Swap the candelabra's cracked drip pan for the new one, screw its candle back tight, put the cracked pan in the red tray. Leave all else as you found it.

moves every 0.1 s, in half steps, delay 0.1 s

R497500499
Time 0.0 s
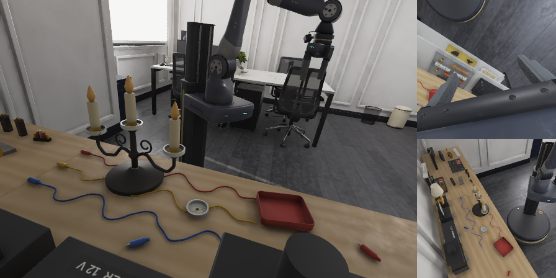C526 R607533470501600500583499555110e539446511

B501499497
B503497489
R499498498 B505493477
B508489465
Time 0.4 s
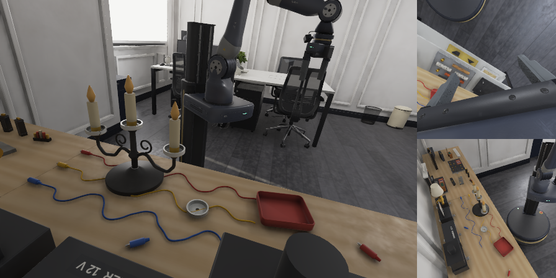C526 R605533467501600500584500554110e538446510

B510486455
B512484446
B513481438
B514479432
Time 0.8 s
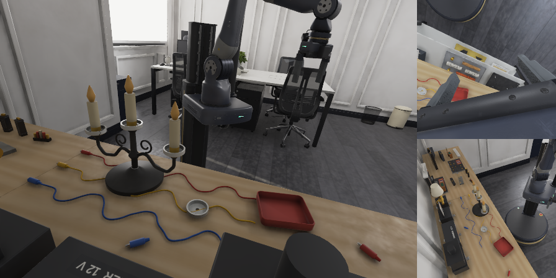C526 R591533446501600500591500541110e532446500

B515478428
B516477425
R498500501 B517477423
B517477423
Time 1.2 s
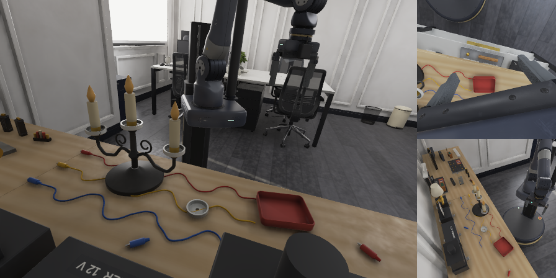C526 R564533420501600500598499519110e519446486

B516477424
B515478429
B514480436
B513482441
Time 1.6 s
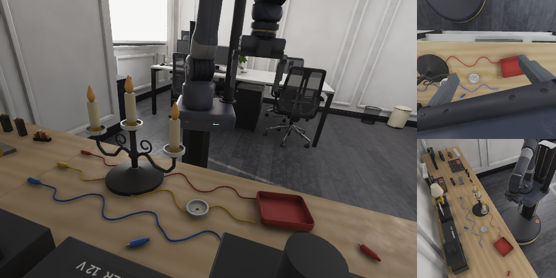C526 R532533400501600500600499497110e503446474

B511485450
R499498503 B509488460
B506491470
B504494481
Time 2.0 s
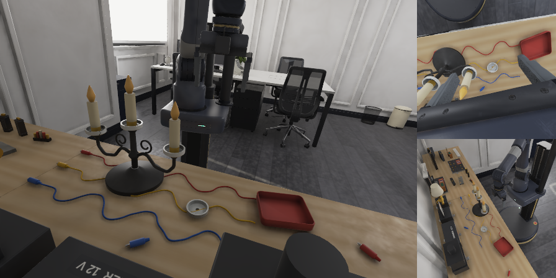C526 R510533391501600500598499483110e490446469

hold
hold
hold
hold
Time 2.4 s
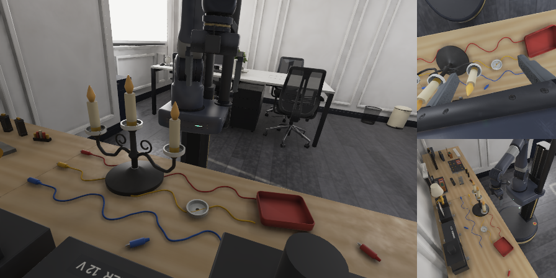C526 R506533391501600499598499480110e487446468

hold
R482494502500522500496
R463490503500550500489
R440480504500576500500
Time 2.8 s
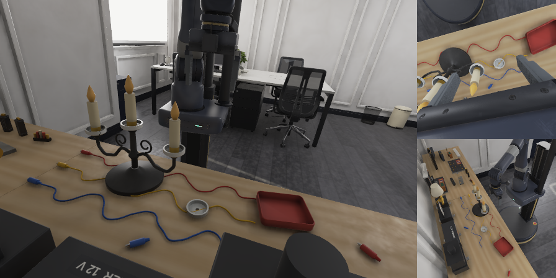C526 R504532391500600500595499469102e487446468

R424472506500598500493
R410462506500608500500
R404458507500606500493
R402458508501602502500
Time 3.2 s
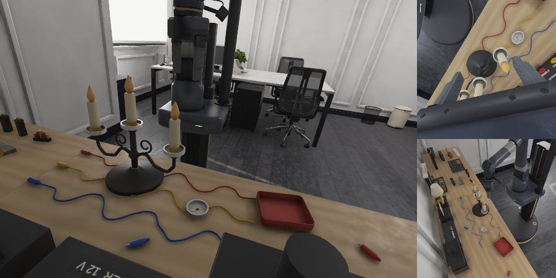C526 R487525391501600500549499413088e483445472

R399462508501600502494
R396470510499598503500
R394480511499596503493
R392494512501596502500
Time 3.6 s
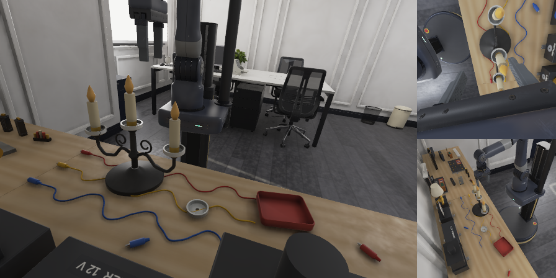C526 R464518393500600500476500403075e480444475

R394510511501592502495
R396528515501588502500
R402542516499584503495
R409556516499578503500
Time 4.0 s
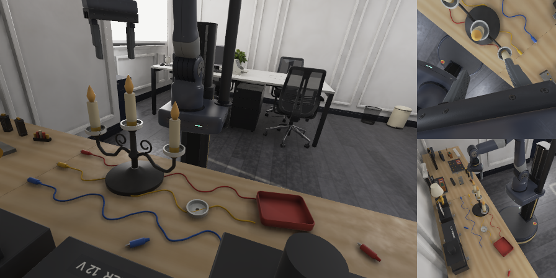C526 R441522396500600500420500441063e475445471

R420564513501568502500
R437558511500554500500
R457540508498536501500
R477522506499520503500
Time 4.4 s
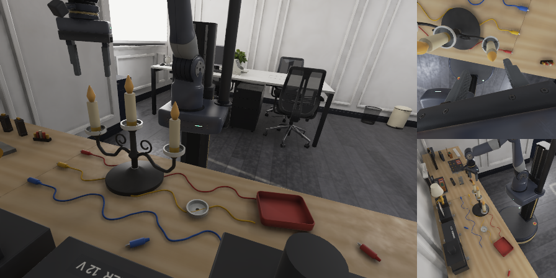C526 R425534398501600500401501484062e468447466

R495506503501506502497
R501500502
hold
hold
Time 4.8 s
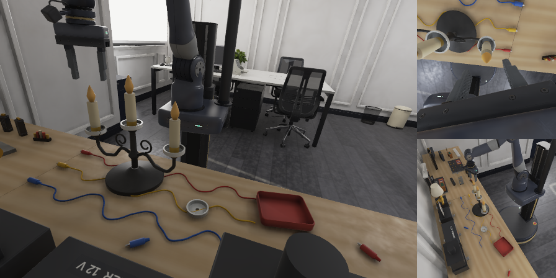C526 R424536398500600500401500489059e466448465

hold
hold
hold
R501498502
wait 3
R499516498500500500497
R499536496498500501489
R498556494
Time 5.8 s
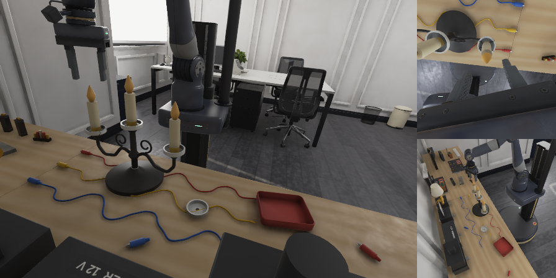C526 R424537398500600500401500489056e466448464

R498570494499500498491
R498574497
R498566501
R501546502
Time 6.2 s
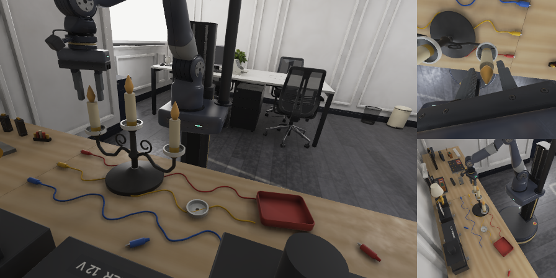C526 R423551397500600500401500489039e462451459

R501526502
hold
R501502502498500501497
R501500502498500501497
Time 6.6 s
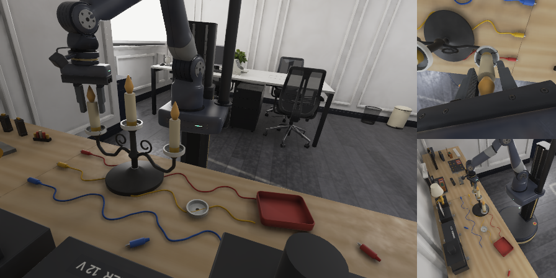C526 R423558397500600500401500489039e460452456

R500498500500500500500
hold
hold
hold
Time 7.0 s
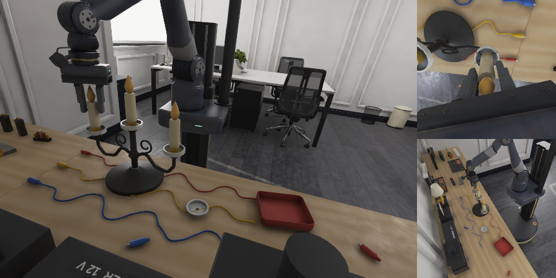C526 R423558397500600499401500489036e460452456

R499500503500500500496
R501500504500500500485
hold
R501500502
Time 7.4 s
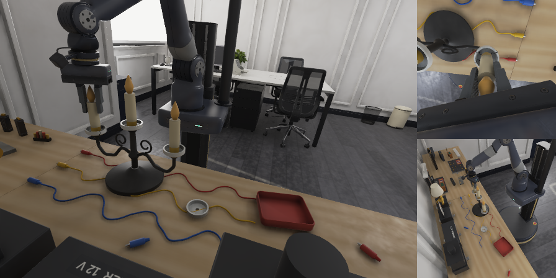C526 R423558397500600499401500489026e460452456

hold
R501500502500492500493
R501500502500450500504
R501500502500404500500
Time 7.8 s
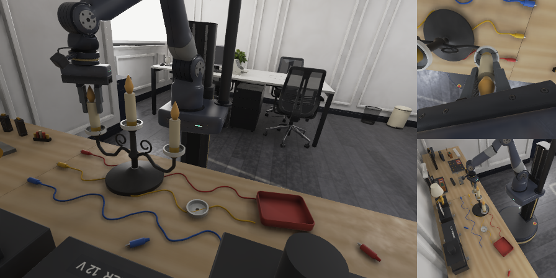C526 R423558397500600499402500482026e460452456

R501500502500386500500
R499500503500382500500
R499500503500382500500
R499500503500382500500
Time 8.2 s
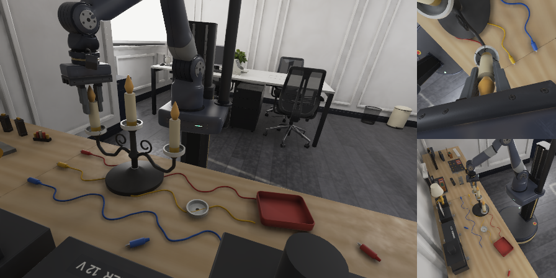C526 R423558397500600499449499414026e460452456

R500500500500382500500
R500500500500384500500
R500500500499382498500
R500500500499380498500
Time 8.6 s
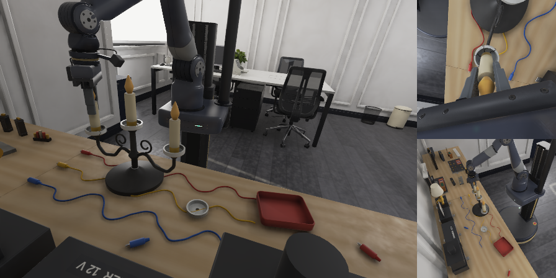C526 R423558397500600499535499406026e460452456

R500500500500382500500
R500500500500380500500
R500500500502380499500
R500500500502380499500
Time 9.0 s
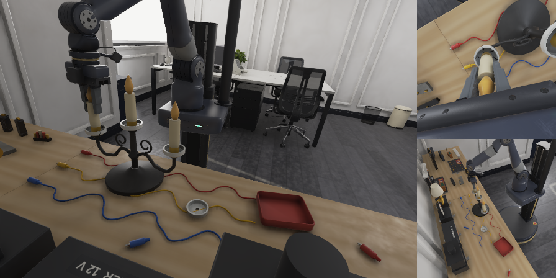C526 R423558397500600499595500468026e461452456

R500500500500380500500
R500500500500384500500
R500500500500382500500
R501500502502382499500
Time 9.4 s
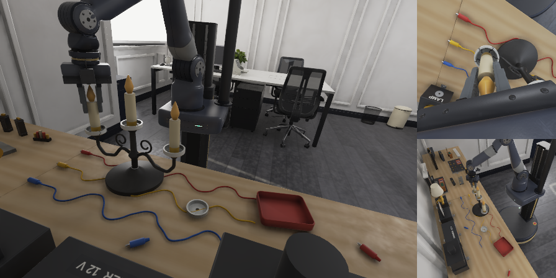C526 R423558397500600499584501555026e460452456

R501500502502382499500
R501500502502380499500
R501500502502384499500
R501500502502392499500
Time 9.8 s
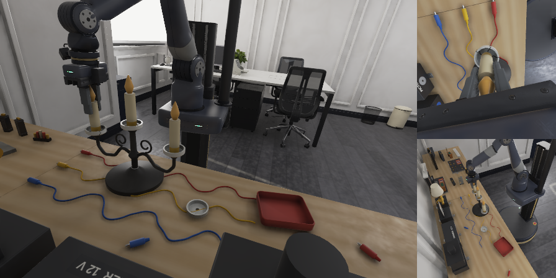C526 R423558397500600499510501600026e460452456

R501500502502432499500
R501500502502474499500
hold
hold
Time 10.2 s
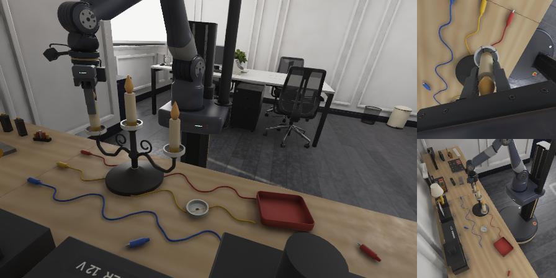C526 R423558397500600499468501595026e460452456

R501500502502500499510
R501500502502500499506
hold
hold
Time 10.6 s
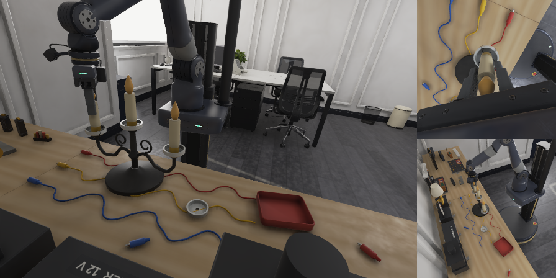C526 R423558397500600500468500595032e460452456

R500498500500510500500
R500498500500550500500
R499500503500594500500
R499500503500614500500
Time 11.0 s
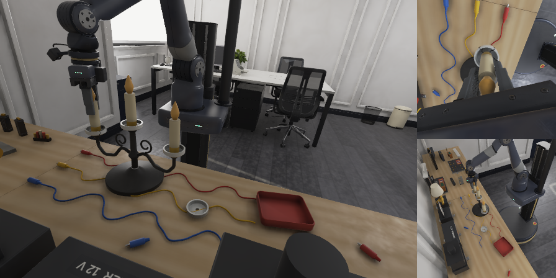C526 R423558397500600500493500600032e460452456

R501500502500618500500
R500498500501618502500
R500498500501618502500
R501500502500620500500
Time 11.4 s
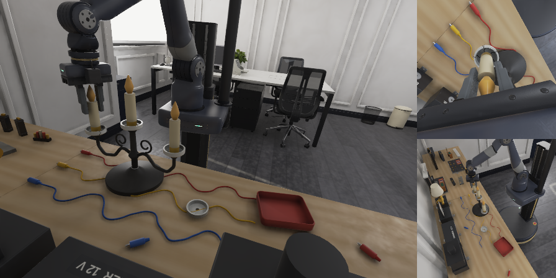C526 R423558397500600500574500567032e460452456

R499500503500618500500
R498498501500618500500
R500498500500616500500
R501500502500618500500
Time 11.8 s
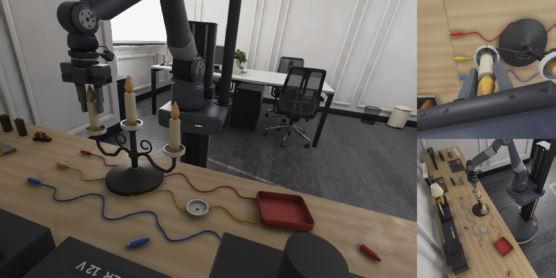C526 R423558397500600499599500485032e460452456

R501500502500618500500
R501500502500618500500
R500498500500616500500
R498498501500620500500
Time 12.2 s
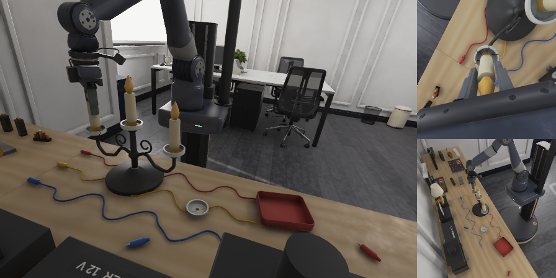C526 R423558397500600499551499414032e460452456

R499500503500620500500
R501500502500620500500
R500498500500620500500
R500498500500618500500
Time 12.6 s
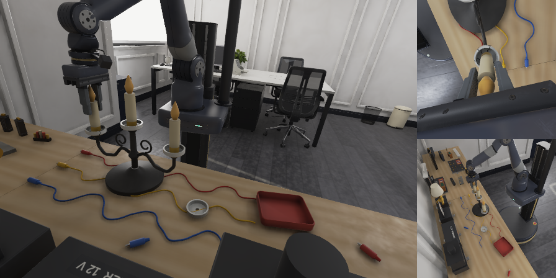C526 R423558397500600499463499407032e460452456

R501500502501616502500
R501500502501620502500
R501500502500612500489
R498498501500570500500
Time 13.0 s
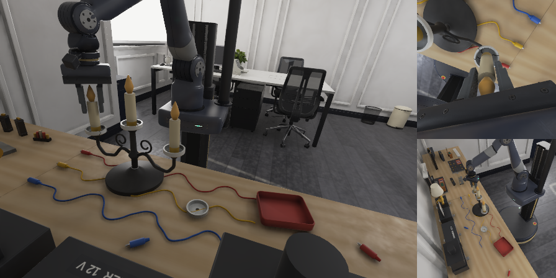C526 R423558397500600500405500469032e460452456

R498498501500524500500
hold
R500498500500490500500
R500498500500450500493
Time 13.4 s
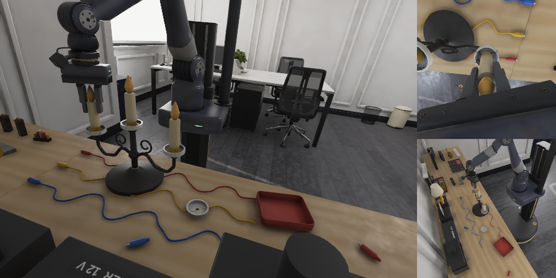C526 R423558397500600500401500489026e460452456

R500498500500406500504
R500498500499386498500
R498498501499382498500
R500498500499382498500
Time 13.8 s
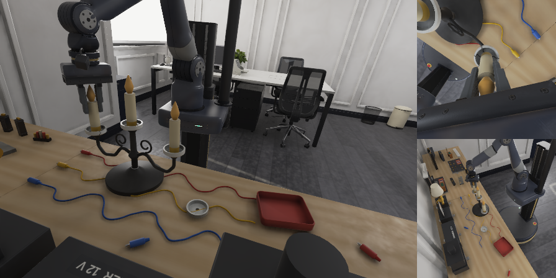C526 R423558397500600500431500428026e460452456

R500498500499380498500
R500498500499382498500
R500498500499382498500
R500498500499382498500
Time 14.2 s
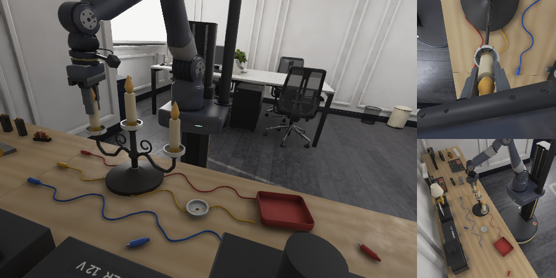C526 R423558397500600499514499401026e461452456

R500498500501382497500
R500498500501384497500
R500498500500384500500
R500498500500380500500
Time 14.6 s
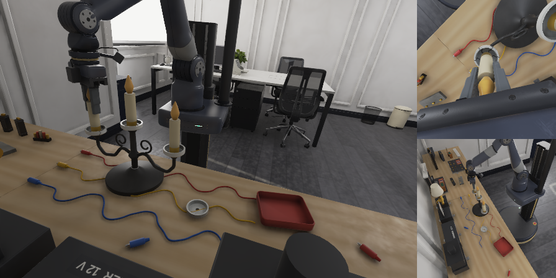C526 R423558397500600499585500448026e460452456

R500498500500382500500
R500498500500382500500
R500498500500380500500
R500498500500380500500
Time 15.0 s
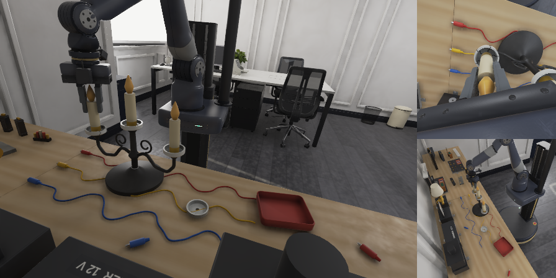C526 R423558397500600499594500535026e460452456

R500498500502384499500
R500498500502382499500
R500498500502382499500
R501498502502382499500
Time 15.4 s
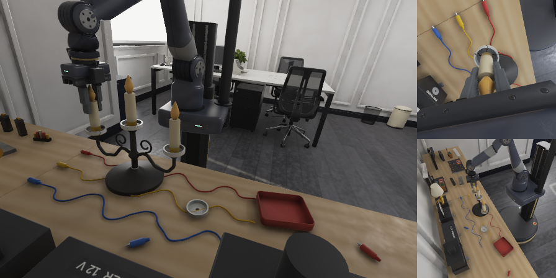C526 R423558397500600499532501595026e460452456

R501498502502388499500
R501498502502430499500
R501498502502478499500
hold
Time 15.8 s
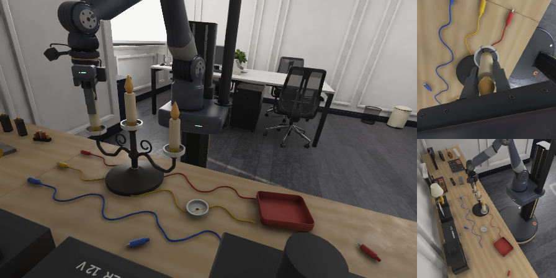C526 R423558397500600499469501595026e461452456

hold
R501498502502500499510
R501498502502500499506
hold
hold
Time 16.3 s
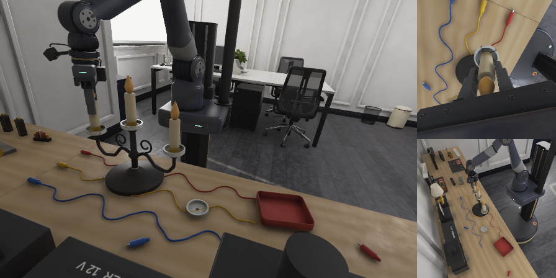C526 R423558397500600499469501595033e461452456

R498500501500508500500
R498500501500550500500
R499500503500594500500
R501500502500614500500
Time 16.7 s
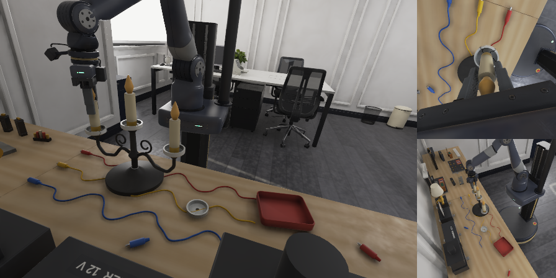C526 R423558397500600500484500599032e460452456

R501498502500618500500
R501498502500620500500
R501500502501618502500
R500500500501618502500
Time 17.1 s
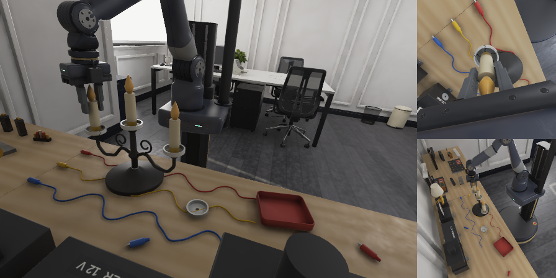C526 R423558397500600499566500576032e460452456

R500500500500620500500
R499498503500618500500
R499498503500618500500
R500498500500618500500
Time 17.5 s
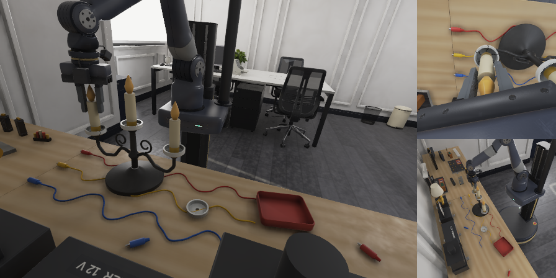C526 R423558397500600500600500496032e460452456

R500500500500618500500
R501500502500620500500
R501500502500618500500
R500498500500620500500
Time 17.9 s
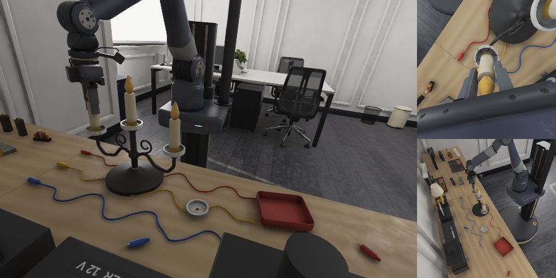C526 R423558397500600500560499420032e460452456

R498498501500620500500
R499500503500616500500
R501500502500618500500
R501498502501618502500
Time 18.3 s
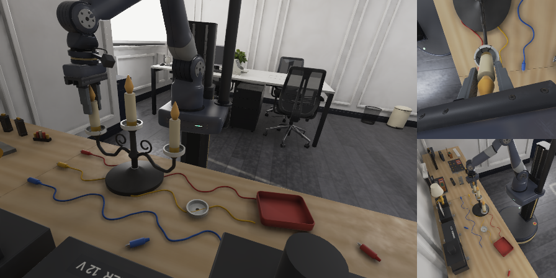C526 R423558397501600499474500403032e460452456

R500498500501618502500
R500500500500618500500
R501500502500610500489
R499498503500568500500
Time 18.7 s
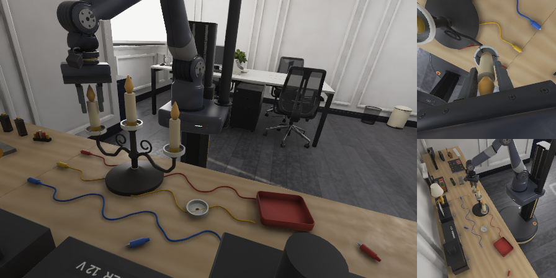C526 R423558397500600500408500460032e460452456

hold
hold
R498498501498492501493
R500498500498450501504
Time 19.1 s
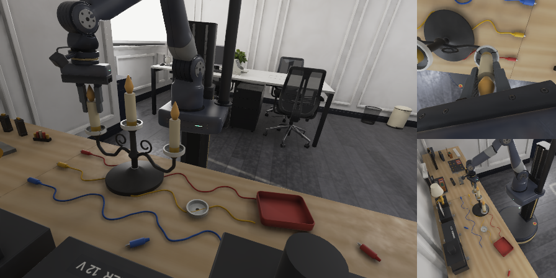C526 R423558397500600500401500489026e460452456

R500498500498406501500
R500498500498386501500
R500498500500382500500
R500498500499382498500
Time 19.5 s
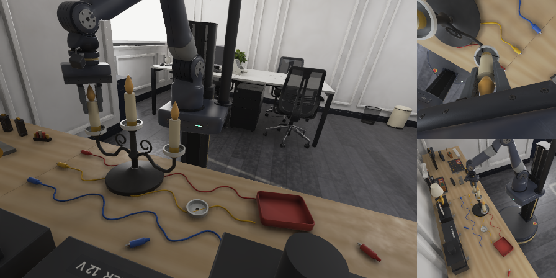C526 R423558397500600500424500435026e460452456

R500498500499382498500
R501498502499382498500
R501498502499384498500
R501498502499380498500
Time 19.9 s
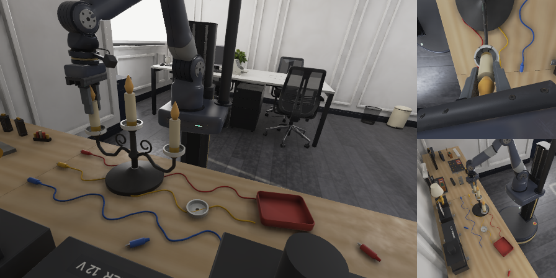C526 R423558397500600499502499400026e460452456

R501498502499380498500
R501498502499382498500
R501498502501382497500
R501498502502384499500
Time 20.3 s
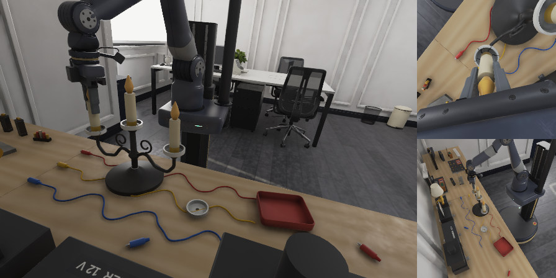C526 R423558397500600499580500440026e461452456

R499498503500382500500
R499498503500382500500
R499498503502380499500
R499498503502382499500
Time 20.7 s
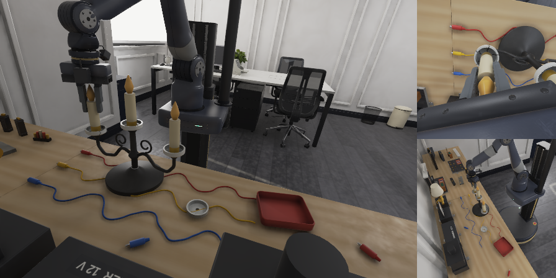C526 R423558397500600499597500524026e461452456

R499498503500382500500
R499498503500384500500
R499498503502382499500
R499498503502380499500
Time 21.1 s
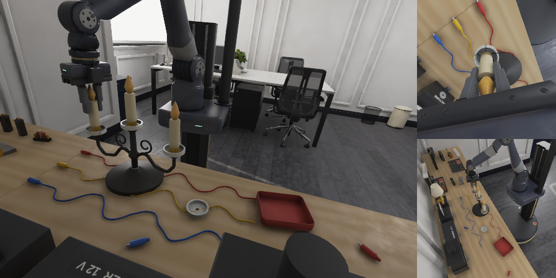C526 R423558397500600499543501590026e461452456

R499498503500390500500
R499498503500430500500
R498498501502474499500
hold
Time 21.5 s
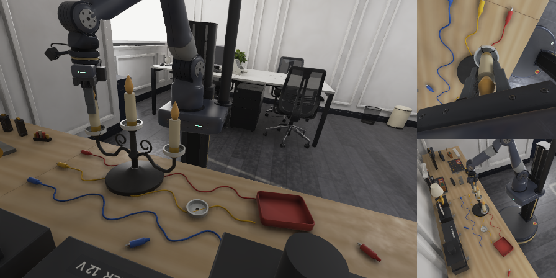C526 R423558397500600499470501596026e461452456

hold
R498498501500500500510
R499498503500500500506
hold
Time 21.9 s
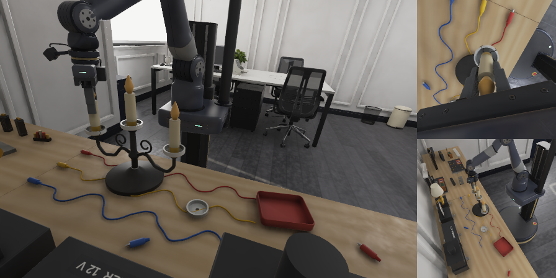C526 R423558397500600499468501595027e461452456

hold
R500500500500510500500
R500500500500550500500
R503500501500594500500
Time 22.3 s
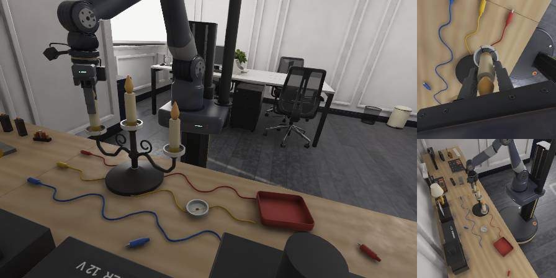C526 R423558397500600499471501596032e460452456

R503498501500616500500
R501498502500618500500
R498500501500618500500
R498500501500616500500
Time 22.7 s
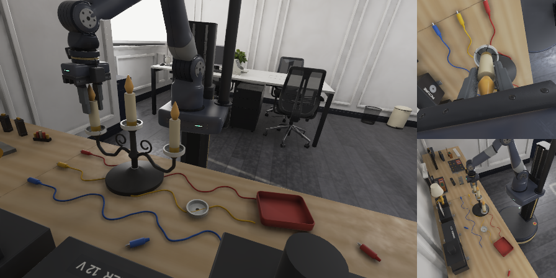C526 R423558397500600499548501588032e461452456

R501498502500618500500
R501498502500618500500
R501500502502620499500
R500500500502620499500
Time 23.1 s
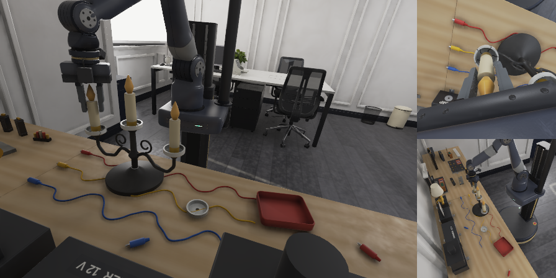C526 R423558397500600499598500519032e461452457

R500500500500620500500
R501498502500616500500
R499498503500618500500
R498498501501618502500
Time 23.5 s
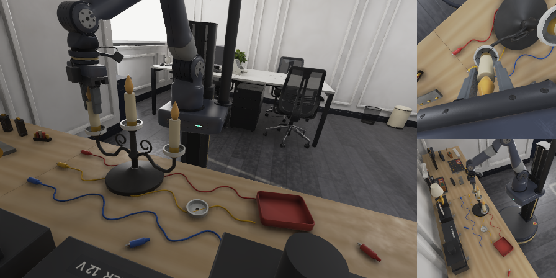C526 R424558397501600499576499435032e460452456

R500500500501616502500
R501500502500618500500
R501500502498618501500
R500498500498618501500
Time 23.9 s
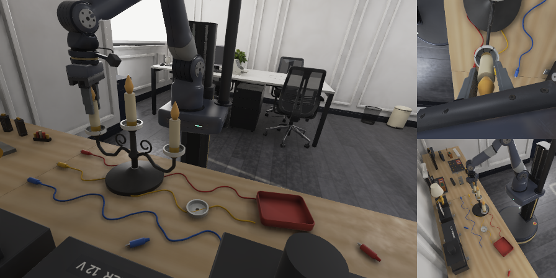C526 R423558397500600500496500400032e460452456

R500498500500618500500
R499500503500618500500
R499500503500620500500
R501498502500610500489
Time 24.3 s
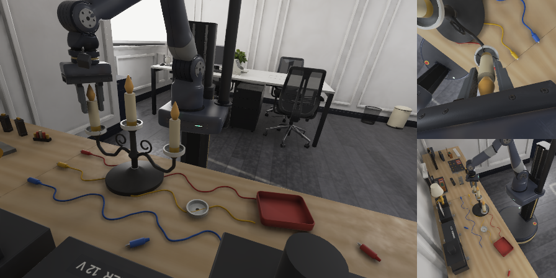C526 R423558397500600499420500440032e461452456

R500498500500568500500
R500500500500524500500
R501500502
R501500502500490500500
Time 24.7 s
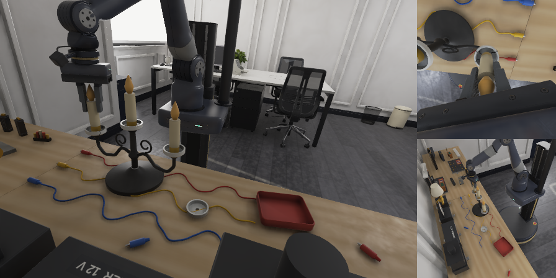C526 R423558397500600499401500489026e461452456

R501500502500450500493
R501500502500406500504
R501500502500384500500
R501500502500382500500
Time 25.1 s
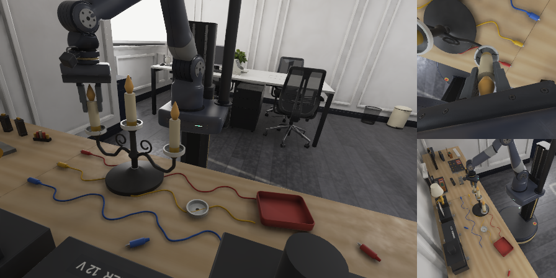C526 R423558397500600499411500454026e461452456

R501500502500382500500
R501500502500382500500
R501500502500384500500
R501500502499382498500
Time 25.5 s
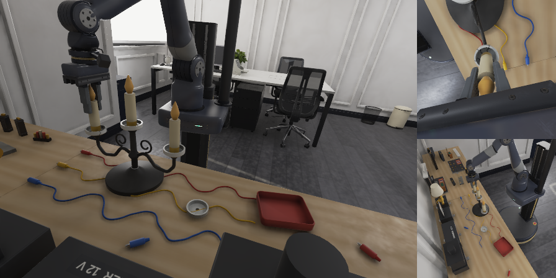C526 R423558397500600499480499402026e461452456

R501500502499382498500
R501500502500382500500
R501500502500380500500
R501500502501382497500
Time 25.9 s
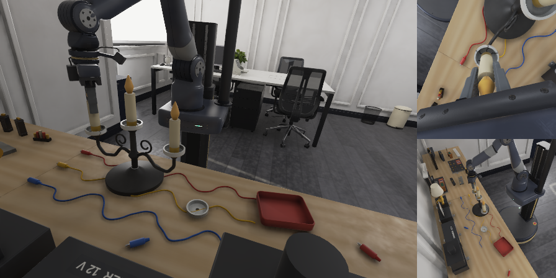C526 R423558397500600499564500423026e461452456

R501500502502382499500
R501500502500382500500
R501500502499380498500
R501498502500382500500
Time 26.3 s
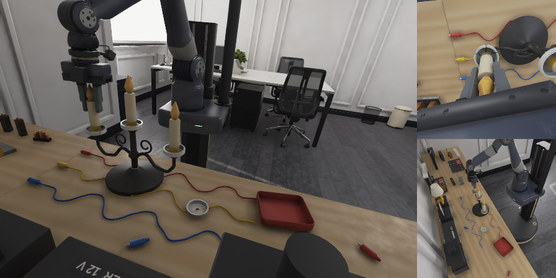C526 R423558397500600499600500502026e461452456

R501498502500380500500
R501498502502380499500
R501498502502380499500
R501496502500382500500
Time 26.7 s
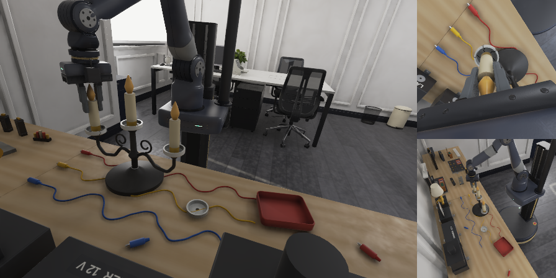C526 R423558397500600499561501579026e461452456

R501496502500384500500
R501496502502390499500
R501498502502430499500
hold
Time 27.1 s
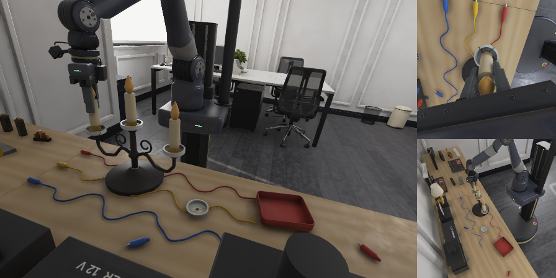C526 R423557397500600500479500598026e461452457

hold
R499498503499500498500
hold
hold
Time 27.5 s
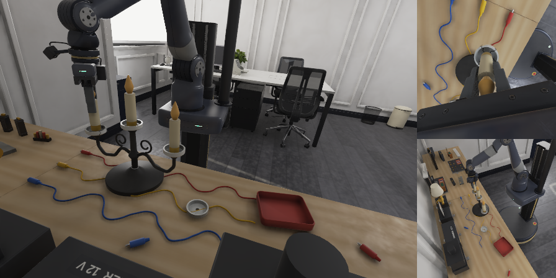C526 R423557397500600499468501595026e461452457

R500494500
R500488500
R501482502
R501480502
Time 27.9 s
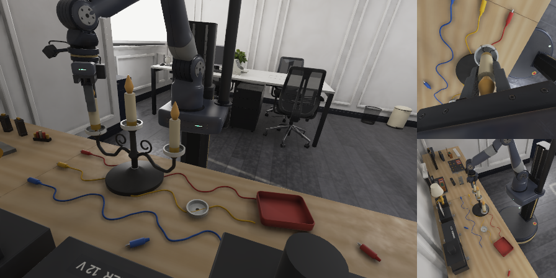C526 R423556397500600499468501595026e461452457

R500480500
R500484500
hold
hold
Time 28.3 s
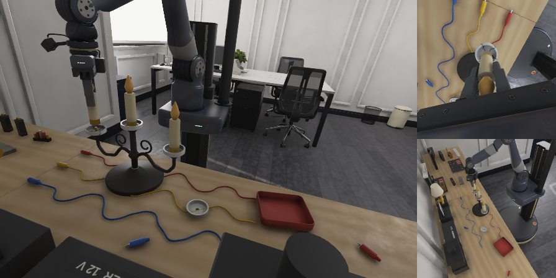C526 R423552397500600499468501595026e462451459

hold
R493500478500520500500
R485500452500540500500
R478500425500562500500
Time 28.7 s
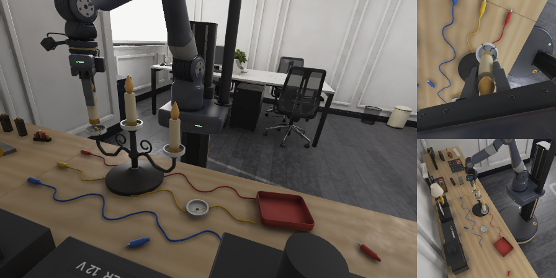C526 R423552395500600499474501597026e461451457

R475500406500580500500
R473512400500592500500
R475530410501600502500
R484562441499602503500
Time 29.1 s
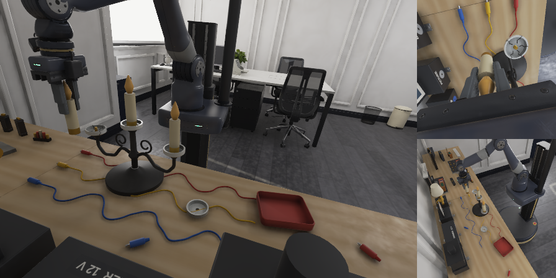C526 R418553376501600500530500595026e455460443

R495590475498598501500
R499604496498594501500
R499608503498590501500
R499600503498580501500
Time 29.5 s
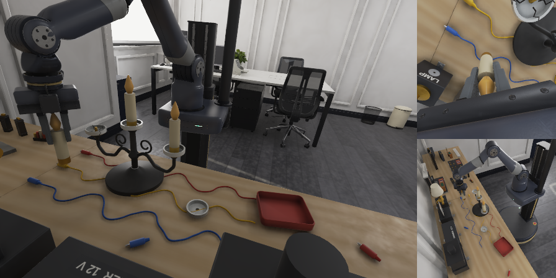C526 R416571368500600500587500549026e450471432

R499590503500568500500
R501558504500540500500
R501526502
R501506502
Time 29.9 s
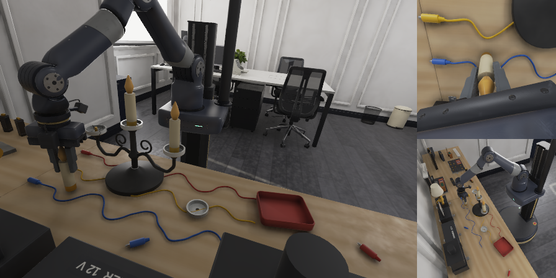C526 R416590368500600500600500503026e447479426

R501504502500500500500
hold
hold
R500498500
hold
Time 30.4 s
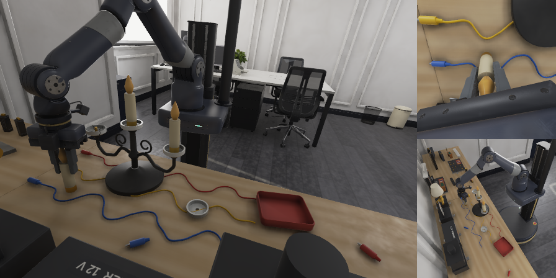C526 R416591368500600500600500502026e447479426

hold
hold
R501500502500500500520
hold
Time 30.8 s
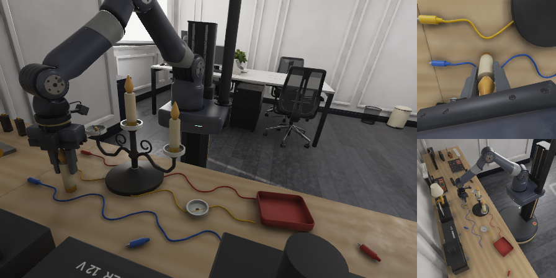C526 R416591368500600500600500502027e447480426

hold
hold
R499496503
R499484503
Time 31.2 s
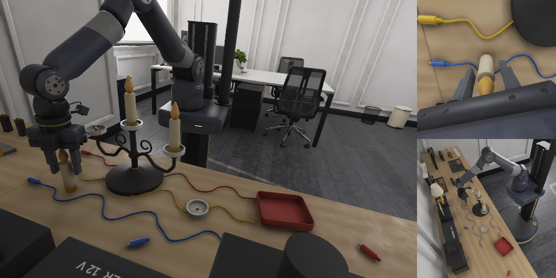C526 R416591368500600500600500502046e447480426

R499468503
R501442502
R501422502500500500504
R505416514500498500500
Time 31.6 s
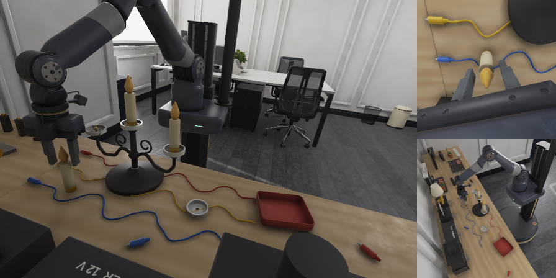C526 R416582368500600500600500502046e448476428

R509428530500496500511
R515448555500494500500
R521472578500492500511
R525484590500490500500
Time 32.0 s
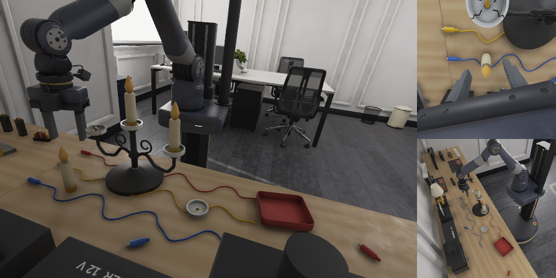C526 R418568376500600500600500506064e452466437

R524488592502490499507
R519492579502492499500
R516496559500494500500
R509498535
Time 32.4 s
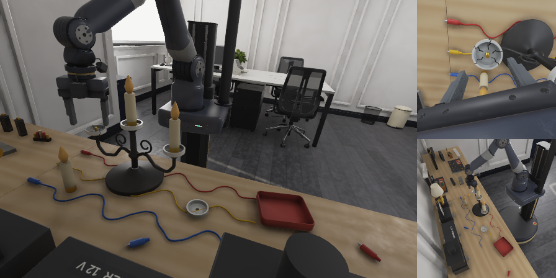C526 R423566394500600500599500512075e457456449

hold
R501500502502500499500
hold
R501500502500500500497
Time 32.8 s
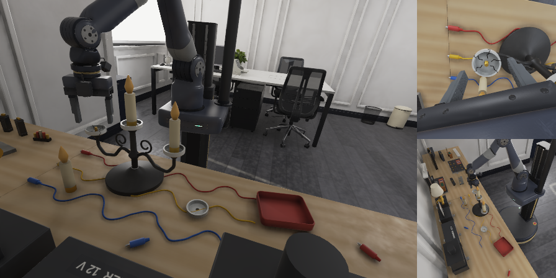C526 R423566397500600500599500513075e458455452

R499504503
R499512503500500500495
R499522503
R501526502
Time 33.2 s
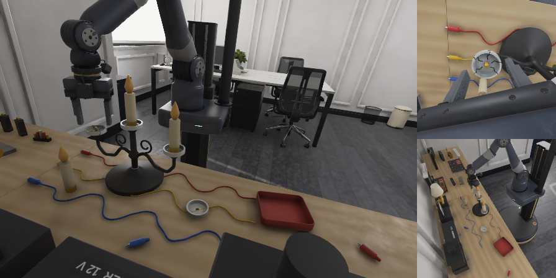C526 R423568397500600500599500513067e458455452

R501522502
R501514502
R499506503
hold
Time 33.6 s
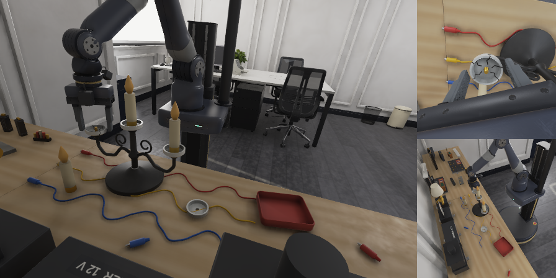C526 R423573397500600500599500513067e456457449

hold
R500500500500500500487
hold
hold
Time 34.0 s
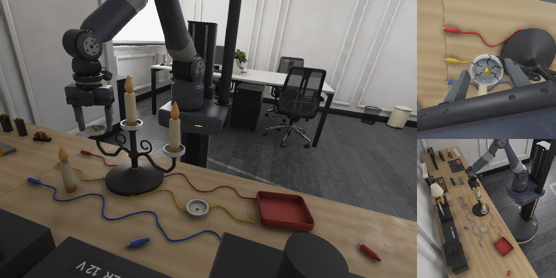C526 R423573397500600500599500513061e456457449

R501498502
hold
R501498502500500500495
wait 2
R500488500
R501476502
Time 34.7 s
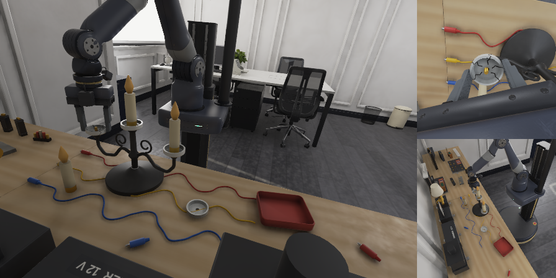C526 R423573397500600500599500513057e456457449

R513462508500498500500
R528452517500496500500
R556452530500494500500
R577458539500492500500
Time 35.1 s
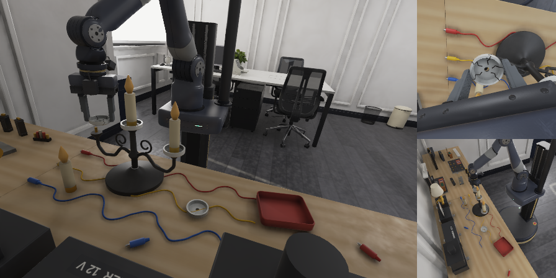C526 R428564400500600500599500515057e460453454

R592466539500492500500
R595474533500490500500
R598484523502490499500
R601494514501490497500
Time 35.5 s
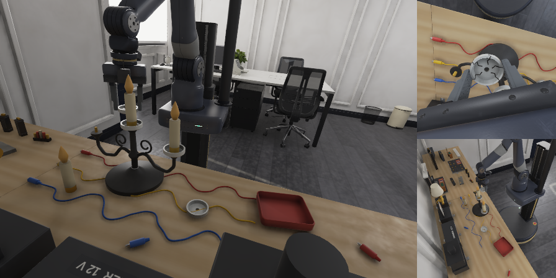C526 R448557407499600500598501522057e472447467

R602504504501490497500
R603510495500490500500
R602518486500490500500
R599522479499492498500
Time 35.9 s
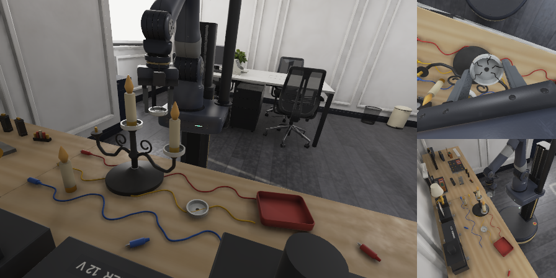C526 R470559408499600500596501529057e479445471

R596526471499492498500
R596528467499492498500
R593532463501492497500
R590532458501492497500
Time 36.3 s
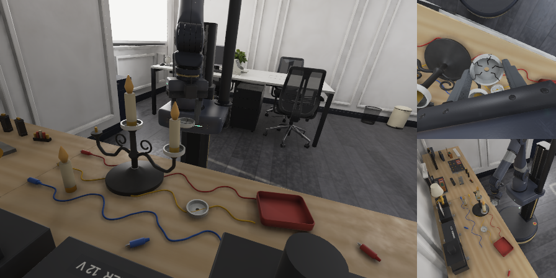C526 R492564402499600500594501535057e484447463

R586532456499494498500
R587534453499494498500
R587534451499494498500
R583532448500494500500
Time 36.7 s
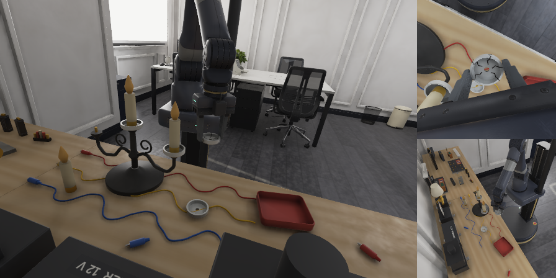C526 R511572392500600501592500540057e493452451

R582532447500492500500
R582532447499494498500
R581532445499494498500
R579530442499494498500
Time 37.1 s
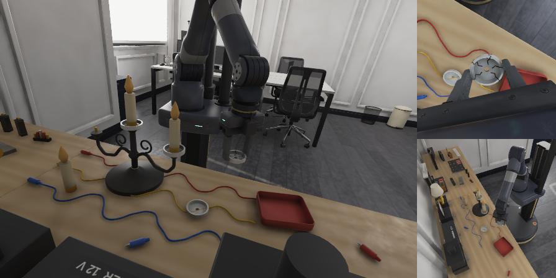C526 R530579381500600501590500544057e503462438

R578528440499494498500
R578526440499494498500
R578526440497494499500
R572524442497496499500
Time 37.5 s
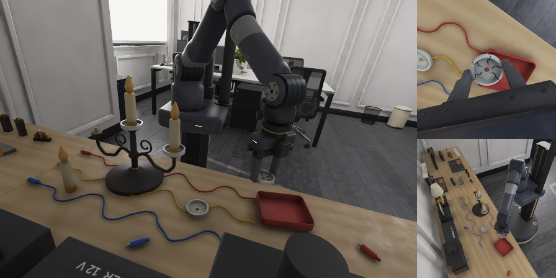C526 R548585367500600501588500548057e514475428

R560520452499496498500
R542514466
R520506484
R505500497
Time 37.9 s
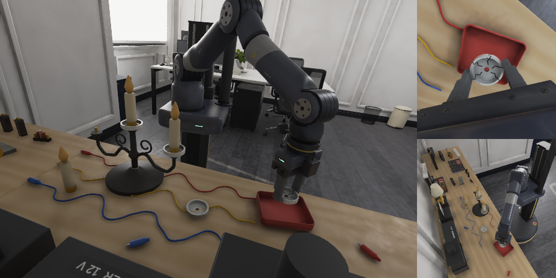C526 R559589358500600500586500550057e521488421

hold
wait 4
R498496501
hold
hold
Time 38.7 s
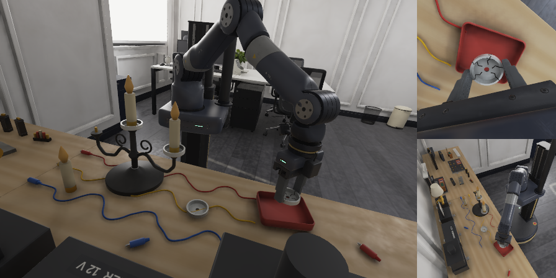C526 R560589358500600500586500550057e522489421

hold
R500516507
R501536512
R502554511
R500560507
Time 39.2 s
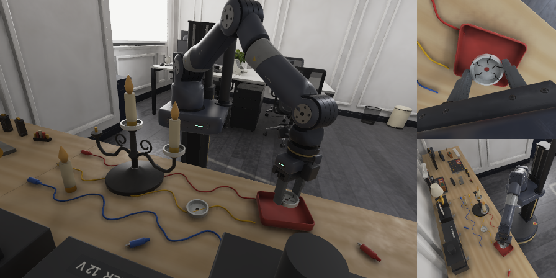C526 R560593359500600500586500550057e522491420

R499544506
R498520504
R498506501
R498500501
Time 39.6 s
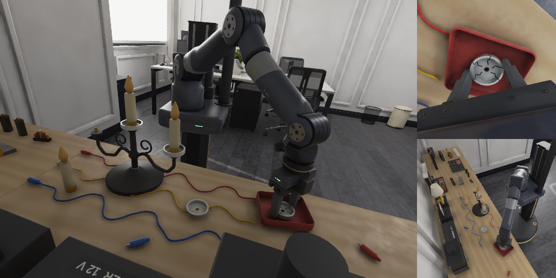C526 R560603359500600500586500550057e524495418

hold
hold
R498500501500498500510
R498500501500498500508
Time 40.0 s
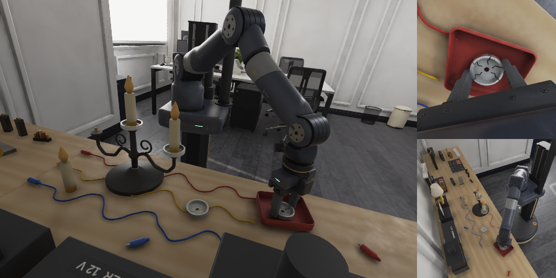C526 R560603359501600500586499550057e524496418

hold
hold
R499486503
R499466503
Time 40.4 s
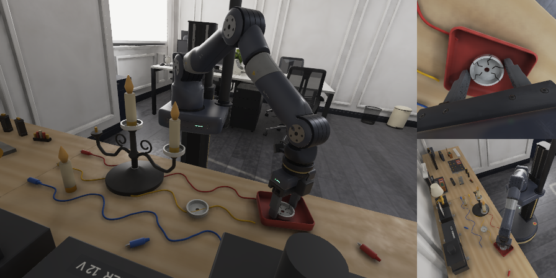C526 R560603359500600500586499551065e524496418

R484452501500504500500
R458446499500508500500
R433462497500512500504
R412484499500516500500
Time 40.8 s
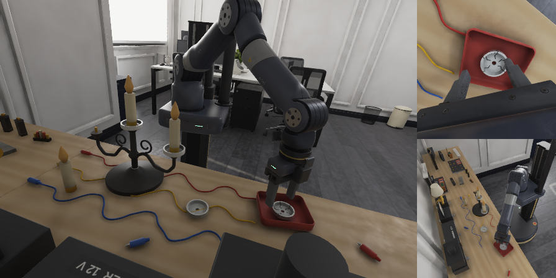C526 R554593359501600500588499548065e521489420

R400500498501520502500
R398504496500520500500
R397506497500518500505
R398504499498518501500
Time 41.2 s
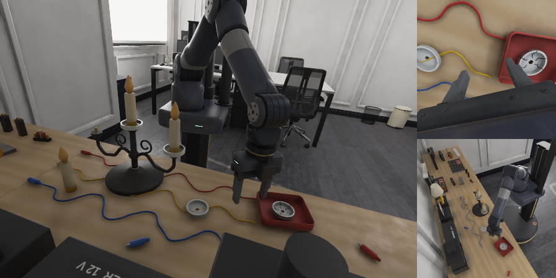C526 R533594358501600500594499534073e510483419

R401504497498518501500
R398504496500520500500
R410504498500518500504
R431504501501514502500
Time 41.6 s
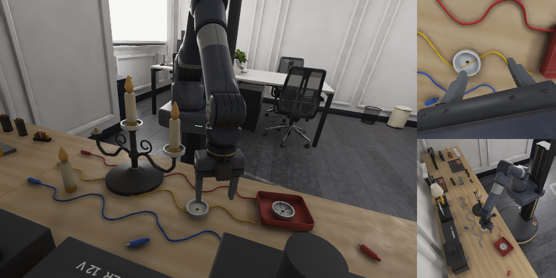C526 R511595357501600500598499520078e498480418

R458502502
R481500501500502500500
hold
hold
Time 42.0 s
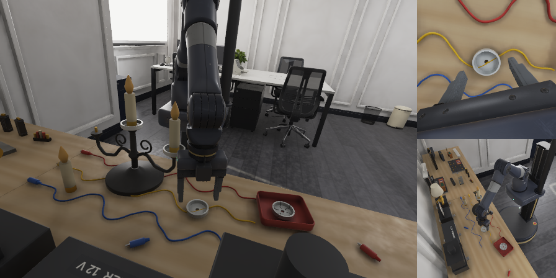C526 R503596356500600500599500516078e493480417

hold
hold
R499508503500500500496
R499518503500500500490
R499528503
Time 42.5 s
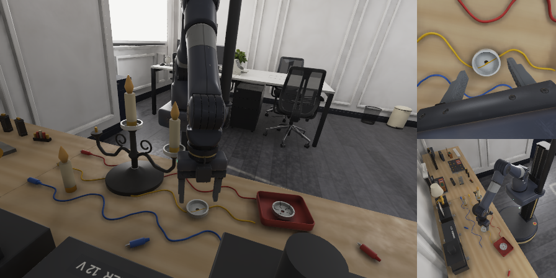C526 R503597356500600500599500516070e493480417

R498532504
R497526502
R498516501
hold
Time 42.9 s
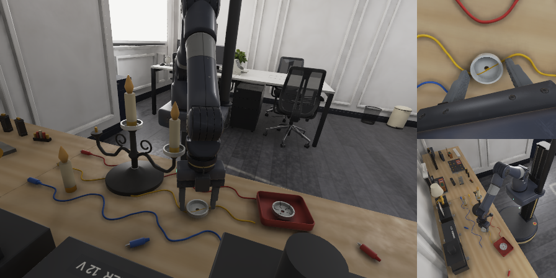C526 R503603357500600501599500516068e493484414

R499500503498500501497
R499498503498500501486
hold
hold
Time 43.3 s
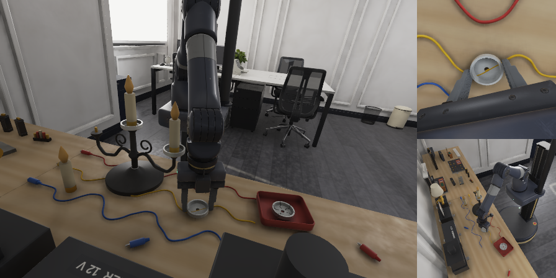C526 R503604357500600500599500516057e494484414

hold
R498498501500500500496
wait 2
R499476503
R497450502
R488424496
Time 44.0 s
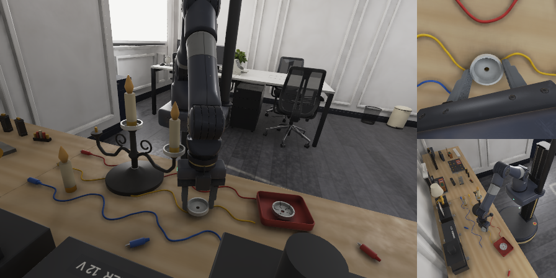C526 R503601356500600500599500516057e494483415

R476406492
R467398491
R461400488500502500500
R450408490
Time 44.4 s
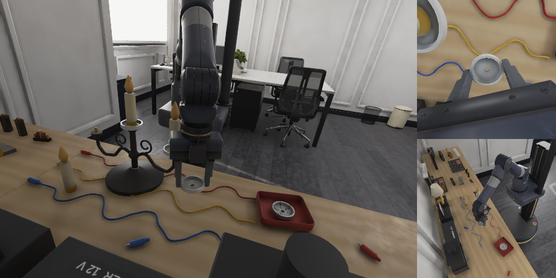C526 R498581354500600500599500516057e490474422

R438416494
R427424499
R417434503
R412446509500502500500
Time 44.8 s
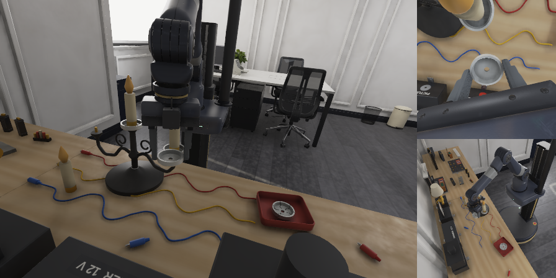C526 R484563353500600500599500515057e483467428

R405452513
R404464519
R402472523
R401482528
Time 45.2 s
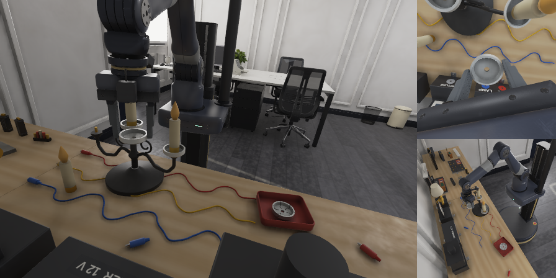C526 R463554356500600500599500514057e475463433

R403488535
R405496542
R409504552500502500500
R416514562
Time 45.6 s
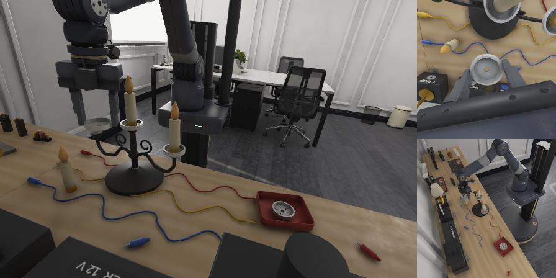C526 R442552363500600500599500514057e466461437

R427522571
R447532582
R465536584
R481532571
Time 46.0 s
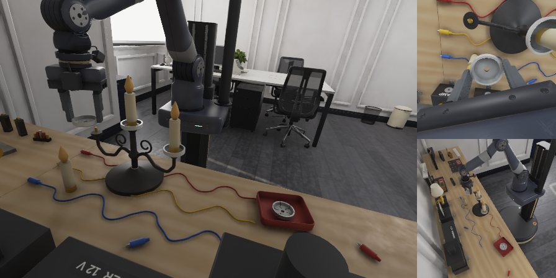C526 R427558379500600499599500513057e460458444

R491524554
R497514531
hold
hold
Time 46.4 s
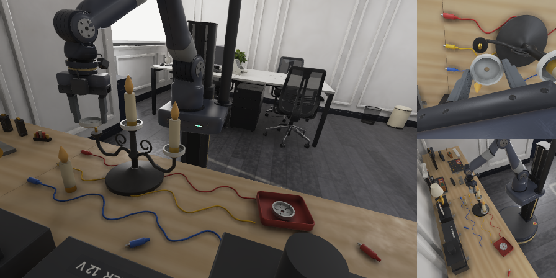C526 R425563389500600500599500513057e459456449

hold
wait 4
R500500500
hold
hold
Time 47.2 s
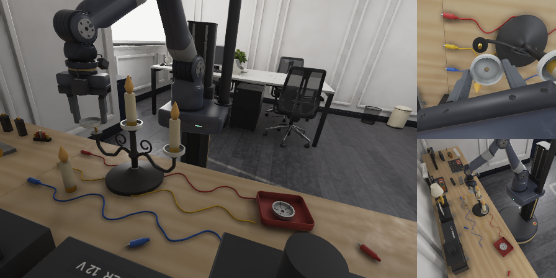C526 R425563389500600500599500513057e459456449

R501498502
R500500507
R497504517
R494508531
R492512542
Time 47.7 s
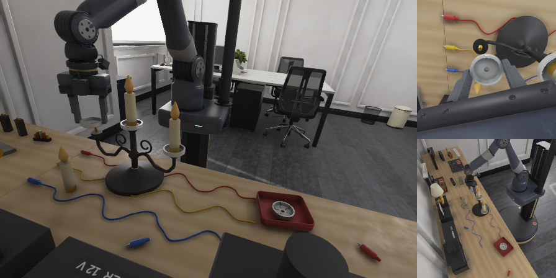C526 R425564390500600500599500513057e459456450

R493514539502502499500
R496516522
R497514509500500500500
hold
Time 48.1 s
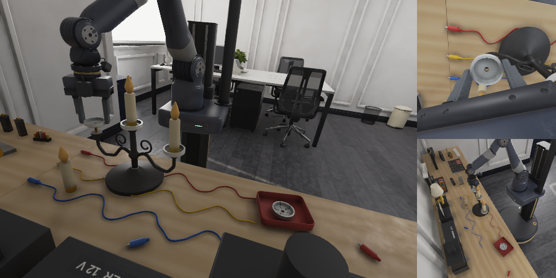C526 R424567397500600500599500513057e458455452

hold
hold
R500500500
R500504500
R501508502
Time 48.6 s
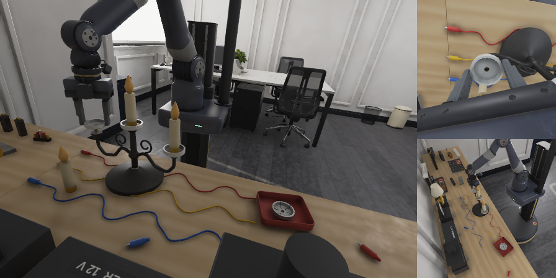C526 R423568397500600500599500513057e458455452

R501508502
R501508502
R500508500
R500510500
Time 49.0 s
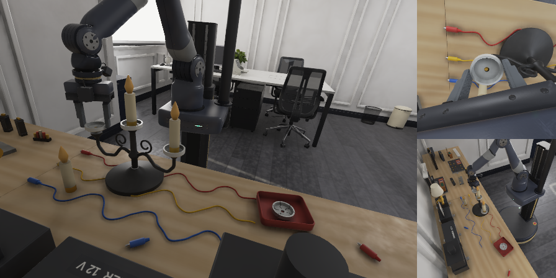C526 R423570397500600500599500513057e457456451

R501508502
R501508502
R501508502
R500506500
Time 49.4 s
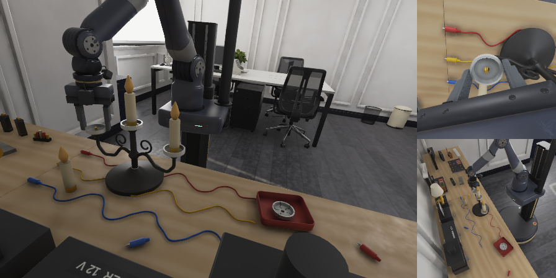C526 R423572397500600500599500513057e456456450

hold
hold
R501500502500500500510
hold
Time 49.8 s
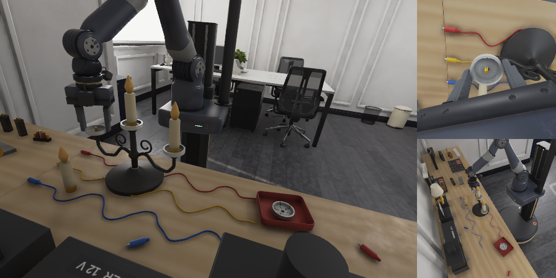C526 R423573397500600500599500513057e456457449

hold
hold
R500496500
R499478498
R497460488
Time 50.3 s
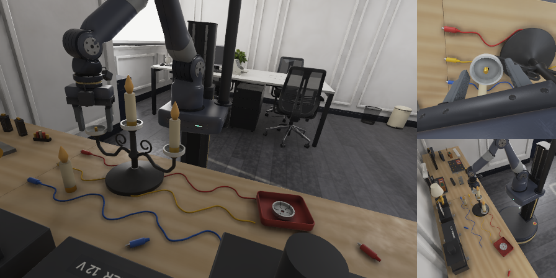C526 R424572397500600500599500513067e456457449

R489466452500504500497
R480484417500510500500
R472502401500512500500
R470512402497512499500
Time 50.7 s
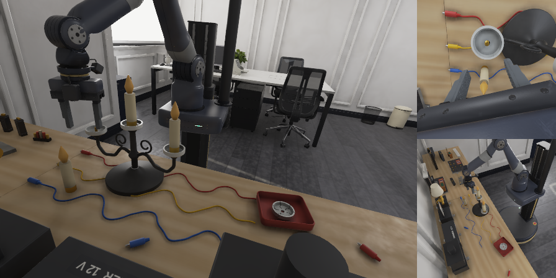C526 R420566384500600500600500508064e456459446

R474510423497508499500
R484504444498506501500
R493500471498504501497
hold
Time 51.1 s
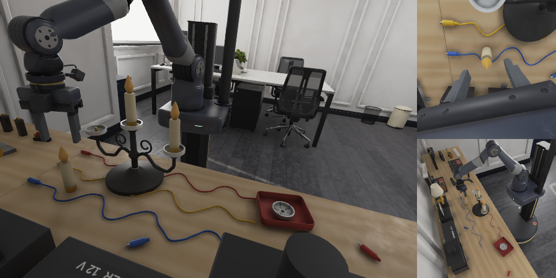C526 R416568368500600500600500502064e451469434

hold
hold
hold
hold
R501516502500500500496
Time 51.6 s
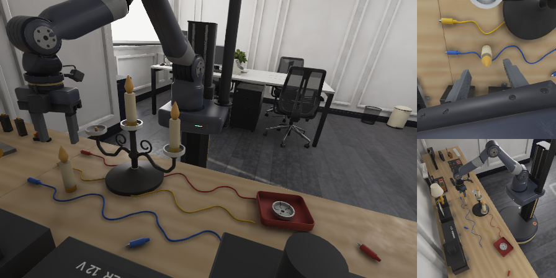C526 R416568368500600499600500502061e451469434

R500534500500500500487
R500554500
R502568499500498500490
R503574501
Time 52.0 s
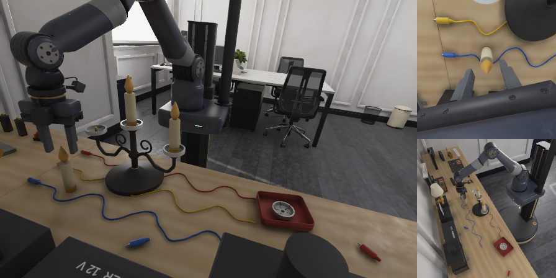C526 R416578368500600499600500502044e449472431

R501564502500500500497
R499544503
R499524503
R499508503
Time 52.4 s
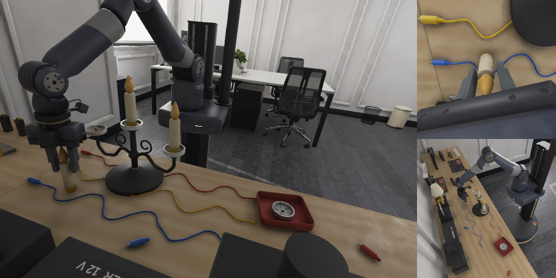C526 R416590368500600500600500502036e447479426

hold
hold
R501498502500500500485
hold
hold
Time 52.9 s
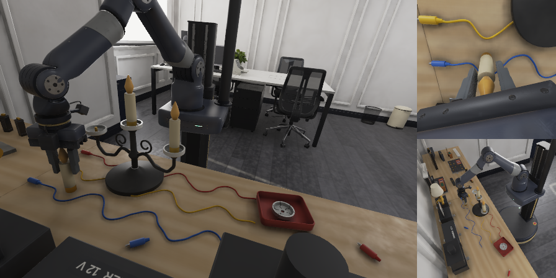C526 R416591368500600500600500502031e447479426

hold
hold
R501498502498500501493
R501498502498500501504
R500498500500500500500
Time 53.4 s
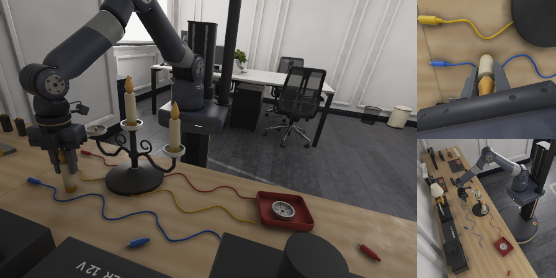C526 R416591368500600500600500502026e447479426

hold
hold
hold
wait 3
R499482503500478500500
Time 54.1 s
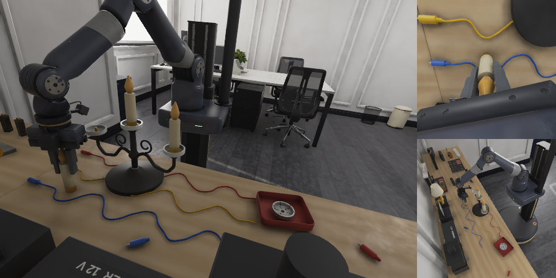C526 R416591367500600500600500502026e447479426

R499462503500450500500
R501438502500424500500
R501422502499404498500
R501408502499394498500
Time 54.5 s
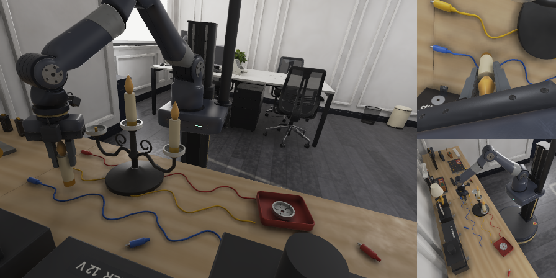C526 R416583368500600500593500536026e448476428

R499408503500392500500
R502406506500390500500
R505412518500394500500
R512430550500404500500
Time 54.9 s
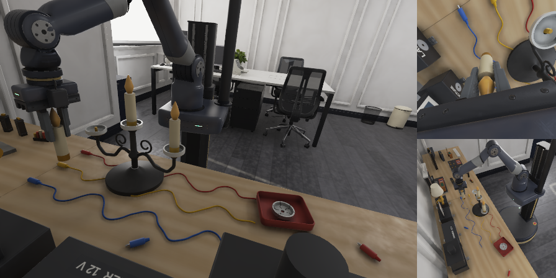C526 R416563368500600500538500593026e452468435

R520450576500416500500
R520468576500436500500
R516484556500460500500
R510494532502480499500
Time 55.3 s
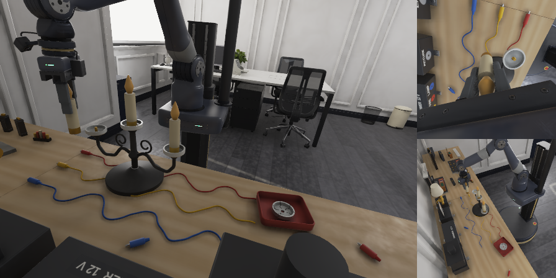C526 R419552381500600499477501597026e457457447

hold
hold
hold
R504500517
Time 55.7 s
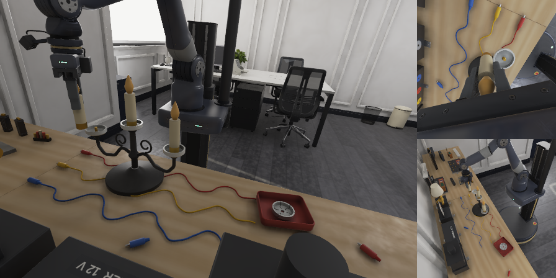C526 R420551385500600500468500595026e458455450

R508500533
R513502551
R516508559
R512512543
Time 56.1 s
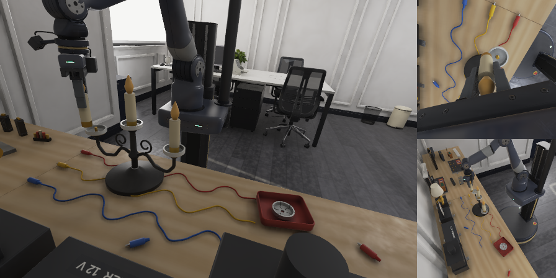C526 R422552391500600500468500595026e460453455

R503516519
R502512506
hold
R500498500
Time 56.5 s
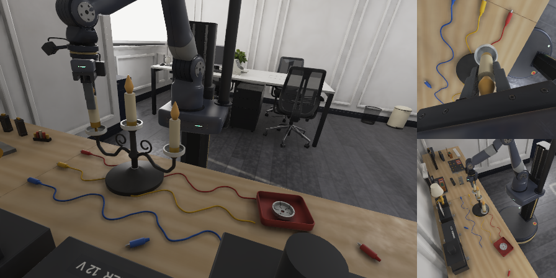C526 R423555397500600500468500595026e461451457

hold
R498500501
R498504501
R498506501
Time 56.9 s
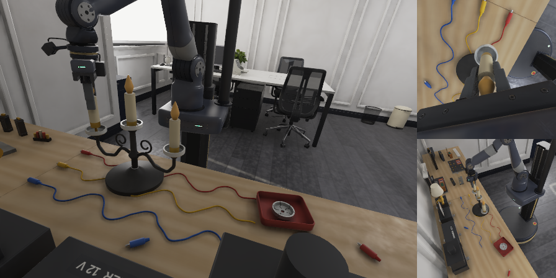C526 R423555397500600500468500595026e461451457

R500508500
R501508502
R501508502
R500508500
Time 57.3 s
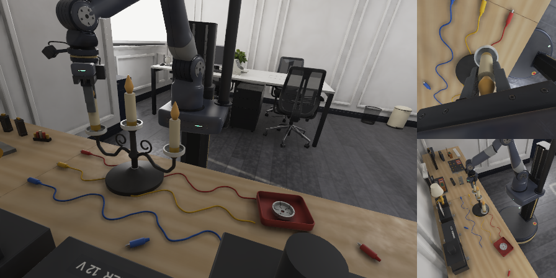C526 R423557397500600500468500595026e461452456

hold
R500498500
hold
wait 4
R498500501498548501500
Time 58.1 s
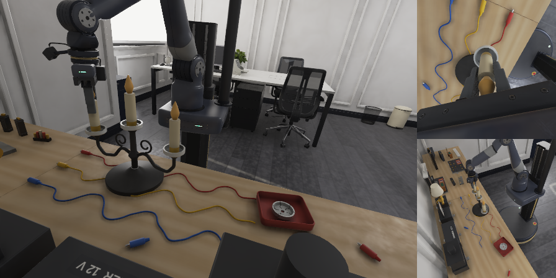C526 R423558397500600500468500595026e460452456

R498500501498598501500
R500500500499618503500
R500500500499618503500
R498500501501618502500
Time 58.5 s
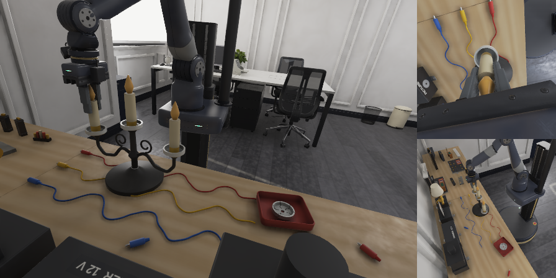C526 R423558397500600500537500593026e461452456

R498500501501618502500
R500500500501618502500
R500500500501618502500
R500500500501618502500
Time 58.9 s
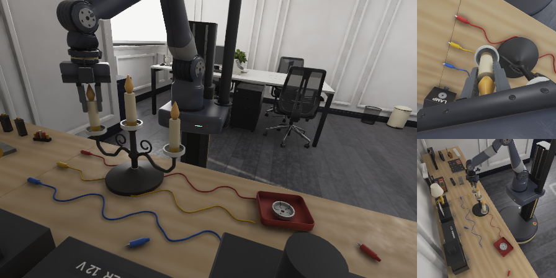C526 R423558397500600500596500529026e460452456

R500500500501618502500
R498500501501618502500
R498500501501618502500
R498500501502618503500
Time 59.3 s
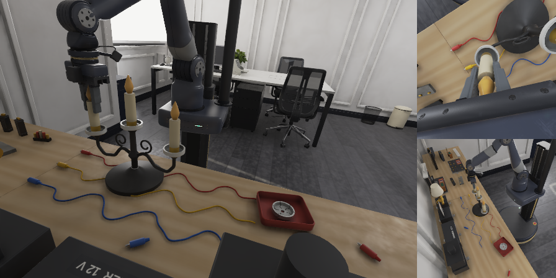C526 R423558397500600500583499444026e460452456

R498500501504618502500
R498500501503620501500
R498498501501618502500
R498498501501618502500
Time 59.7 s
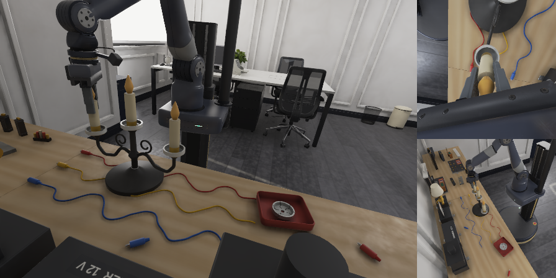C526 R423558397501600500508500400026e460452456

R498498501503618501500
R498500501503618501500
R498500501503616501500
R498500501503618501500
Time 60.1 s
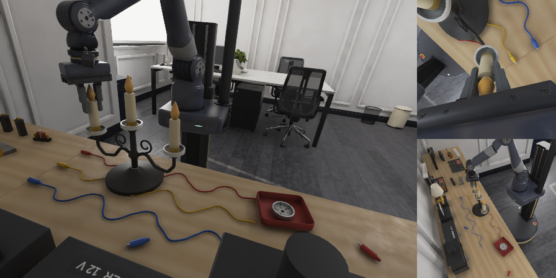C526 R423558397501600499427500431026e460452456

R498500501503610501500
R498498501503570501500
hold
hold
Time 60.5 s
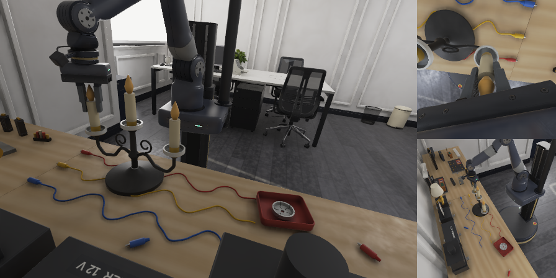C526 R423558397501600499401501488026e460452456

hold
R500498500500500500500
hold
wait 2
R498500501500498500510
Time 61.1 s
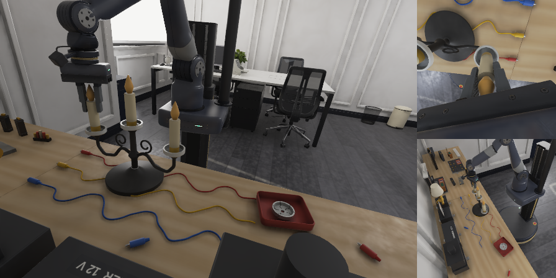C526 R423558397501600499401501489026e460452456

R498500501500498500506
hold
hold
R501498502502482499500
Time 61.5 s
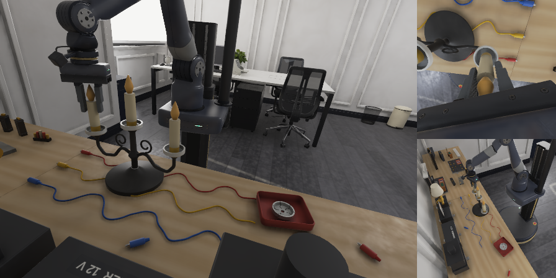C526 R423558397501600499401501489032e460452456

R501500502500436500500
R501500502500396500500
R501498502500384500500
R501498502499382498500
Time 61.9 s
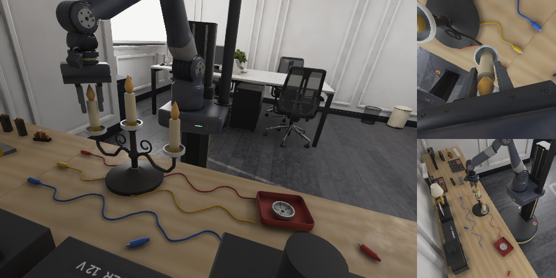C526 R423558397501600500421501439032e460452456

R500500500499382498500
R500500500500382500500
R500500500500380500500
R499498503500382500500
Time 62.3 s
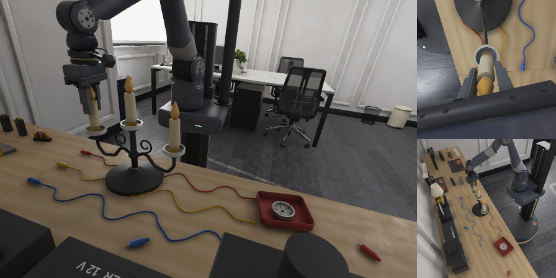C526 R423558397500600500498500400032e460452456

R499498503499380498500
R501500502499382498500
R500500500500382500500
R500498500500380500500
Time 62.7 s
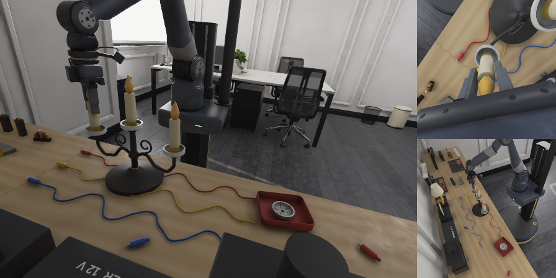C526 R423558397500600500577500436032e460452456

R501498502500382500500
R499500503500382500500
R499500503500382500500
R498500501500382500500
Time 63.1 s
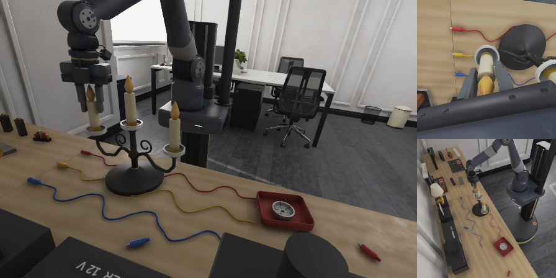C526 R423558397499600500598501521032e461452456

R500498500499384498500
R501498502499382498500
R501500502500382500500
R501500502500380500500
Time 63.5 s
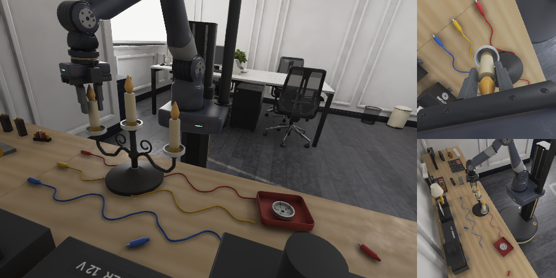C526 R423558397500600499546501589032e460452456

R500498500500382500500
R500498500500402500489
R501500502500448500500
hold
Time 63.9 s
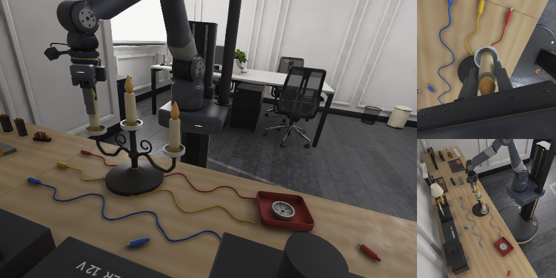C526 R423558397500600500470500596027e460452456

R500500500
R500500500500518500500
R500500500498564501493
R500500500498602501504
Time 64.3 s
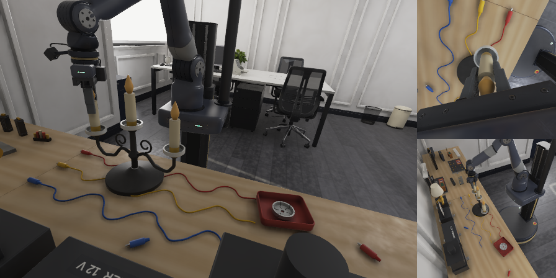C526 R423558397500600499480501598026e460452456

R500500500500616500500
R500500500498618501500
R500500500498618501500
R500500500501618502500
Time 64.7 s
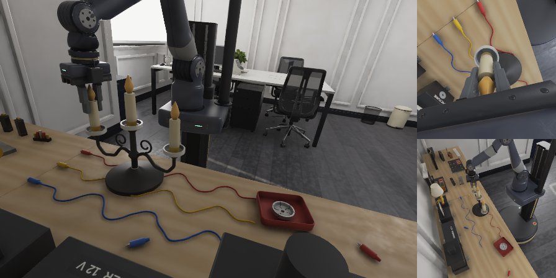C526 R423558397500600499562501579026e460452456

R500500500501618502500
R500500500501620502500
R500500500501620502500
R500500500501618502500
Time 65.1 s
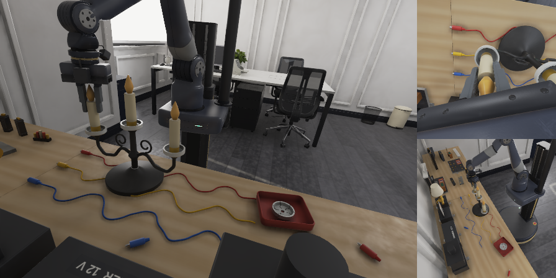C526 R423558397500600500600500501026e460452456

R500500500501618502500
R500500500501618502500
R500500500501618502500
R500500500501616502500
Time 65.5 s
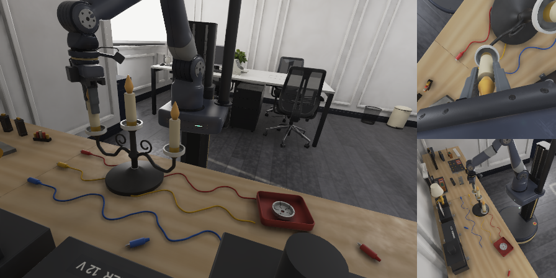C526 R423558397500600500563500423026e460452456

R500500500503618501500
R500500500502620499500
R500500500502620499500
R500500500502618499500
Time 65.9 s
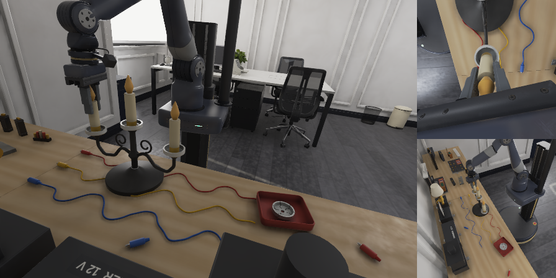C526 R423558397501600499479500402026e460452456

R500500500502618499500
R500500500502616499500
R500500500502616499500
R500500500502600499500
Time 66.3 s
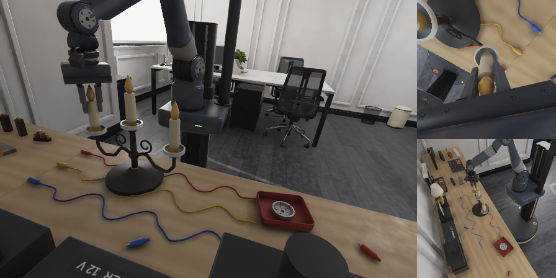C526 R423558397501600499411500455026e460452456

R500500500502554499500
hold
R501500502502502499500
hold
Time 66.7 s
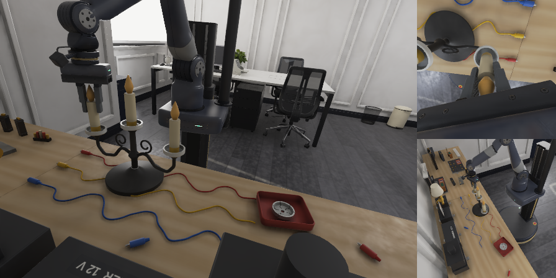C526 R423558397500600499401500489026e460452456

hold
R500500500502500499510
R500500500502500499506
hold
hold
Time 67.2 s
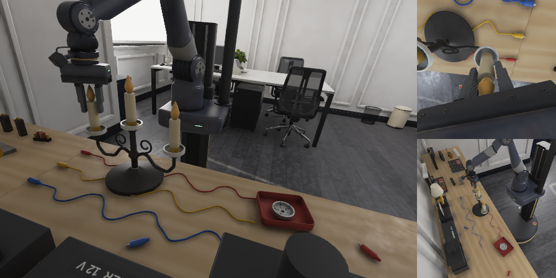C526 R423558397501600499401501489032e460452456

R499498503500480500500
R499498503500434500500
R499500503500398500500
R501500502500384500500
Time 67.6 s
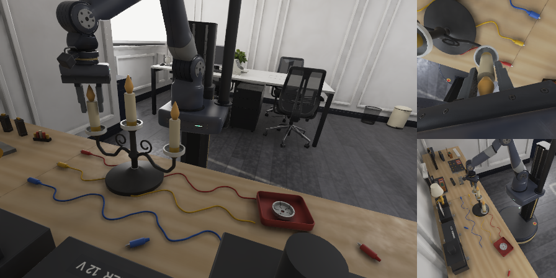C526 R423558397501600500409500458032e460452456

R501500502499382498500
R501498502499382498500
R498498501500382500500
R500498500500380500500
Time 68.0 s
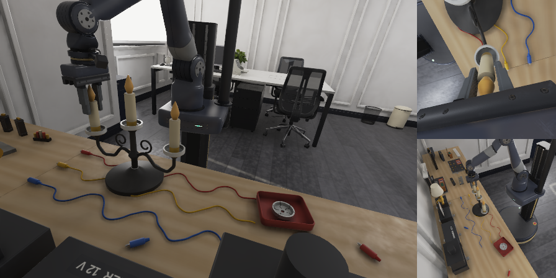C526 R423558397501600500476500403032e460452456

R500500500500382500500
R499500503500382500500
R499500503500382500500
R500498500499382498500
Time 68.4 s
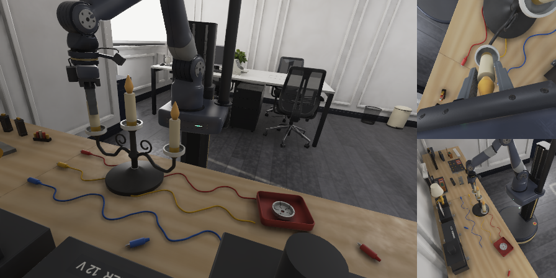C526 R423558397500600500561500420032e460452456

R500498500500380500500
R499500503500382500500
R501500502500382500500
R501500502500384500500
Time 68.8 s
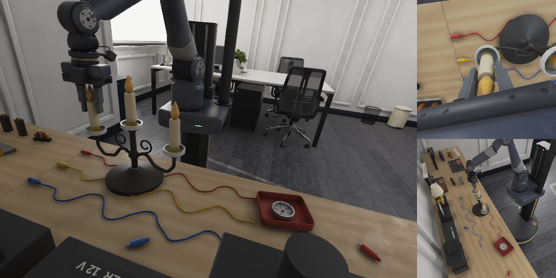C526 R423558397500600500600500497032e460452456

R501498502500380500500
R498498501500382500500
R498498501500382500500
R500500500500382500500
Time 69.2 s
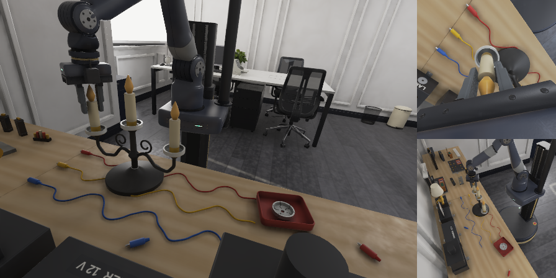C526 R423558397499600499564501577032e461452456

R501500502499382498500
R501500502499382498500
R501498502500402500489
R500498500500446500500
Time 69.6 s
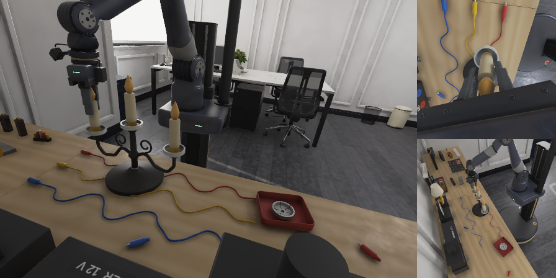C526 R423558397500600499482501598031e460452456

hold
hold
R500500500500518500493
R500500500500564500504
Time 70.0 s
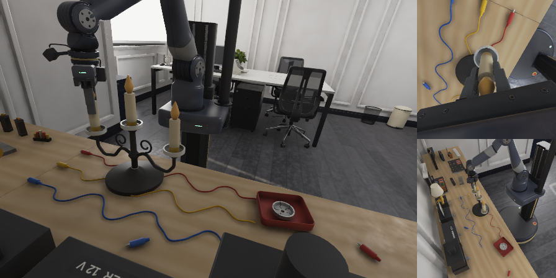C526 R423558397500600499470501595026e460452456

R500500500500604500500
R500500500501616502500
R500500500501620502500
R500500500501618502500
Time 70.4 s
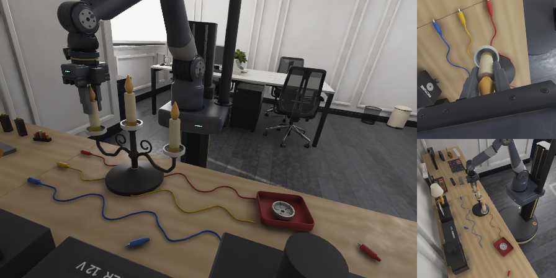C526 R423558397500600499543501590026e460452456

R500500500501618502500
R500500500501618502500
R500500500501620502500
R500500500500620500500
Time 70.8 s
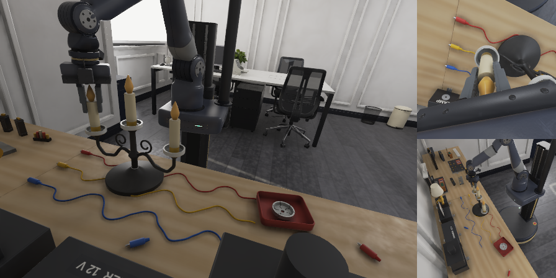C526 R423558397500600499597500523026e460452456

R500500500500618500500
R500500500501618502500
R500500500502616499500
R500500500502618499500
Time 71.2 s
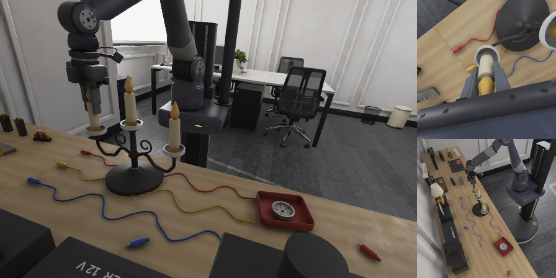C526 R423558397500600500579500438026e460452456

R498500501501618502500
R498500501501620502500
R498500501502620499500
R498500501502620499500
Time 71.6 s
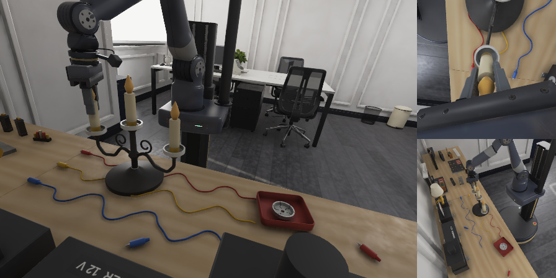C526 R423558397500600499502499400026e460452456

R498500501503620501500
R498500501503620501500
R498500501502618499500
R498500501502616499500
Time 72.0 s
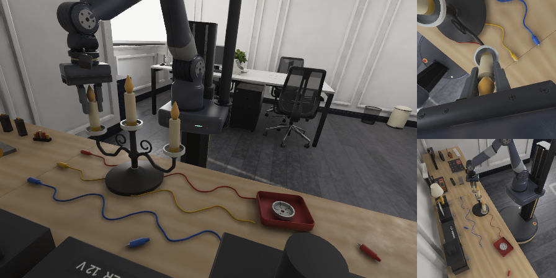C526 R423558397501600499422500437026e460452456

R499500503502598499500
R499500503502554499500
R501500502502516499500
hold
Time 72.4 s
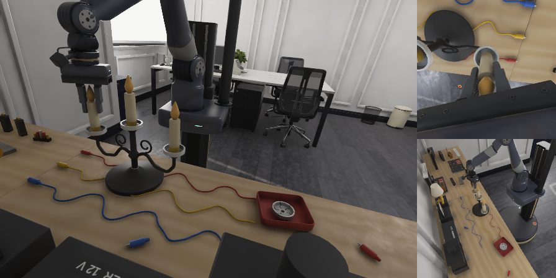C526 R423558397500600499401500488026e460452456

hold
R499500503502500499510
R499500503502500499506
hold
R500498500
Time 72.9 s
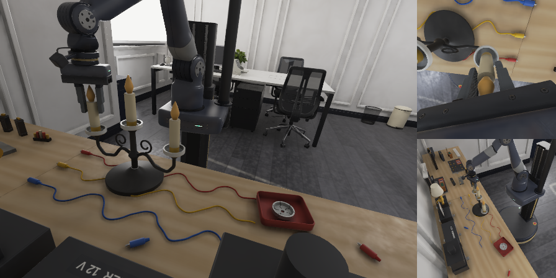C526 R423559397501600499401501489034e460452456

R500498500500482500500
R501498502500436500500
R501500502500398500500
R501500502500384500500
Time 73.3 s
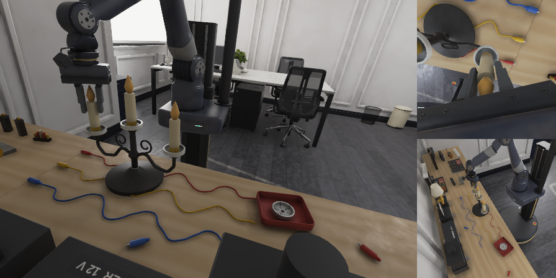C526 R423558397501600500406501467032e460452456

R500500500499380498500
R499498503499382498500
R499498503500382500500
R500498500500382500500
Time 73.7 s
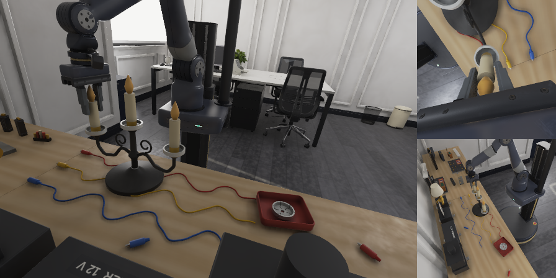C526 R423558397501600500465500406032e460452456

R500500500500380500500
R498500501500380500500
R499500503500384500500
R501498502499382498500
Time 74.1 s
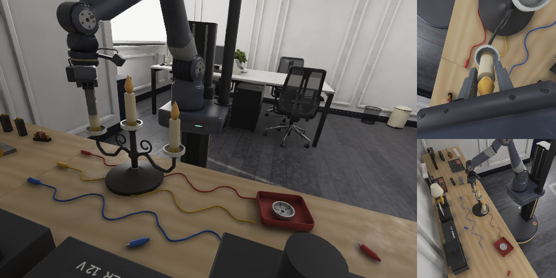C526 R423558397500600500551500414032e460452456

R501498502499380498500
R498500501500382500500
R500500500500382500500
R500498500500382500500
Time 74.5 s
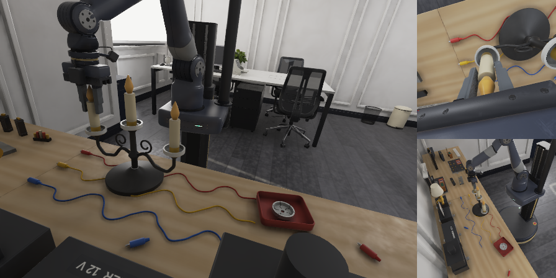C526 R423558397500600500599500486032e460452456

R501498502500382500500
R501500502500382500500
R501500502500380500500
R500500500500382500500
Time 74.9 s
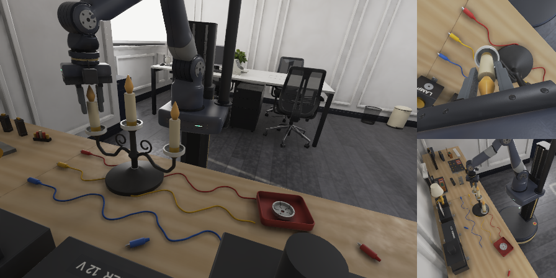C526 R423558397500600499573501569032e460452456

R498498501499382498500
R499498503499382498500
R501500502500398500490
R501500502500446500500
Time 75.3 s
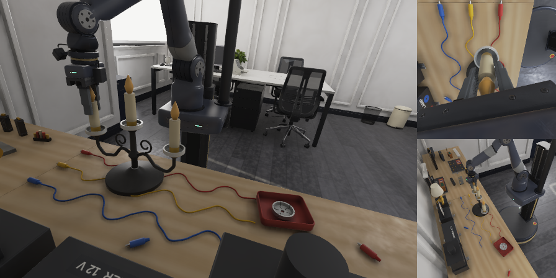C526 R423558397500600499491501600032e460452456

hold
hold
R500498500
hold
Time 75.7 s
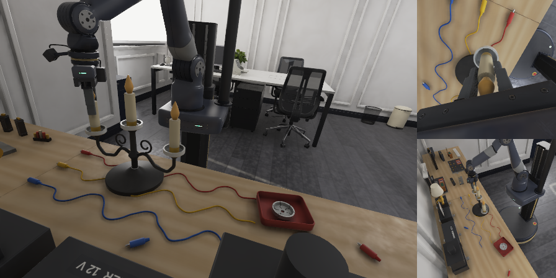C526 R423558397500600499468501595027e460452456

hold
R500498500500500500495
R500498500500518500500
R500498500500560500500
R500498500500596500500
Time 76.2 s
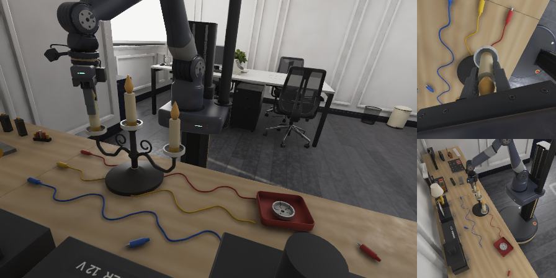C526 R423558397500600499479501598026e460452456

R500498500501610502500
R500498500501612502500
R500498500501612502500
R500498500501614502500
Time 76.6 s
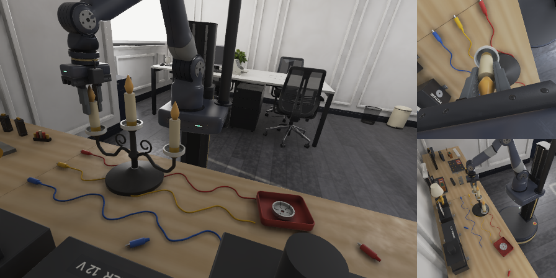C526 R423559397500600499557501582026e460452456

R500498500501612502500
R500498500501612502500
R500498500500612500500
R500498500500612500500
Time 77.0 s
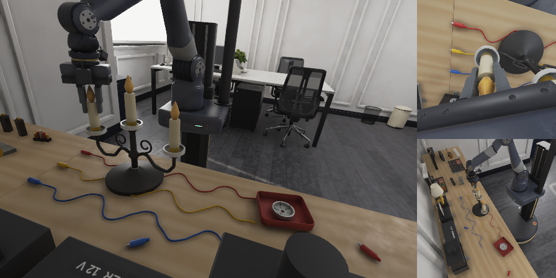C526 R423559397500600500599500511026e460452456

R500498500501610502500
R498498501501612502500
R498498501500610500500
R498498501501612502500
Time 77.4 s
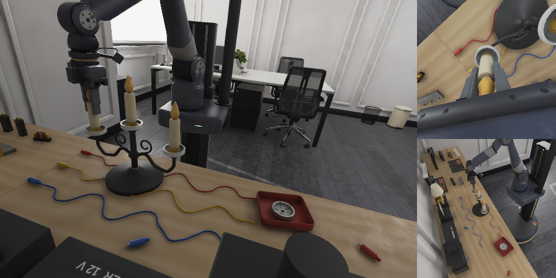C526 R423559397500600500575500434026e460452456

R498498501501614502500
R498498501500614500500
R498498501500610500500
R498498501503600501500
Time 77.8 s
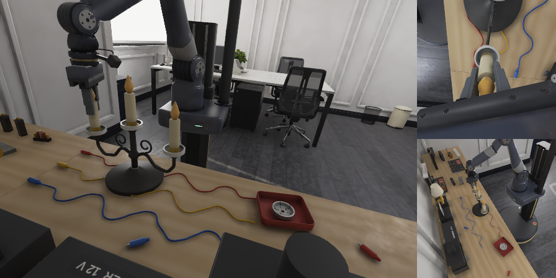C526 R423559397500600499499500400026e460452456

R498498501502580499500
R498498501500558500500
R498498501500540500500
R498498501502528499500
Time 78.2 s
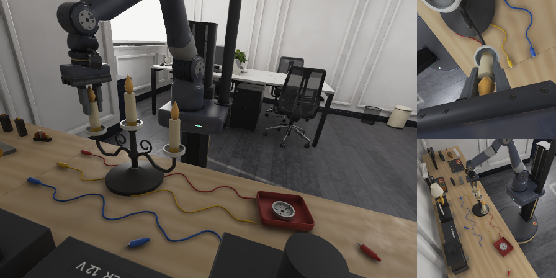C526 R423559397501600499447500415026e460452456

R498498501502524499500
R499498503502522499500
R499498503502522499500
R499498503502522499500
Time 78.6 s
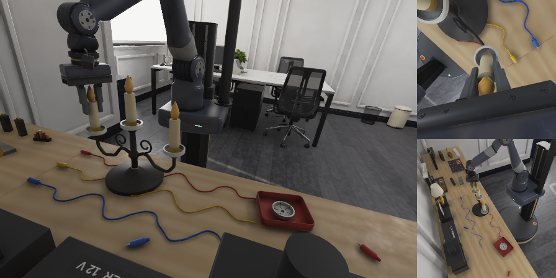C526 R423559397501600499433500426026e460452456

R499498503500524500500
R501498502503520501500
R500498500503512501500
hold
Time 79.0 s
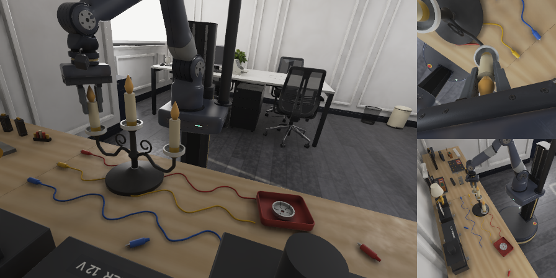C526 R423559397500600499423500436026e460452456

hold
R500498500502502499520
hold
R501500502
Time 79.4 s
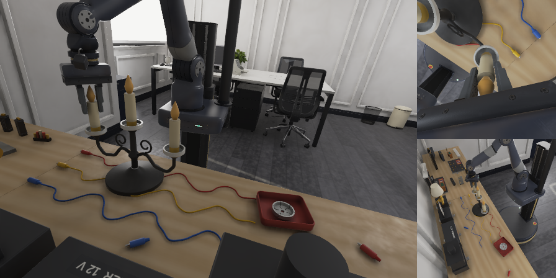C526 R423558397501600500422500437034e460452456

R501500502500500500500
hold
hold
R499492503
R499474503
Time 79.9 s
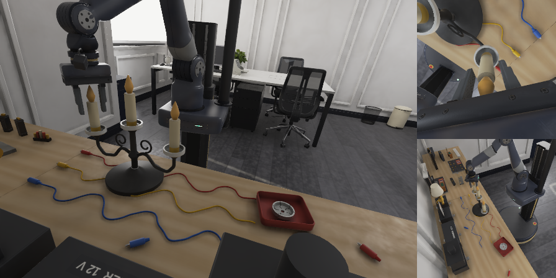C526 R423559397501600500422500438046e460452456

R500450500
R500424500
R503412505500500500503
R506408513
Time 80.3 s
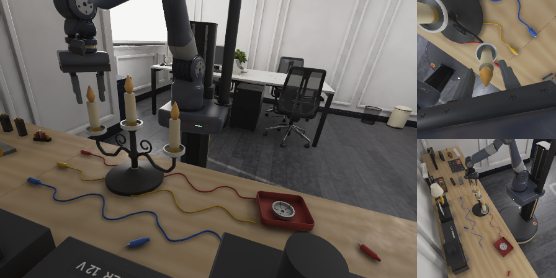C526 R423548397501600500422500438046e463450460

R515418526500500500510
R530434547
R541448564500500500512
R544452569
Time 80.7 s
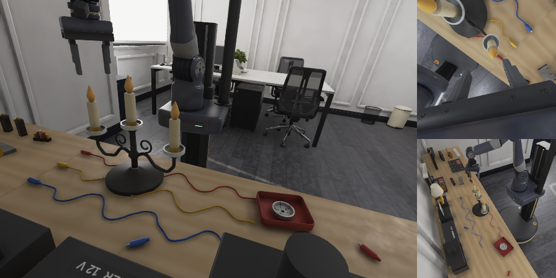C526 R427531403500600499422500438059e470446470

R541456564502500499507
R532466551
R520478533
R510490515
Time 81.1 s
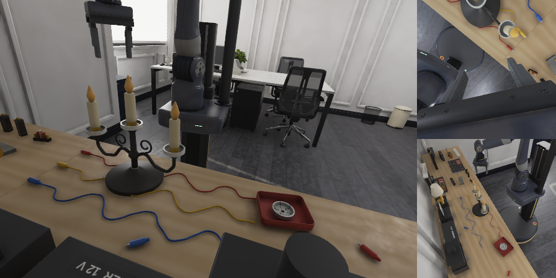C526 R436522416501600500422500437075e479443485

hold
hold
hold
hold
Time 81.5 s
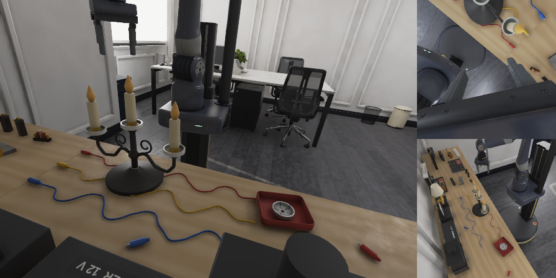C526 R437520418501600500422501437075e481443487

hold
hold
hold
hold
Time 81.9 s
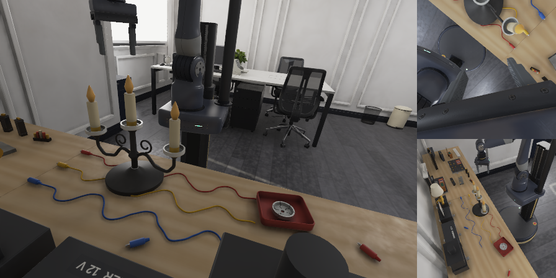C526 R437520418501600500422501437075e481443487

hold
hold
hold
hold
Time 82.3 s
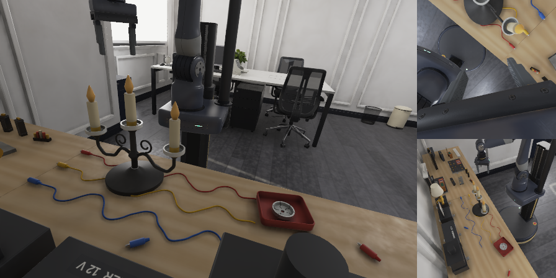C526 R437520418501600500422501437075e481443487

done
